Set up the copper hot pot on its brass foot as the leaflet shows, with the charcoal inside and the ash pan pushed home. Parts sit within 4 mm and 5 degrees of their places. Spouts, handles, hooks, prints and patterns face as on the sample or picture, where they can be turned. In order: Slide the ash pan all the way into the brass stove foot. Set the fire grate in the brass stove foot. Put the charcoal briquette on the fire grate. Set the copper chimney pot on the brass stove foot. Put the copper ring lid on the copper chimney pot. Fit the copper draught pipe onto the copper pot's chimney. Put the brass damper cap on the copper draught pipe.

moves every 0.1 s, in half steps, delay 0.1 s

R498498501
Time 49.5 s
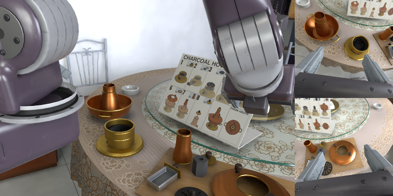C522 R556547363550558564583488446094e492455332 L427565473561569539554500416094e391457438

B501504499
B502515498
B504528496
B507541494
L490502509 B509551493
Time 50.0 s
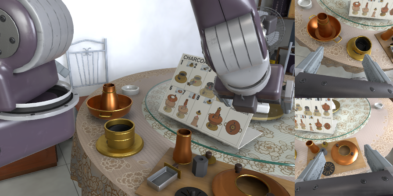C522 R550548369551558564583488445094e484454341 L422565480561569539553501415094e384457448

B510558492
B510559492
B509557492
B508551492
R502500493 B507542494
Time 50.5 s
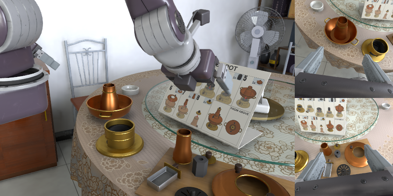C522 R530547391553558562581487443094e465455363 L406565506563569537550500414094e369457473

B505530496
B503517498
hold
hold
hold
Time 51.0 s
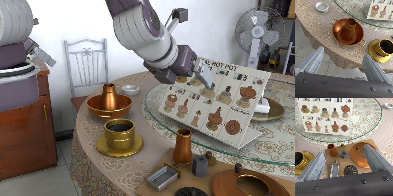C522 R526547397553558561580488442094e460455369 L402565513563569536550500413094e364457480

hold
hold
hold
hold
hold
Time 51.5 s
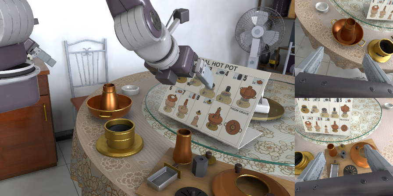C522 R526547397553558561581488442094e460455369 L402565513563569536550500413094e364457480

L499498498
hold
R497504505501498504460 L505502497501504502460
R495512512501496510460 L519510493501510504460
R491524521500494516463 L534516489500516508460
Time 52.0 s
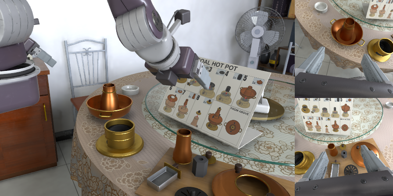C522 R525549398550560562582491443054e462455369 L404566512563570534547502412058e366458480

R489534530500492525500 L547522484501522512474
R488542532500490531500 L557526479502528514500
R484548533498490533500 L560530476500532515500
R483552531494492534500 L564530475500532515500
R482552527490494534500 L562530476501532512500
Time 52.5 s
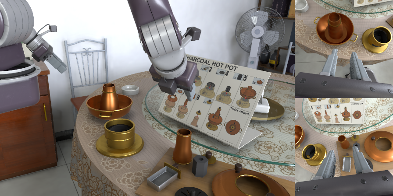C522 R522561406526572564585514450042e473459373 L420573506560578519522506403032e378461482

R484554525486494533500 L560528476501534510500
R483558521483496531500 L560528476501536510500
R486560518479498530500 L562528478500536508500
R489562515476498527500 L562528478498534507500
R493564514473500524500 L560528476498534507500
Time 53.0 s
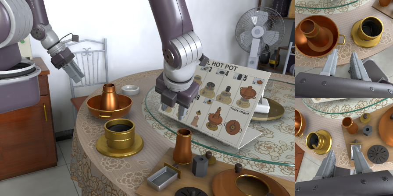C522 R519578412500586551580530449042e486467381 L438582500555583500489507401032e393467485

R495564514472502520500 L558528477497534505500
R499568513469504514500 L558528477497536505500
R505570513465504509500 L559526479499536502500
R512570515466506503500 L560526478498534501500
R518568520468508498500 L560526478496534501500
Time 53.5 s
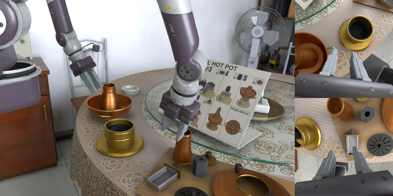C522 R520598416489597523575524438042e495481395 L455590494548586481457504410032e408476488

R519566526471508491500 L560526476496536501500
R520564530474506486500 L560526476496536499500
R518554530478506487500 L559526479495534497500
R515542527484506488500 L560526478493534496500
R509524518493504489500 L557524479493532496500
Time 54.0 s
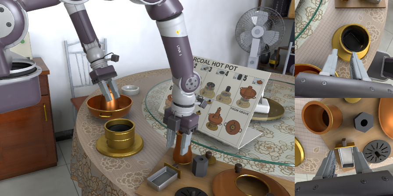C522 R526614424498600501572502431042e496495409 L472598487539584462430500429032e421490488

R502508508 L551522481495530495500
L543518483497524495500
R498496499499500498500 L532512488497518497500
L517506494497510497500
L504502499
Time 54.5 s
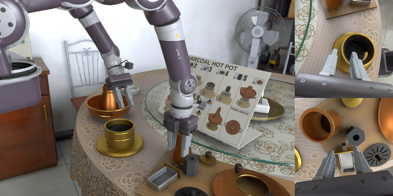C522 R527616425501600500572499430042e496496411 L483603483532582452417500445032e427502487

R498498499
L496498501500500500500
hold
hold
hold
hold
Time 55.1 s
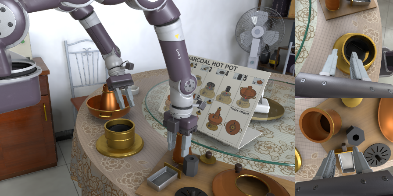C522 R527616425501600500572499430042e496497411 L483603483532582452417500445032e427503487

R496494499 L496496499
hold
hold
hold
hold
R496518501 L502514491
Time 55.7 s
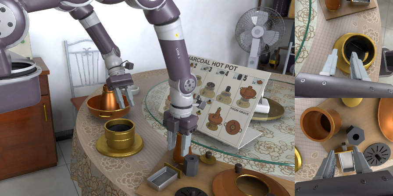C522 R526615425501600500572499430042e496496411 L483603483532582452417500445032e427502487

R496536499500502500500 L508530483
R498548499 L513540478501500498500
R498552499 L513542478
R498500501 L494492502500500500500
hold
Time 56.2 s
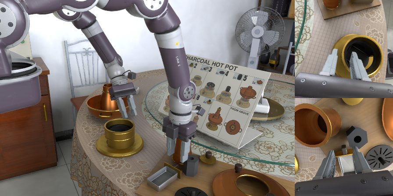C522 R526621424501600500571499430042e496501411 L485609480532582452416501445032e428508485

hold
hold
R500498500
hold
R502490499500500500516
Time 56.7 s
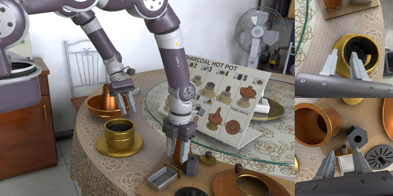C522 R526621424501600500571499430042e496501411 L485608480532582452416501445032e428507486

R506476498500498500500
R519472495500496500500
R537480492500496500500
R542494493500496500500 L498498501
R536508495500496500500
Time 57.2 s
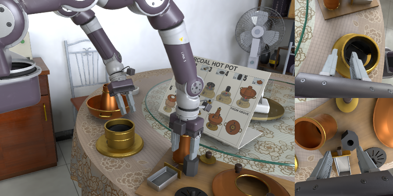C522 R534617423501600500573500432058e498501408 L485608481532582452416501445032e428507486

R526522495500496500500
R510534497500494500500
R500536500
R496532501499498498500
R496522501499498498500
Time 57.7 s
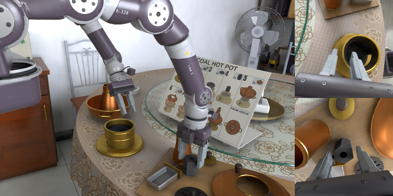C522 R537625423500600500575500434058e500511408 L485608481532582452416501445032e428507486

hold
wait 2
R498498499500500500460
R498498499500500500460
R498498501500500500460
R498496501
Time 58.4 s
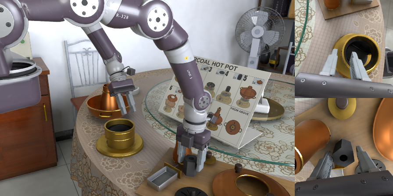C522 R537627423500600500576500435058e500512408 L485608481532582452416501445032e428507486

hold
hold
R498498499500500500460
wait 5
R502494499
R508488498
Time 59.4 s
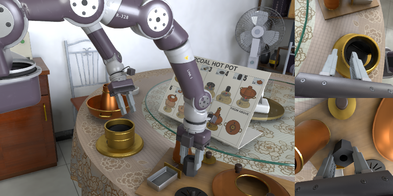C522 R537627423500600500576500435041e500512408 L485608481532582452416501445032e428507486

R520488497
R528492495
R528498495
R524500496
R514504496
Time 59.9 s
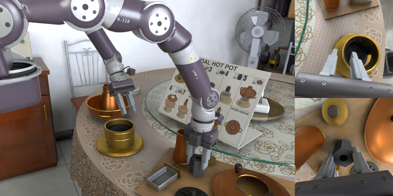C522 R544626421500600500576500435041e501516406 L485608481532582452416501445032e428507486

R506504498501500498500
hold
R498498499
hold
hold
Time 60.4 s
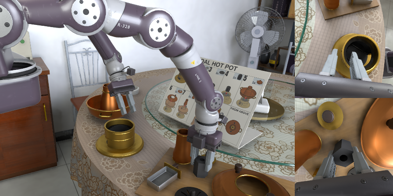C522 R545627421500600500576500435041e501517405 L485608481532582452416501445032e428507486

R496500501500500500515
hold
R498498501
hold
hold
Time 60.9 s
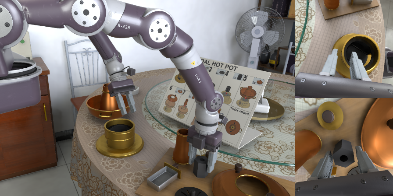C522 R546627421500600500576500435056e501518405 L485608481532582452416501445032e428507486

hold
R483492484
R467486469500502500500
R462484464500504500500
R461486471498504501500
R462490489498504501500
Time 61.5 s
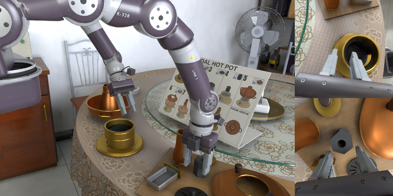C522 R538625415501600500574500433056e501509403 L485608481532582452416501445032e428507486

R461494510500504500500
R458496529500504500500
R455496541498504501500
R459498540498504501500
R469498531500504500500
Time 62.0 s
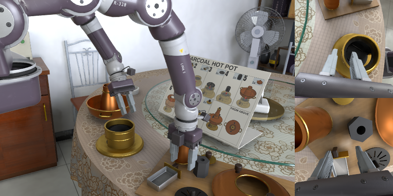C522 R528624422501600499572499430056e497505410 L485608481532582452416500445032e428507486

R484498517
hold
hold
hold
R498512501500500500486 L502512491
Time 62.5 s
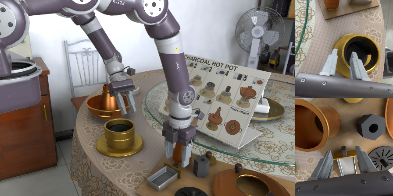C522 R526624424501600500571499430056e497504411 L485608481532582452416501445032e428507486

R498526501 L508528483
R498528501502500499500 L510532481
R498526501 L508530483
R498522501 L505524488
R498518501500500500500 L503518489
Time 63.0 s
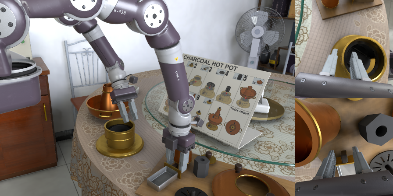C522 R526632424500600500571500430042e497512411 L487616476532582452416500445032e430515483

L500510494
L499502498
R498498501
hold
R498498499500500500460
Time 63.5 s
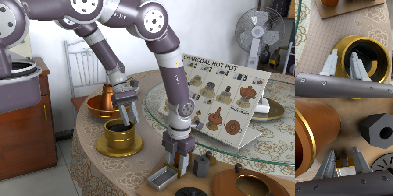C522 R526633424500600500571500430042e497513411 L488617476532582452416500445032e430517483

R498496499500500500460
R498496501500500500460
R498498501500500500486
hold
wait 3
R498480501 L498498501502498499468
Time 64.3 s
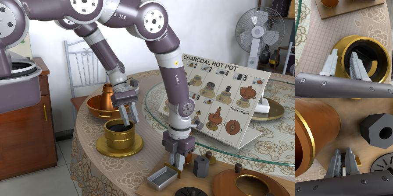C522 R526633424500600500571500430013e497513411 L488617476532582452416501445032e430517483

R498460501
R494454502500494500500
R489454505500486500500
R486446508500476500500
R482438511500468500500
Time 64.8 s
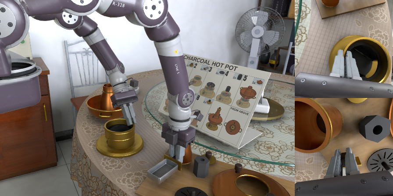C522 R525624425501600501574500433013e496504411 L488617476532582453417501445008e430516482

R478436512498464501500
R474436511499464502500
R470434510501464502500
R466434511500464500500
R459436511498464501500
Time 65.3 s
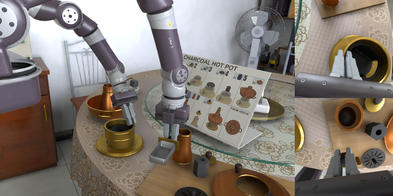C522 R519606428501600501593500464013e489484413 L488617476532582453417501445008e430517482

R452440513499462502500
R443446513501462502500
R438452514501464502500
R433466513499466502500
R427478513498466501500
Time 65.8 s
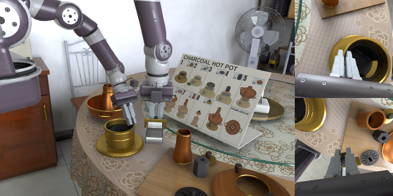C522 R505591432501600501600500498013e479470415 L488617476532582453417501445008e430517482

R423490514500466500500
R419500513501464502500
R418508511501462502500
R420516510500464500500
R422520510500464500500
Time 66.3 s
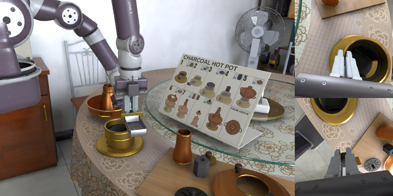C522 R484591435500600500595499531013e468467422 L488617476532582453417501445008e430517482

R421522508501464502500
R423522507501464502500
R426524509500464500500
R429524512500464500500
R431526514500462500500
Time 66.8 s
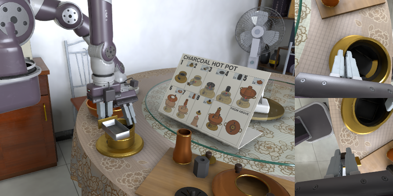C522 R463598438500600500579500561013e457472431 L488617476532582453417501445008e430517482

R434526517501462502500
R436528517501464502500
R441530519500464500500
R443532519502464499500
R448532522502462499500
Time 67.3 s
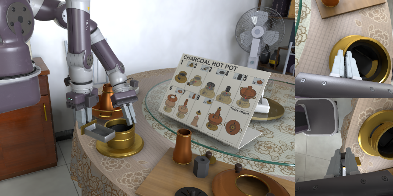C522 R447606443500600500553500585013e443480439 L488617476532582453417501445008e430517482

R455532524501462502500
R459534527501464502500
R464536528500464500500
R468534529500464500500
R469534531502464499500
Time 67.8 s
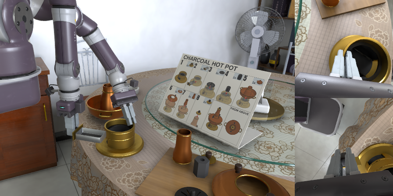C522 R435616450500600500520501598013e434490445 L488617476532582453417501445008e430517482

R473536530502464499500
R476536527500464500500
R479532524502468499500
R482528519502474499500
R487526514500484500500
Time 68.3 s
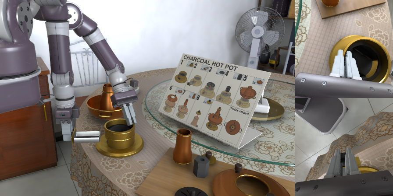C522 R429625458500600500488500599013e428500449 L488617476532582453417501445008e430516482

R490524511500492500500
R499498498500500500500 L498498499
hold
hold
hold
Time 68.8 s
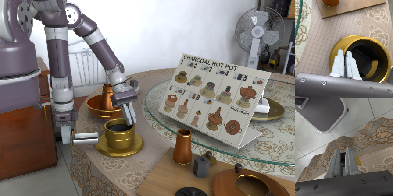C522 R428628459500600500483500599013e427501450 L488617476533582453417501444008e430517483

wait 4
Re501502487
Re500504475
Re500508461
Re501506465
Re501506463
Re501506463
Re501506463
Re501506463
Re501506463
Re501506463
hold
hold
hold
R501500502
R502500506501500498500
R502502508
R501502504
R503502503499500498500
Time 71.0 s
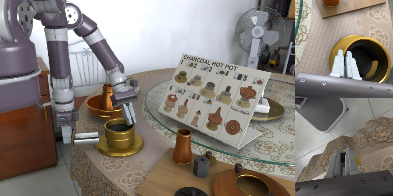C522 R429628460501600500483500599013e427502448 L488617476533582453417501444008e430516482

R501502502
R498502499500500500500
R497500495501500502500
R497498495
hold
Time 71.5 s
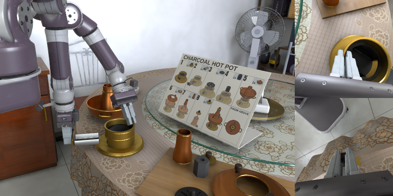C522 R428629460500600500484500599013e428502450 L488617476533582453417501444008e430516482

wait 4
R499498496
hold
hold
R500496500506500500500
R500492500513500501500
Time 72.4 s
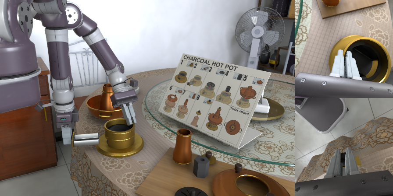C522 R428629459500600500484500599013e428502449 L488617476533582453417501444008e430516482

R499490498516500500500
R499490496518500497500
R499490498516500498500
R500490500512500499500
R499494498506500500500
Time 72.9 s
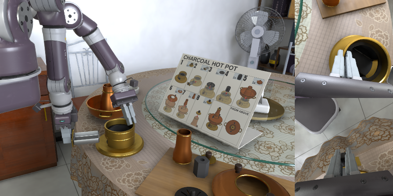C522 R428627459500599515483485598013e428500445 L488617476533582453417501444008e430516483

hold
hold
hold
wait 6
R500500500502500499500
hold
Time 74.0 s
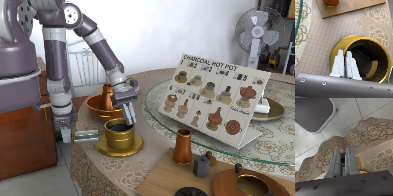C522 R428627460500599517484483597013e428500445 L488617476533582453417501444008e430516482

hold
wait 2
L498498499500500500524
hold
L499498498
hold
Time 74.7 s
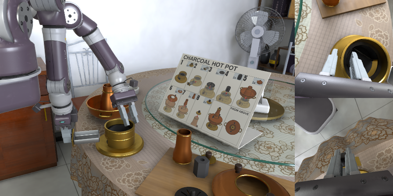C522 R428627460500599517484483597013e428501445 L488618476533582453417501444032e430516483

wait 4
L501498498
hold
L499498496
hold
hold
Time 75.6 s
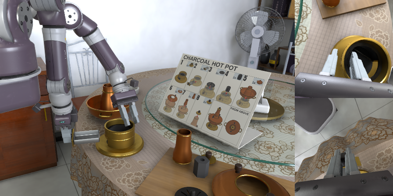C522 R429627460500599517484483597013e428501445 L488618476533582453417501444032e430517482

L495488505498500499500
L492476510495498495500
R498498499 L489470513490494492500
L487470514485492489500
R498502501494498500500 L486472516482492488500
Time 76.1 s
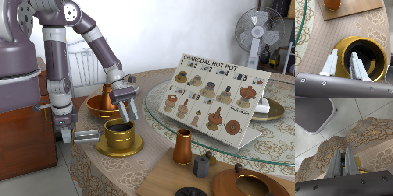C522 R428627460500599517484483597013e428501445 L487613478538578450419502441032e427513486

R498506501488498501500 L482478517482492488500
R499508502484498500500 L486482516487492489500
R497508505482498501500 L490486511490494492500
R497506505484498500500 L495490503
R498506501488498501500
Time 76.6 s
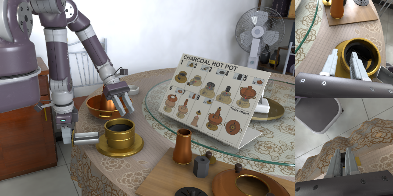C522 R428629461499600504482496598013e428503450 L483608483548567443423501436032e423513492

hold
R499500498498500501500
hold
hold
R511502501
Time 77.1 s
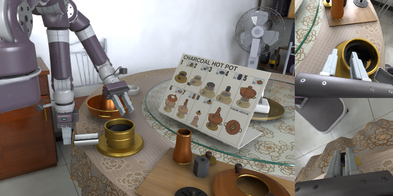C522 R428630461499600499481500598013e428503454 L483608482548567443423501436032e423513492

R522506505 L499502498499498498500
R524506504 L504512491495494497500
R524502504502502499500 L508524483492492494500
R522498505 L513528478492492494500
R519498503 L515526479495494495500
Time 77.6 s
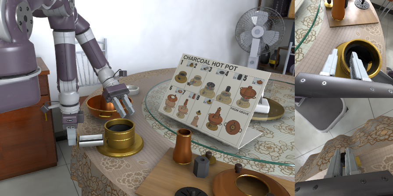C522 R433631462499600500482500598013e432504454 L484611481551564443425500434032e423516492

L515522479
R504498499 L514520482
L508510490
hold
hold
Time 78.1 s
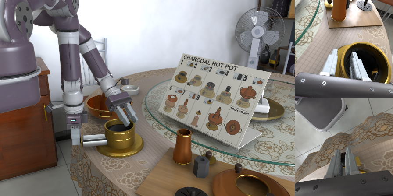C522 R436631462499600500482500598013e435505454 L488617477554561442427500432032e424524489

L499498498502500499468
L499496498502502499500
L499496498
hold
L498498499499502498500
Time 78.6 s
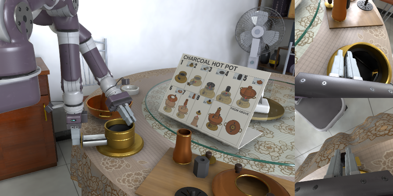C522 R436631462499600500482500598013e435505454 L488616477554562443427501432008e425523488

hold
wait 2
R501498502
R503500505499502498500
R507500504
R514498505
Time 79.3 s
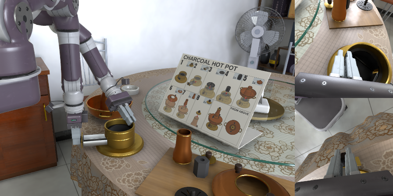C522 R436632463500600500483500599013e435505455 L488616477554562443427502432008e425523489

R524498504
R533498506
R544498509499500498500
R553498513
R557498514
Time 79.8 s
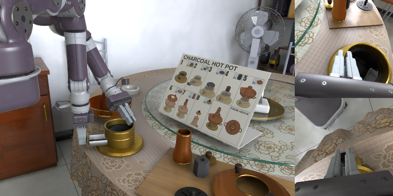C522 R442632464500600500482500598013e441505455 L488616477554562443427502432008e425524488

R557498514
R549498514
R538498513
R530498511
R527498509
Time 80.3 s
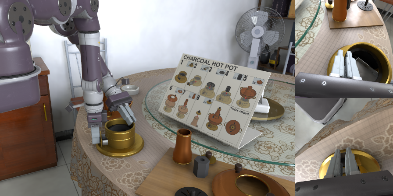C522 R454632466500600500482500598013e450506454 L488616477555561443427502432008e425524488

R520498507
hold
R509498504
hold
R507498504501502498531
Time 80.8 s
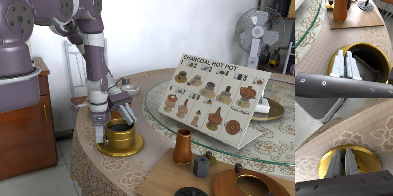C522 R457632466499600499482501598013e452506454 L489616477555561443427502431008e425524488

R505498503
R497500495500500500500
R493498496
hold
hold
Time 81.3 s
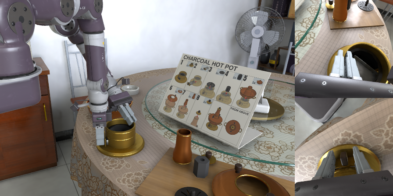C522 R457632467500600500482500598044e452506454 L489616477555561443427502431008e425523489

hold
L498498499500500500500
hold
hold
hold
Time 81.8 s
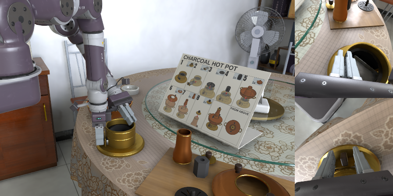C522 R457632467500600500483500598044e452506454 L489616477555561444427502431008e424523489

L499498498
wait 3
R482484494 L495498497500502500524
R467470492 L493500496
R465466493498504501500
R469468492499510502500
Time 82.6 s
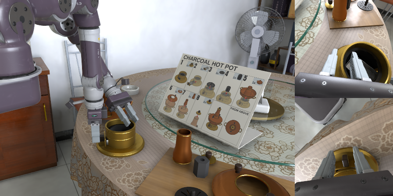C522 R452627466500600499484501599044e448500454 L488617477555561443427502432032e424523489

R471466493499520504500
R473460492500526506500 L498496499
R482452494500530506500 L487482507
R490448492500534508500 L476468521501500502500
R506456484502534508500 L466452536503490503500
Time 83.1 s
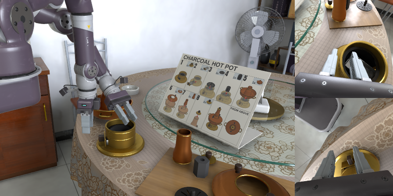C522 R446615464494600500508501600044e445489451 L486613479555562443427502432032e423519491

R522470472502532506500 L456442546506480507500
R532482463500534506500 L450438554506474509500
R538490457500536508500 L445438558507470511500
R540494456502536508500 L443440558507470511500
R540498456503538505500 L441440559505472511500
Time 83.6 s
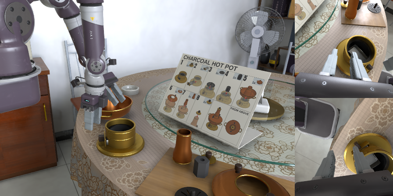C522 R455610455488599505540501592044e456485441 L472597494562569462446502416032e414495496

R540500456503538505500 L440440557505472513500
R540500456503536505500 L440440557505470513500
R541502458503536505500 L439440559504470514500
R541504458503536505500 L439440561504470514500
R541504458503536503500 L439444561503470512500
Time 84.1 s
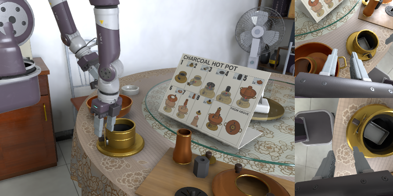C522 R467611444485598513569501572044e466486426 L456581511562577482471501404032e401475497

R543504458505538503500 L437446560501470512500
R541502460505536503500 L443456552501474512500
R541502460505536503500e532506455 L452468546501480510500
R543504460507536502500e529508453 L465490532500484508500
R544504462507536502500e531508453 L480508520502488506500
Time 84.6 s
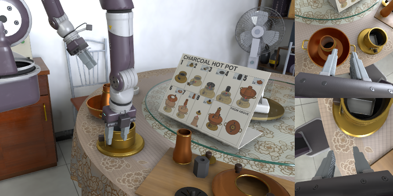C522 R479612434488596523590500544044e475488412 L442572524557582495493500400032e391465497

R545502459507538502500e527508454 L489510507
R543502460506538500500e518508452 Le499502502
R543502460506536500500e517510454 L498498499
R543502460506536500500e515510455 Le503502503
R546504461506536500500e516512457
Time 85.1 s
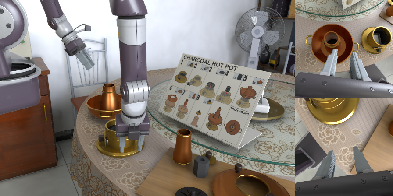C522 R491613423496594533599501510044e481491399 L441573525556583497495500400032e391465497

R548504461506538498500e511510456 Le501502502
R545502459506536498500e508510459 Le501500504
R545502459506536498500
R545502459506536498500
R545502459506538498500
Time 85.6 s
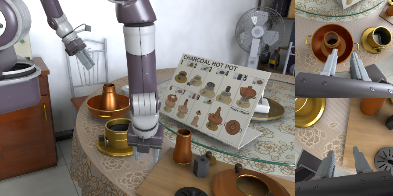C522 R504614412509592538597501476044e484493387 L441573525556583497495500400032e391465498

R547502459507538496500
R547504457505536495500
R547502457505536495500
R547502457505538497500
R547502457505538495500
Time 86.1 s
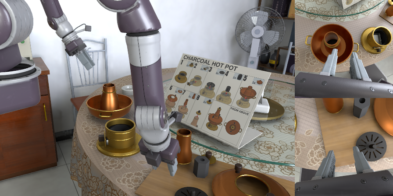C522 R517616400525589538582501443044e485497378 L441573525556583497495500400032e391465498

R545502459505536495500
R542500462505532495500
R537500466503528495500
R526500473501522496500
R516500481501516498500
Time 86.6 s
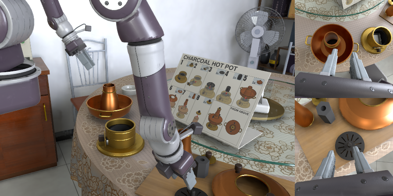C522 R528616390539586532563501422044e484500373 L441573525556583497495500400032e391465498

R508498492
R501498498499502498500
hold
hold
hold
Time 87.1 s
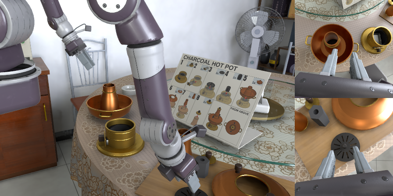C522 R529616389541586531560500420044e484501373 L441573525556583497495500400032e391465498

hold
R498498501
L498500501
R496498501
hold
R498498501
hold
R502506501
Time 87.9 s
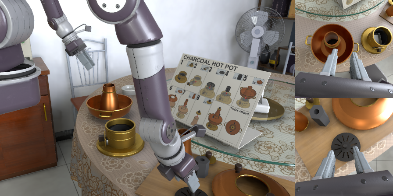C522 R529616389541586531560500420044e484501373 L441574525556583497495500400032e391465498

R509522504
R515534509499500498500
R518540512501500496500
R516540512
R513534509
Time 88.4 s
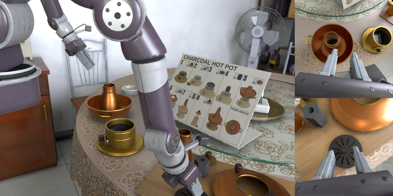C522 R533626392542585532561500420044e486511375 L441574525556583497495500400032e391465498

R510524508
R508520506
R505514505
R501506502
hold
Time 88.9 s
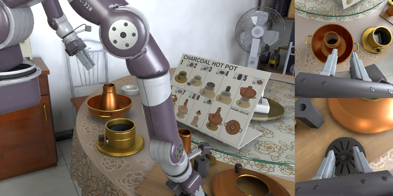C522 R536631394542585532560500420044e488517376 L441574525556583497495500400032e391465498

hold
R498498499500500500460
R498498499500500500460
R498498501500500500460
R498498501500500500487
hold
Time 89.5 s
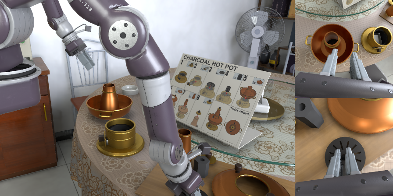C522 R535631393542585531560500420014e488517376 L441574525556583497495500400032e391465498

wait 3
R500480500
R497460503500498500500
R491446513499494498500
R478442526499488498500
R463448547502480499500
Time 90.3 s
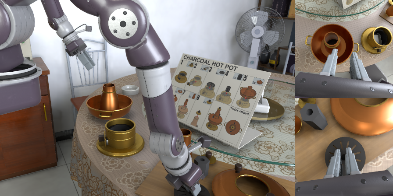C522 R535625395541585532562500421014e487511377 L441574525556583497495500400032e391465498

R453458564502476499500
R445468574500474500500
R439470582500470500500
R435472583502468499500
R437472583502470499500
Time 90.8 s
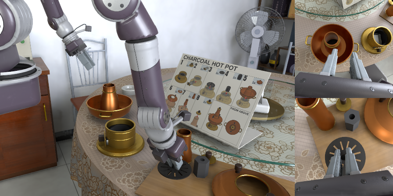C522 R520615414532586541580500439014e480499388 L441574525556583497495500400032e391465498

R438472580502470499500
R435472583502470499500
R437472583502470499500
R437472583502470499500
R436472581502470499500
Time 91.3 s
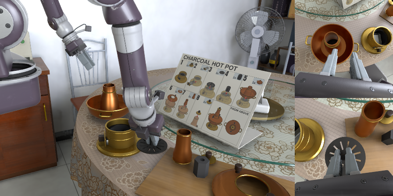C522 R504609437519586548593500463014e472493401 L441574525556583497495500400032e391465498

R436472581502470499500
R438474580502470499500
R436476581502470499500
R438482578502470499500
R443488575502472499500
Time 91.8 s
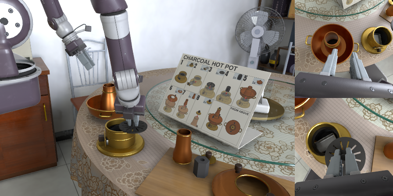C522 R487604459506586551599499490014e465489414 L441574525556583497495500400032e391465498

R452500562502476499500
R463510547502482499500
R478520526502488501500
R490522511
R497512503
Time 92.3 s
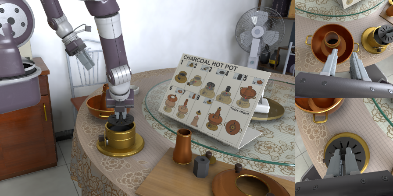C522 R477608472496585552600500507014e463495422 L441574526556583497495500400032e391465498

hold
hold
hold
hold
R499500498
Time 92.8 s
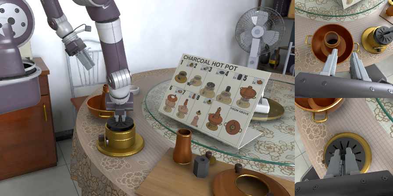C522 R477610472496585552600500507014e463496422 L441574526556583497495500400032e391465498

R499504498
R497506497
R497506497
R499506498
R499506498
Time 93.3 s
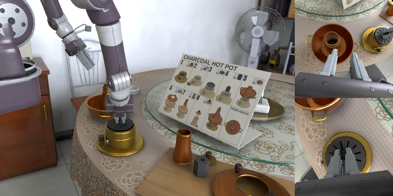C522 R477612472496585552600500507014e463498423 L441574526556583497495500400032e391465498

R499506496
R499506496
R499506498499500498500
R497506497
R497504497
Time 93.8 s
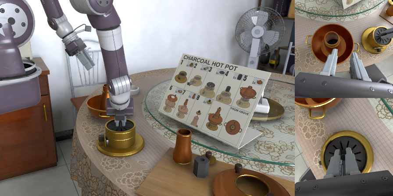C522 R477615472497585552600499507014e463501423 L441574526556583497495500400032e391465498

R499506498
R499506498
R499502498
hold
R499496496
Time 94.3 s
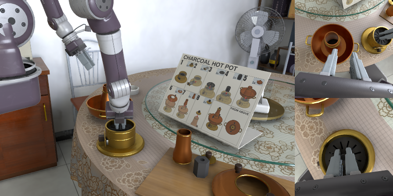C522 R477618472497585552600499507014e463503423 L441574526556583497495500400032e391465498

hold
R499496498500500500540
R499500498500500500540
R499500498500500500540
R497500497500500500517
hold
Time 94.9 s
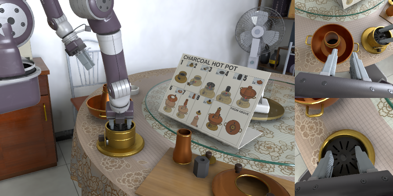C522 R477618473497585552600500507061e463503423 L441574525556583497495500400032e391465498

hold
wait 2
R501478487
R502456477
R507448469499504498500
R514450465498508499500
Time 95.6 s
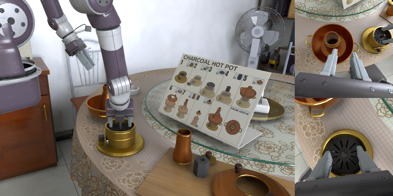C522 R477612469497585552600499507061e463496420 L441574526556583497495500400032e391465498

R533458458498514501500
R551470452496520501500
R570484443496524501500
R583492437496528501500
R591498435496528501500
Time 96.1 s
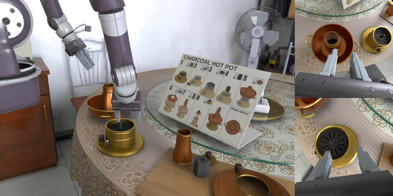C522 R490604457506587550599500490061e469489411 L441574526556583497495500400032e391465498

R593500435494528500500
R593500435494530500500
R591498435496530499500
R593498435496530499500 L498498499
R593498435496530501500
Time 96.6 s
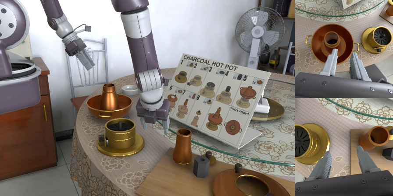C522 R515604439517589543593500464061e482489402 L441574525556583497495500400032e391465498

R592502433494530502500
R590506433494530500500
R582510442496528499500
R568514451496522501500
R547520467498518501500
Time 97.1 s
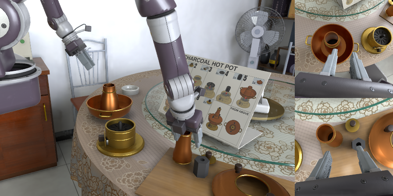C522 R538606423525590535581500441061e494492394 L441574525556583497495500400032e391465498

R526524481498514499500
R512514491
hold
hold
R498498499
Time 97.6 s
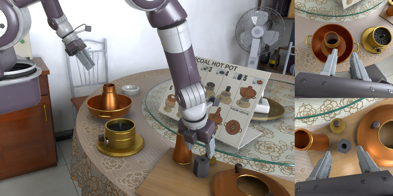C522 R543610419527591531576499435061e496496394 L441574525556583497495500400032e391465498

hold
R500502500
R503516503
R504530509
R507542513
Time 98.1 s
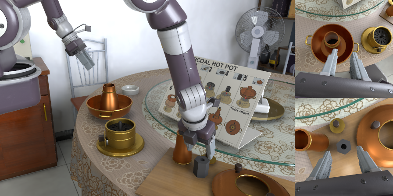C522 R544613419528591531576499435061e497500394 L441574525556583497495500400032e391465498

R509548512501502502500
R509540510
R506532509
R504526507
R503518505
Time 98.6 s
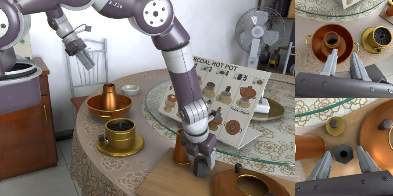C522 R546625423527591531576500435061e499511397 L441574525556583497495500400032e391465498

R501510504
hold
hold
hold
R498498499499500498460
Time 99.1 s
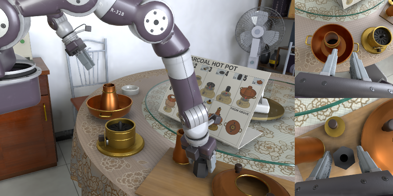C522 R547627423527591531576500435061e500513397 L441574525556583497495500400032e391465498

R498498499499500498460
R498498499500500500460
R498498499500500500490
R498498499502500499490
R498498499500500500490
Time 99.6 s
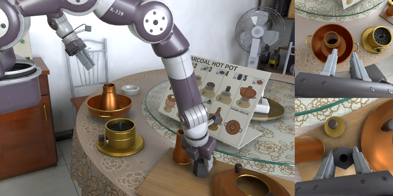C522 R547627423527591532576500435041e499513397 L441574525556583497495500400032e391465498

hold
R498498501
hold
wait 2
R498478499
R498456499
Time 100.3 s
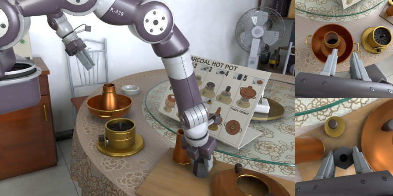C522 R547626423527591531576500435041e499511397 L441574525556583497495500400032e391465498

R496436501502496499500
R494422502502494499500
R489412505500492500500
R484408508501490502500
R478416512501492502500
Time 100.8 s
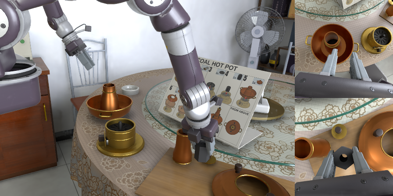C522 R546607424526591533579499438041e497492396 L441574525556583497495500400032e391465498

R473424517500492500500
R468434521500492500500
R466446521501494502500
R461454525501494502500
R456462528500492500500
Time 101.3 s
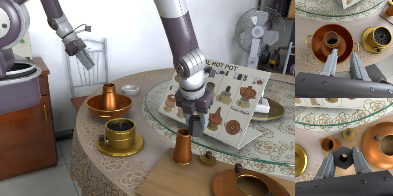C522 R539589429524591534582500443041e490476399 L441574525556583497495500400032e391465498

R452472529500492500500
R447480534501494502500
R442488538501494502500
R438494539500492500500
R432504542500492500500
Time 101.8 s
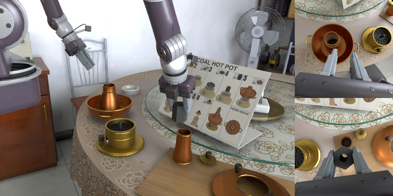C522 R525584439521591536586500449041e481470404 L441574525556583497495500400032e391465498

R429512545500492500500
R420520550501490502500
R415524555501490502500e456520536 Le501502504
R411528556502488499500
R411530556502488499500
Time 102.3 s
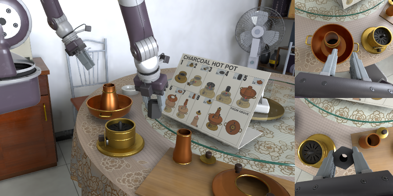C522 R504589453518591537590500456041e468475413 L441574525556583497495500400032e391465498

R413530556501490502500
R417530555501490502500
R428530548502490499500
R438528539502492499500
R454526529
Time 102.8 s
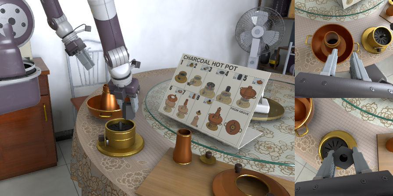C522 R482598468515591538594500465041e454484419 L441574526556583497495500400032e391465498

R471524516501498502500
R487514507
hold
R499498498
hold
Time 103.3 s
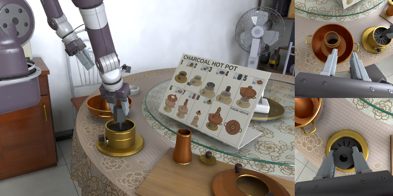C522 R477602472513591539594501466041e452488421 L441574526556583497495500400032e391465498

hold
R499502498
R499508498
R500510500502498499500
R500508500
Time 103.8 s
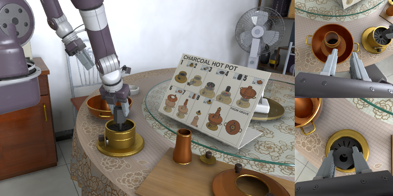C522 R477604472513591539594501467041e452490421 L441574526556583497495500400032e391465498

R501508498
R499510496
R499510498
R499508498
R499508498
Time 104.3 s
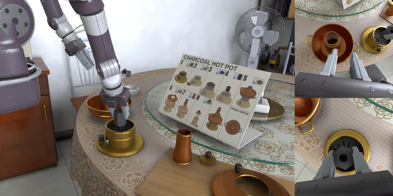C522 R477607472513591540594501467041e453493421 L441574526556583497495500400032e391465498

R499510496
R499510496
R499508498
R499508498
R499508498
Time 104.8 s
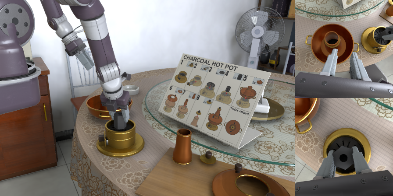C522 R477610472513591540594501467041e453496421 L441574526556583497495500400032e391465498

R498510499
R499508498
R499502498
hold
hold
R499498498
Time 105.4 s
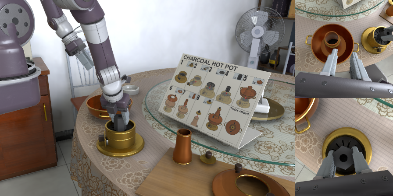C522 R477612472513591540594501467041e453498421 L441574526556583497495500400032e391465498

hold
hold
R501500496
hold
hold
R499500498500500500517
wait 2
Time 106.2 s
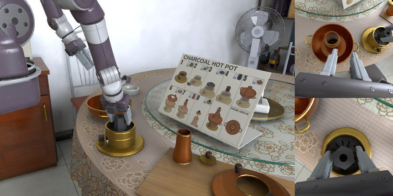C522 R477612472513591539594501467058e453498421 L441574526556583497495500400032e391465498

hold
R496476491 L499496498500500500540
R493452481 L498496499500500500540
R497438474502506499500 L497498497500500500540
R504438466502512499500 L499498496500500500518
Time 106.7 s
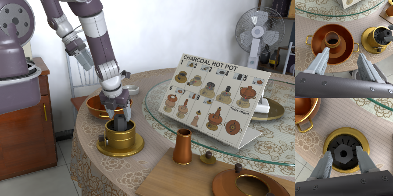C522 R477604469514591540594500465058e451490417 L441574526556583497495500400077e391465498

R521452461502516499500
R540472456502518499500
R561486449503522497500e522488474
R576496441503526497500
R585498437503530497500
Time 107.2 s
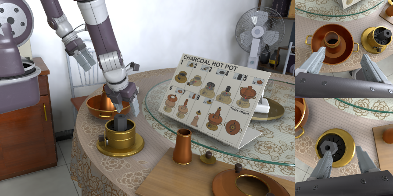C522 R490597456523589539586501448058e454484409 L441573526556583497495500400086e391465498

R588498434505530497500e536506470
R588496434505530495500e537502474
R590496433503532495500e534506473
R590498433503532495500e532512471
R592496433502532493500e532514471
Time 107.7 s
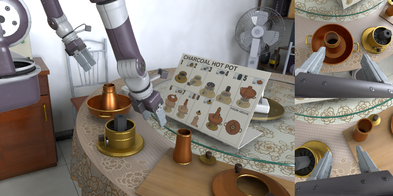C522 R514596438536587535568501426058e465485401 L441574526556583497495500400086e391465498

R590496433502530493500e525516471 Le501500502
R590496431502530493500 L500500500
R590496431502532493500 L511514510
R590496433502532493500 L523526523502498499500
R587496436500530494500 L534540537
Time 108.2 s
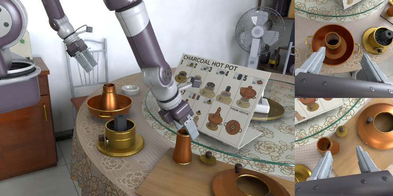C522 R538596420549584525545501410058e474490394 L443576528556583498496500400086e393468500

R578496441500526494500 L540546543
R559494456501520496500 L534538537
R541494469501516496500 L524526527502498499500
R522496480 L510514516
hold
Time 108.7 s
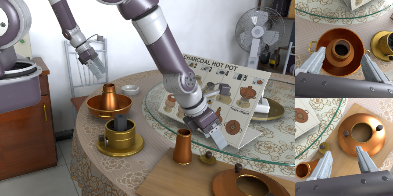C522 R552596410555582517529501404058e478494390 L452586536556583498496500400086e398479505

hold
hold
L499498498
hold
R498498501
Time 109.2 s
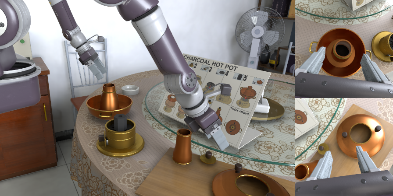C522 R552596410555582517529500404058e478494390 L452586537556583499497501400086e399480506

L499498498
R498496501
hold
L498498499
hold
L502506499
L510522499
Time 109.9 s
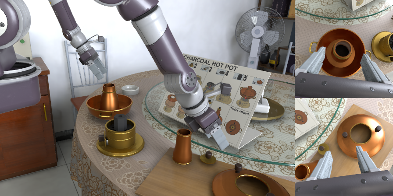C522 R552596410555582517529500404058e478494390 L452586537556583499497501400086e399480506

L516536500
L522544498499500498500
L522542498
R498498499 L518534499
L514526498
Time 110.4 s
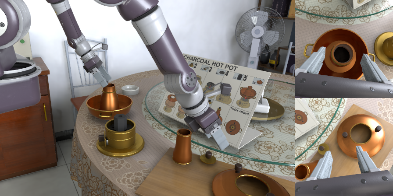C522 R553596410555582517529500404058e478494390 L458597537556583498496500400086e404491507

L512522497
L508514498
L502506499
hold
hold
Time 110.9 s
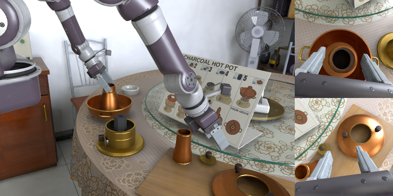C522 R552596410555582517529500404058e478494390 L460601537557582498497500400086e405495507

hold
hold
hold
L496498501
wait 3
L498498499500500500460
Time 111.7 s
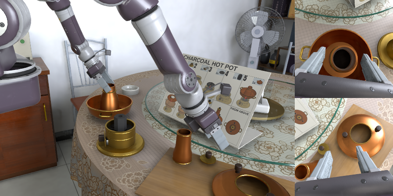C522 R552596410555582517529500404058e478494390 L460601537557582499497501400086e405495507

L498498499500500500460
L498498499500500500460
L498498499500500500490
L499498498500500500490
L499498498500500500490
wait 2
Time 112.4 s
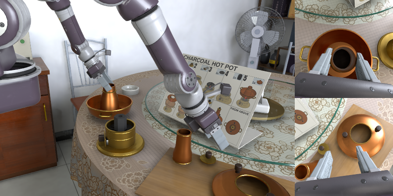C522 R552596410555582517529500404058e478494390 L460601537556583499497501400056e405495507

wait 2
L498480499
L499458496
L501440489500498500500
L505430478499496498500
L509430465501494498500
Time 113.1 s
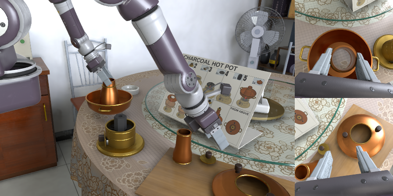C522 R552596410555582517529500404058e478494390 L460590534556583499498500400056e404485504

L512436451
L516442436500496500500
L520446427499494498500
L522448418499492498500
L524450409500494500500
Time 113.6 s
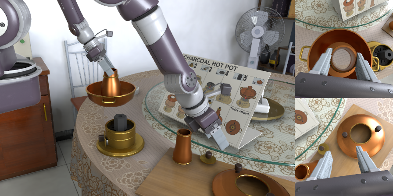C522 R553596410555582517529500404058e478494390 L465575517556582504505501400056e406469489

L523452405500494500500
L523454407499494498500
L523456407499494498500
L524458409498494499500
L522466416499496498500
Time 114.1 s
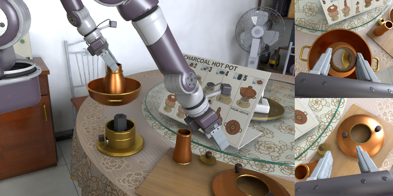C522 R553596410555582517529500404058e478494390 L472564492556583507512501401056e406458470

L519476423499496498500
L515490432499496498500
L514502443499496498500
L511516454
L507528463500498500500
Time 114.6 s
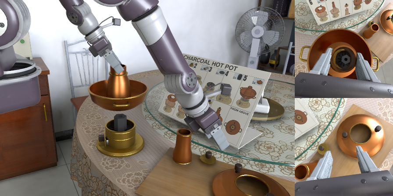C522 R553596410555582517529500404058e478494390 L478563475556582509516501401056e404461458

L502540475500496500500
L498546484500496500500
L496544491
L497534497
L496520499
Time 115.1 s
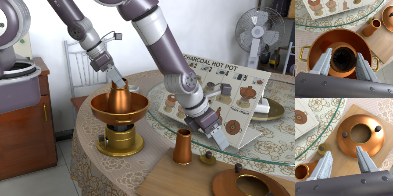C522 R552596410555582517529500404058e478494390 L479575471556582511518501402056e402475454

hold
L496496499499498498500
hold
L496496499500500500500
L498496501
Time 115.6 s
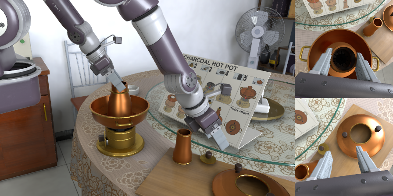C522 R552596410555582517529500404058e478494390 L478576470556582511519500402056e402476454

hold
hold
hold
L496500499
L496506499499500498500
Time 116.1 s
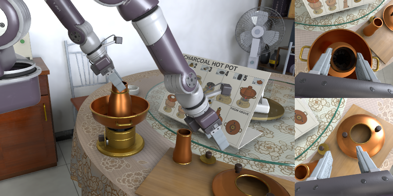C522 R553596410555582517529500404058e478494390 L479577471556582511519500402056e402477454

L496508499
L496506499499502498500
L498506499
L498508499
L496508499
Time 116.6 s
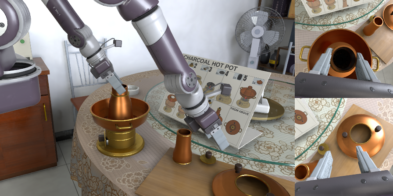C522 R553596410555582517529500404058e478494390 L479580470557582510518500402056e402480455

L496506499
L496506499
L496506499
hold
hold
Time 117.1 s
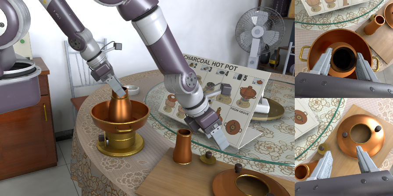C522 R552596410555582517529500404058e478494390 L479582470557582510518500402056e402482454

hold
L496496501
hold
hold
hold
L498498501500500500526
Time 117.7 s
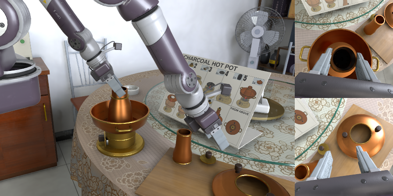C522 R553596410555582517529500404058e478494390 L478582470556582510518500402056e402481455

hold
hold
L498498499
hold
hold
R496498501500500500490 L496496499
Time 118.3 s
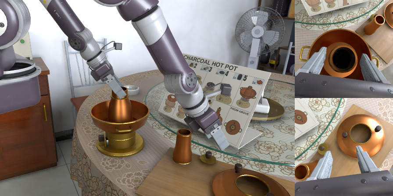C522 R553596410555582517529500404058e478494390 L479582470556582510518500402082e402481455

L485482498
R498496499 L474466496501500498500
L465454501
R496496499 L458450505
L455460518
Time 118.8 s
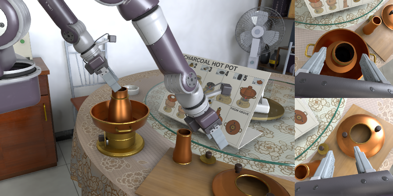C522 R552596409555582517529501404048e478494390 L472573470557581511518500402082e395473454

L453474533
L449484548
L439490561
L431490568
R500498500 L427490571
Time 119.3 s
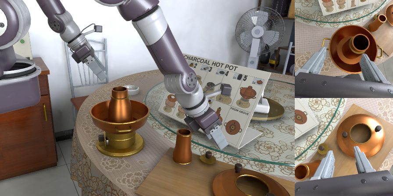C522 R552596410555582517529501404048e478494390 L457568484557581510518500402082e390463461

R513512503 L428490572
R531526507 L428490574
R546538511 L434490571
R555544513 L440492563
R548538510499500498500 L451494550
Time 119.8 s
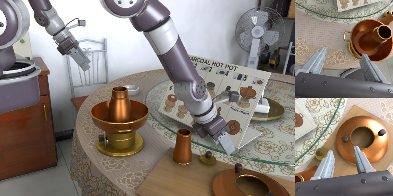C522 R562604412555582517529501404048e488502392 L439565503557581510518500402082e384458472

R533526506 L463496534
R517512502499500498500 L477496516
hold
L496498501
hold
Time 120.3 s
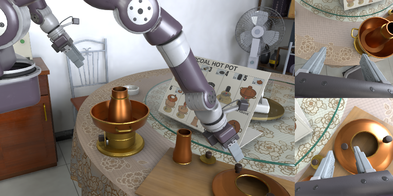C522 R567608413555582517529500404048e492507393 L435565508557581511518501402082e382457475

hold
hold
L498498501
L499498502
L498500501
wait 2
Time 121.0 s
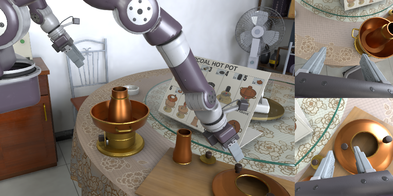C522 R567608413555582517529500404048e492507393 L435565508557582511518501402082e382457475

hold
R507512502
R516528506
R522538507
R524540506
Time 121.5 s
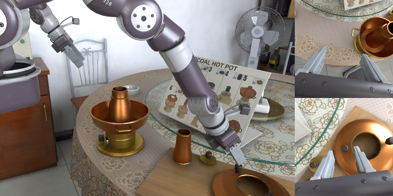C522 R570614414555582517529500404048e495513394 L435565508557582511518501402082e382457475

R520538505
R514528505
R511522503
R509518504
R505510503
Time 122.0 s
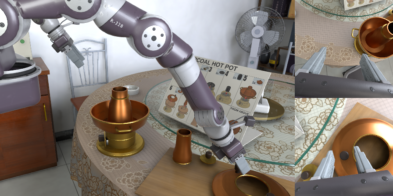C522 R575622415555582517529500404048e499520395 L435565508557582511518501402082e382457475

hold
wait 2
R498498499
R498498499500500500460
R498498499500500500460
R498498501500500500464
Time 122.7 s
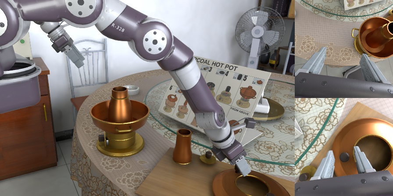C522 R575623415555582517529500404023e500522395 L435565508557582511518501402082e382457475

hold
hold
hold
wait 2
R498480501
R496460501
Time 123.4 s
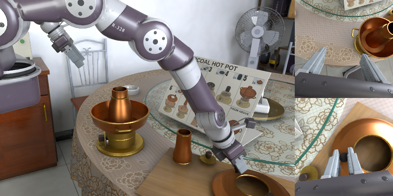C522 R575623415555582517529500404021e500522395 L435565508557582511518501402082e382457475

R492442502499494498500
R483430505499488498500
R468420510498482499500
R453420518498478499500
R439422528499474498500 L496498501
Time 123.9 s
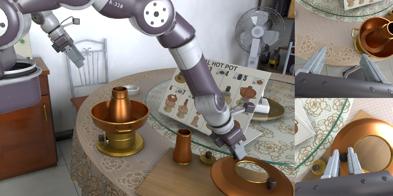C522 R570607417553582523538501408021e498501395 L435565508557582511518501402082e382457475

R428426533499472498500
R423430537498472499500
R417436540498472501500
R415442541500472500500
R414446541499472498500
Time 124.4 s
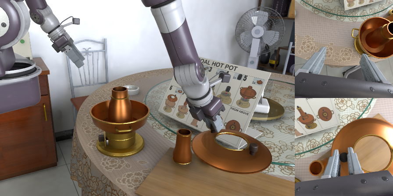C522 R552591426547582534558500419021e490484396 L435565508557582511518501402082e382457475

R412448543499470498500
R408450543499470498500
R410452542500472500500
R410452542500470500500
R410452542499470498500
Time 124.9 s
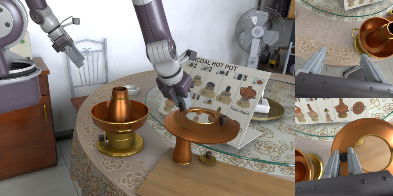C522 R526577439535582546579501438021e475467399 L435565508557582511518501402082e382457475

R410450542499470498500
R409448540499470498500
R411450540499470498500
R412450542501468498500
R410448542501468498500
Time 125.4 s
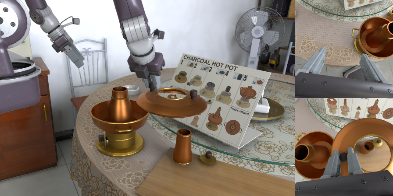C522 R502565450522582553592500462021e461455401 L435565508557582511518501402082e382457475

R409448540501468498500
R409448540502468499500
R409450540502468499500
R414454541501468498500
R419468540501472498500
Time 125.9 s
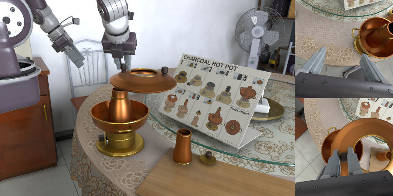C522 R477553461505582558600501490021e448445402 L435565508557582511518501402082e382457475

R426486534501474498500
R441506526502478499500
R455524518502480499500
R471542509501482498500
R484550500501484498500
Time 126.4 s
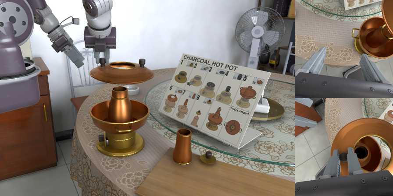C522 R461555469492581558599501512021e447449408 L435565508557582511518501402082e382457475

R493544496499490498500
R497532495
R499514496
R499502496501500498500
hold
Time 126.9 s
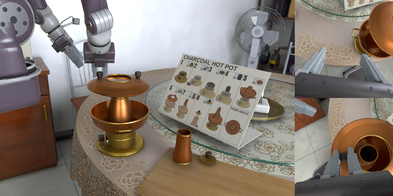C522 R459565469488581557598501518021e450455412 L435565508557582511518501402082e382457475

hold
R502494499501500496500
hold
R499504498501500496500
R502522499500500494500
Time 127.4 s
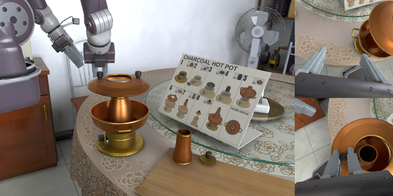C522 R459565469489581557598500518021e449455412 L435565508557582511518501402082e382457475

R502536499500500494500
R500540500
R499542498
R499550496
R499548496
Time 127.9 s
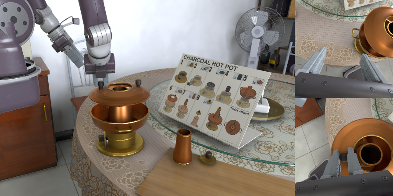C522 R460577470491582557598498519021e452466416 L435565508557582511518501402082e382457475

R499542496
R499530496
R499520496
R499516498
R501516498
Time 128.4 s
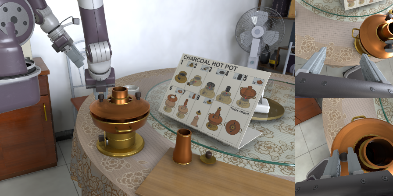C522 R460587470491582557598498518021e454474419 L435565508557582511518501402082e382457475

R501510498
hold
R499496498501500496500
hold
hold
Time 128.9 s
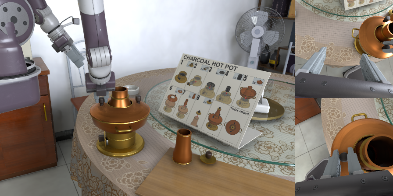C522 R460589470492582557598497518021e454476420 L435565508557582511518501402082e382457475

hold
hold
hold
R501498496
hold
hold
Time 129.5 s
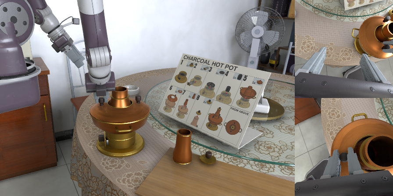C522 R460589469491582557598497518021e454476420 L435565508557582511518501402082e382457475

hold
R501496498
hold
hold
R500498500500500500511
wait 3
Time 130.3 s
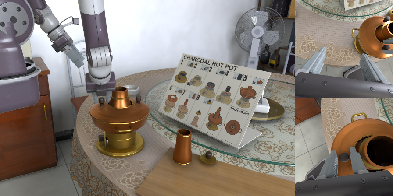C522 R460589470491582557598498518032e454476420 L435565508557582511518501402082e382457475

hold
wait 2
R500478485
R501454473499502498500
R504438466499510498500
R508432467500518500500
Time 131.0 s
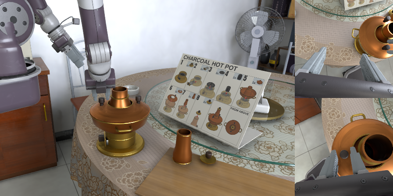C522 R460585467492582557598497518032e453471417 L435565508557582511518500402082e382457475

R518444473498520501500
R528468482499520502500
R553492482499522502500
R576510476498526501500
R591520470498530501500
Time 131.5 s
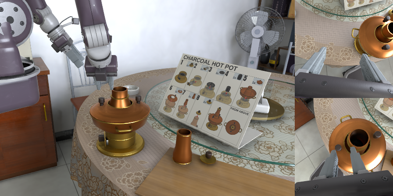C522 R470574459503582557600498497032e453462408 L435565508557581511518501402082e382457475

R601526466498534501500
R604526463498536499500
R604528463498536499500
R606530462498538499500
R604530463498538501500
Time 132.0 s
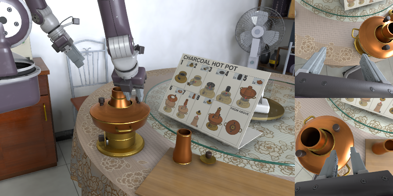C522 R497582450519583552594499466032e467470405 L435565508557581511518501402082e382457475

R602532463498536501500
R602534463499536498500
R590536466499534498500
R577538470498532499500
R554538478498524499500
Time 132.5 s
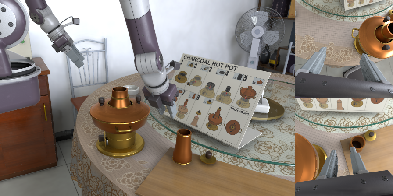C522 R522591442532584544580500441032e477479403 L435565508557582511518501402082e382457475

R530532488500516500500
R513518495499510498500
R501502498499504498500
R498496499
hold
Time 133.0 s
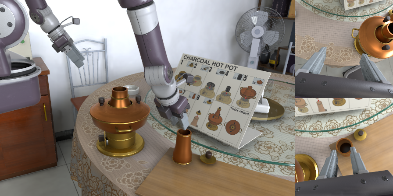C522 R530598439538584538572500430032e480487403 L435565508557582511518501402082e382457475

R500500500500500500540
R500502500500500500540
R501504502500500500533
R505514505
R511526510
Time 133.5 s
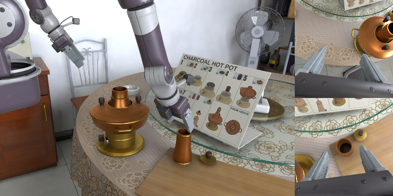C522 R530599439538584538572500430074e481489404 L435565508557582511518501402082e382457475

R514538513
R514544515e519544516
R512536513e519540516
R509530512
R508524508
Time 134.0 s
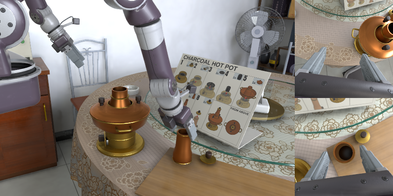C522 R534610443537585538572500430074e485499407 L435565508557582511518501402082e382457475

R505520505
R503508503
hold
hold
R498498499
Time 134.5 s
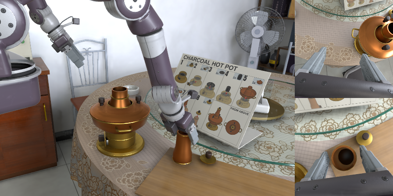C522 R536613444538584538572500430074e486502408 L435565508557582511518501402082e382457475

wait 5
R498498499500500500460
R498498499500500500460
R498498499500500500460
R498498501499500498490
R498498501499500498490
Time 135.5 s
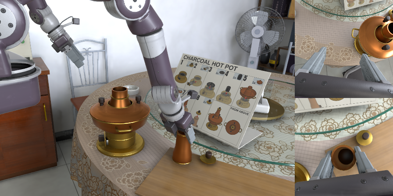C522 R535613444538584538572500430051e486502408 L435565508557582511518501402082e382457475

R498498499502500499490
hold
R498498499500500500500
R498498501
hold
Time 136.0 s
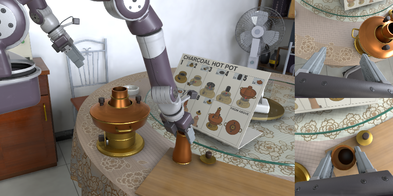C522 R535613444538584538572500430051e486502408 L435565508557582511518501402082e382457475

hold
R498478499
R498456499
R497436503500496500500
R491424504500492500500
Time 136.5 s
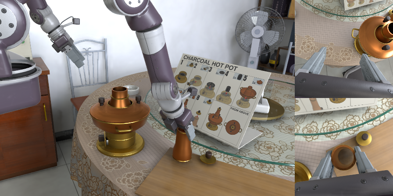C522 R535608444538584538572500431051e485495408 L435565508557582511518501402082e382457475

R483418506500488500500
R476414510499486498500
R467414517501486498500
R460416521502486499500
R448416524500484500500
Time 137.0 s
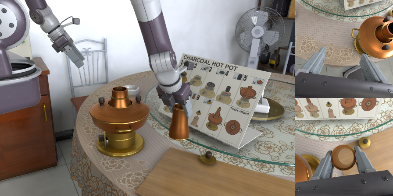C522 R529586447534584542579499439051e479474407 L435565508557582511518501402082e382457475

R441416528500482500500
R436424531500482500500
R430428533500482500500
R427430536502482499500
R423432537502482501500
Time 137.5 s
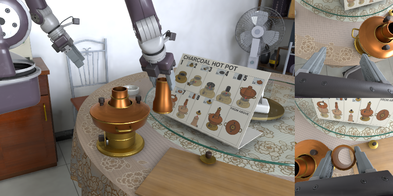C522 R512566455527584546588499452051e465456407 L435565508557582511518501402082e382457475

R417434538501482502500
R417438538500482500500
R417442540502482499500
R421452537502484499500
R430466533500486500500
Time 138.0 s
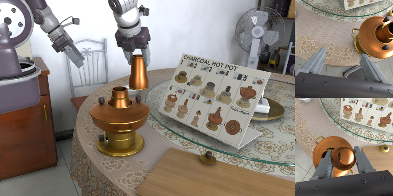C522 R490550466519584550594499467051e451444406 L435565508557582511518501402082e382457475

R441484528501488502500
R456508520502490501500
R468524512502492499500
R481532505500494500500
R490534501
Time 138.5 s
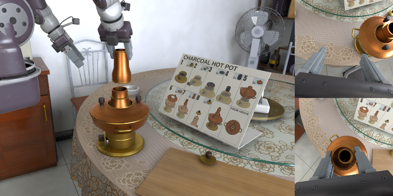C522 R478550472514584552597499475051e447445408 L435565508557582511518501402082e382457475

R496520499
hold
R499498496
hold
hold
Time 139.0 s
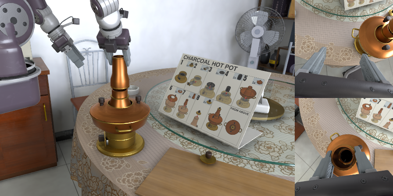C522 R477555472513585552597499476051e448449410 L435565508557582511518501402082e382457475

hold
R498502499
R496506499
R496508499
R498508499501500502500
R499508496
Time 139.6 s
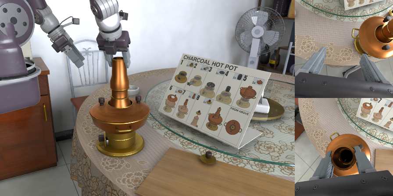C522 R477557472513585552597500476051e448451411 L435565508557582511518501402082e382457475

R499508496
R499508498
R498508499
R497506497
R499506496
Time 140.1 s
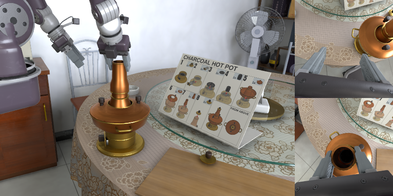C522 R477560472512585552597500476051e449453411 L435565508557582511518501402082e382457475

R499508496
R499508498
R498508499
R498508499
R497504497
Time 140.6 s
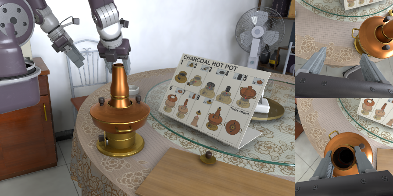C522 R477563472512585552597500476051e449456412 L435565508557582511518501402082e382457475

R499500496
hold
hold
R499500498500500500517
hold
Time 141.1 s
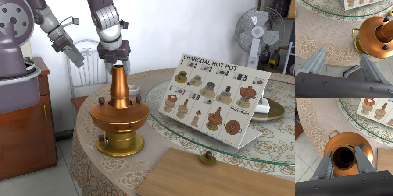C522 R477564472513585552597500476051e449456412 L435565508557582511518501402082e382457475

hold
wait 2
R498498499
hold
hold
R497478488
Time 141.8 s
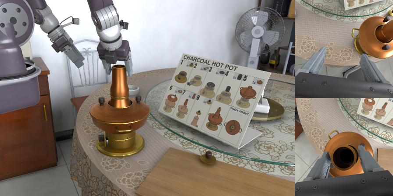C522 R477564472513585552597500476068e449456412 L435565508557582511518501402082e382457475

R494456477
R492438469
R493428465500504500500
R499436471
R507454480500504500500
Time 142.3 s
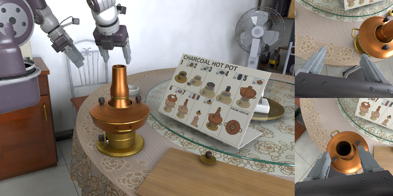C522 R476548465514584552597500474068e445443403 L435565508557581511518501402082e382457475

R527486483500506500500
R548512479500506500500
R567534472500506500500
R578544467500508500500
R582550466502510499500
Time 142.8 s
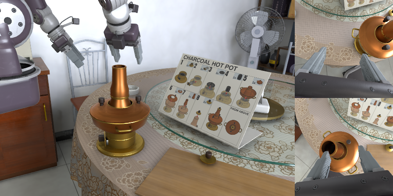C522 R490553459516584551595501469068e453446403 L435565508557582511518501402082e382457475

R584552466501510498500e567542510
R582552466501510498500
R584552466499510498500
R584552466499510498500
R584552466501510498500
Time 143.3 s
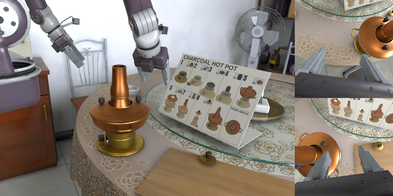C522 R513568450521584550592501461068e472458404 L435565508557582511518501402082e382457475

R584554466501510498500
R586554465501512498500
R584554466501512498500
R581556469499510498500
R577562470499510498500
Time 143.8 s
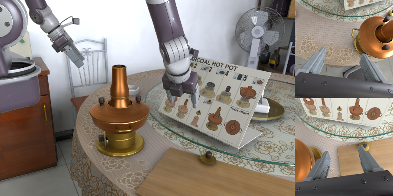C522 R536583441525583549588501453068e489475401 L435565508557582511518501402082e382457475

R570564474501510498500
R558568477501510498500
R548572479499510496500
R535576485499508496500
R523572492501508498500
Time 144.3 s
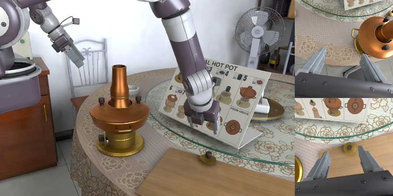C522 R551604435530583547584501446068e499496398 L435565508557582511518501402082e382457475

R512556497501506498500
R504540499499504498500
R498522499
hold
R498496501
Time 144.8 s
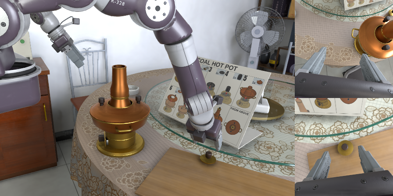C522 R553613435532583547582500443068e500506398 L435565508557582511518501402082e382457475

hold
R499500502500500500483
R504514507
R509528512499502498500
R513538517
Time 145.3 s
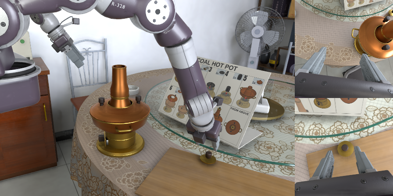C522 R554617436532583546582500443051e500510399 L435565508557582511518501402082e382457475

R511542520
R511536518
R510528514
R507522511
R504518509
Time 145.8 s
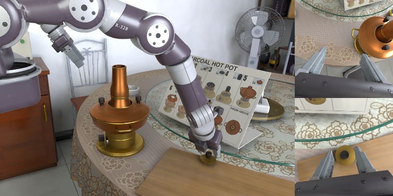C522 R557626441532583546582500443051e501522402 L435565508557582511518501402082e382457475

R502510506
hold
hold
R499496498
hold
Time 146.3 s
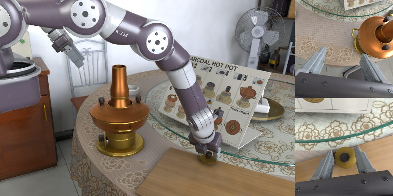C522 R558628442533583546582500443051e500524402 L435565508557582511518501402082e382457475

R498498499500500500460
R498498501500500500460
R498496501500500500464
hold
hold
hold
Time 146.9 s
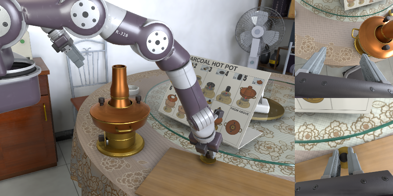C522 R558628442532583546582500443021e500524402 L435565508557582511518501402082e382457475

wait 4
R498476499
R496456499
R494438502500496500500
R490426503500492500500
R483416505500488500500
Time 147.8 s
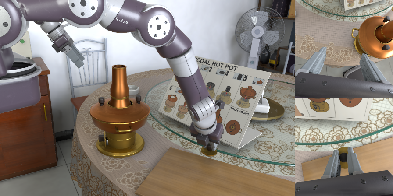C522 R557616442532583547583499445021e501511402 L435565508557582511518501402082e382457475

R477412506500486500500
R468410510500486500500
R460410514501486502500
R455418516501486502500
R451424517500486500500
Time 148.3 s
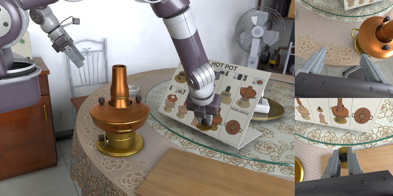C522 R549593445526582550590499455021e496488402 L435565508557582511518501402082e382457475

R445426518500484500500
R436426523501484502500
R428428527501484502500
R425430528500484500500
R419434529500484500500
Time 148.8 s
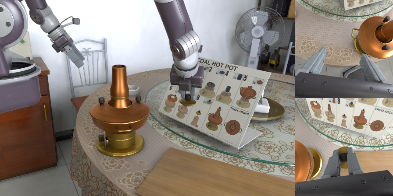C522 R532574451519582553595499468021e485469404 L435565508557582511518501402082e382457475

R415436530501484502500
R412442529501482502500
R411446531501482502500
R409446532501484502500
R409446532500484500500
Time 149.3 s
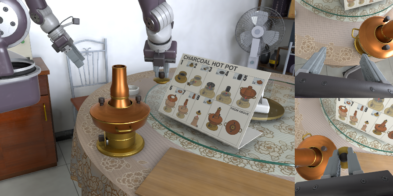C522 R509558460511582556598499482021e469454406 L435565508557582511518501402082e382457475

R409444532500482500500
R409448532501482502500
R409452532501484502500
R413460531501484502500
R426478525501486502500
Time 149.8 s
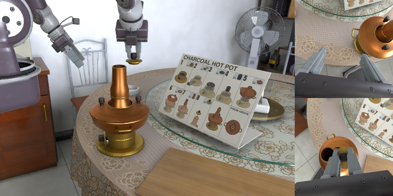C522 R485545469502583556600499497021e453444405 L435565508557582511518501402082e382457475

R443496519500490500500
R464514511
R483522505
R494516500502498501500
hold
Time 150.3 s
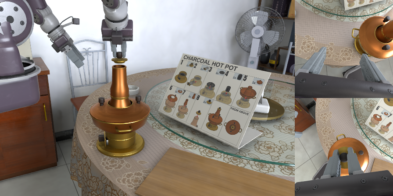C522 R477549473499582557600500502021e451445407 L435565508557582511518501402082e382457475

hold
R497496497
R498498499
R498502499
R498508499498500499500
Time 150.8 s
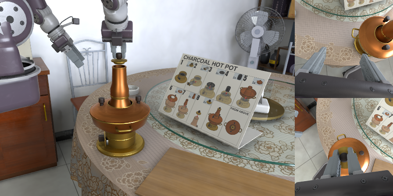C522 R476549472499582557600500502021e451445407 L435565508557582511518501402082e382457475

R499510498
R498508499
R497508497
R497510497
R499508498e509502510 Le499500498
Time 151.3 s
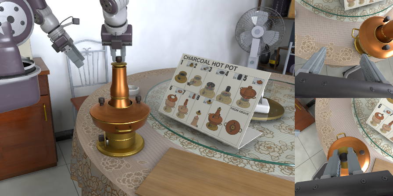C522 R476552472499583556600499502021e452447409 L435565508557582511518501402082e382457475

R499506498
R499504498
hold
hold
R499500496500500500525
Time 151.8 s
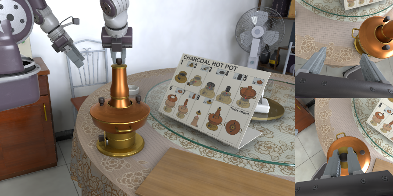C522 R476553473499583556600499502021e453447410 L435565508557582511518501402082e382457475

hold
hold
hold
R498498499
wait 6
R499500498
hold
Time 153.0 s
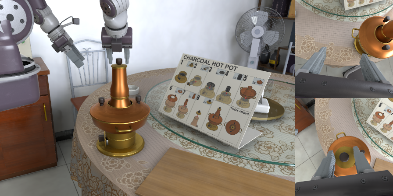C522 R476553472499583556600499502046e453448410 L435565508557582511518501402082e382457475

R499498498
hold
R498492494
R498472486
R500448475
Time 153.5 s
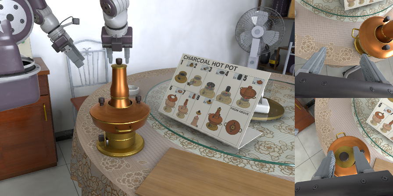C522 R476552472499583556600499502046e453447410 L435565508557582511518501402082e382457475

R500428461
R500416452
R500414451
R499422457
R501438465
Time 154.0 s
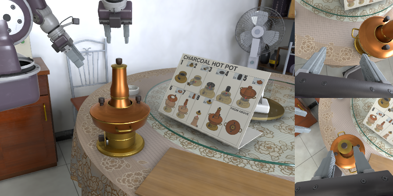C522 R477530460500583556600499502046e441434392 L435565508557582511518501402082e382457475

R502458475
R499480488
hold
hold
hold
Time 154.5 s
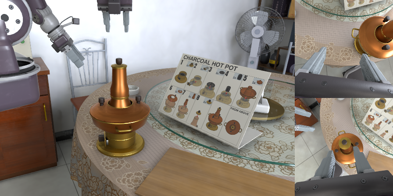C522 R477524457499583556600499502046e438433388 L435565508557582511518501402082e382457475

hold
hold
hold
hold
hold
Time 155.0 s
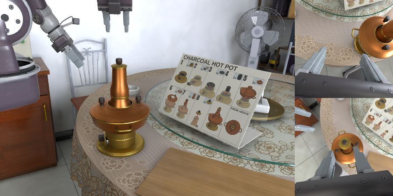C522 R477524457499583556600499502046e438433388 L435565508557582511518501402082e382457475

hold
hold
hold
hold
hold
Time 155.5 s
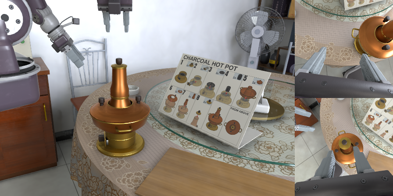C522 R477524457499583556600499502046e438433388 L435565508557582511518501402082e382457475

done
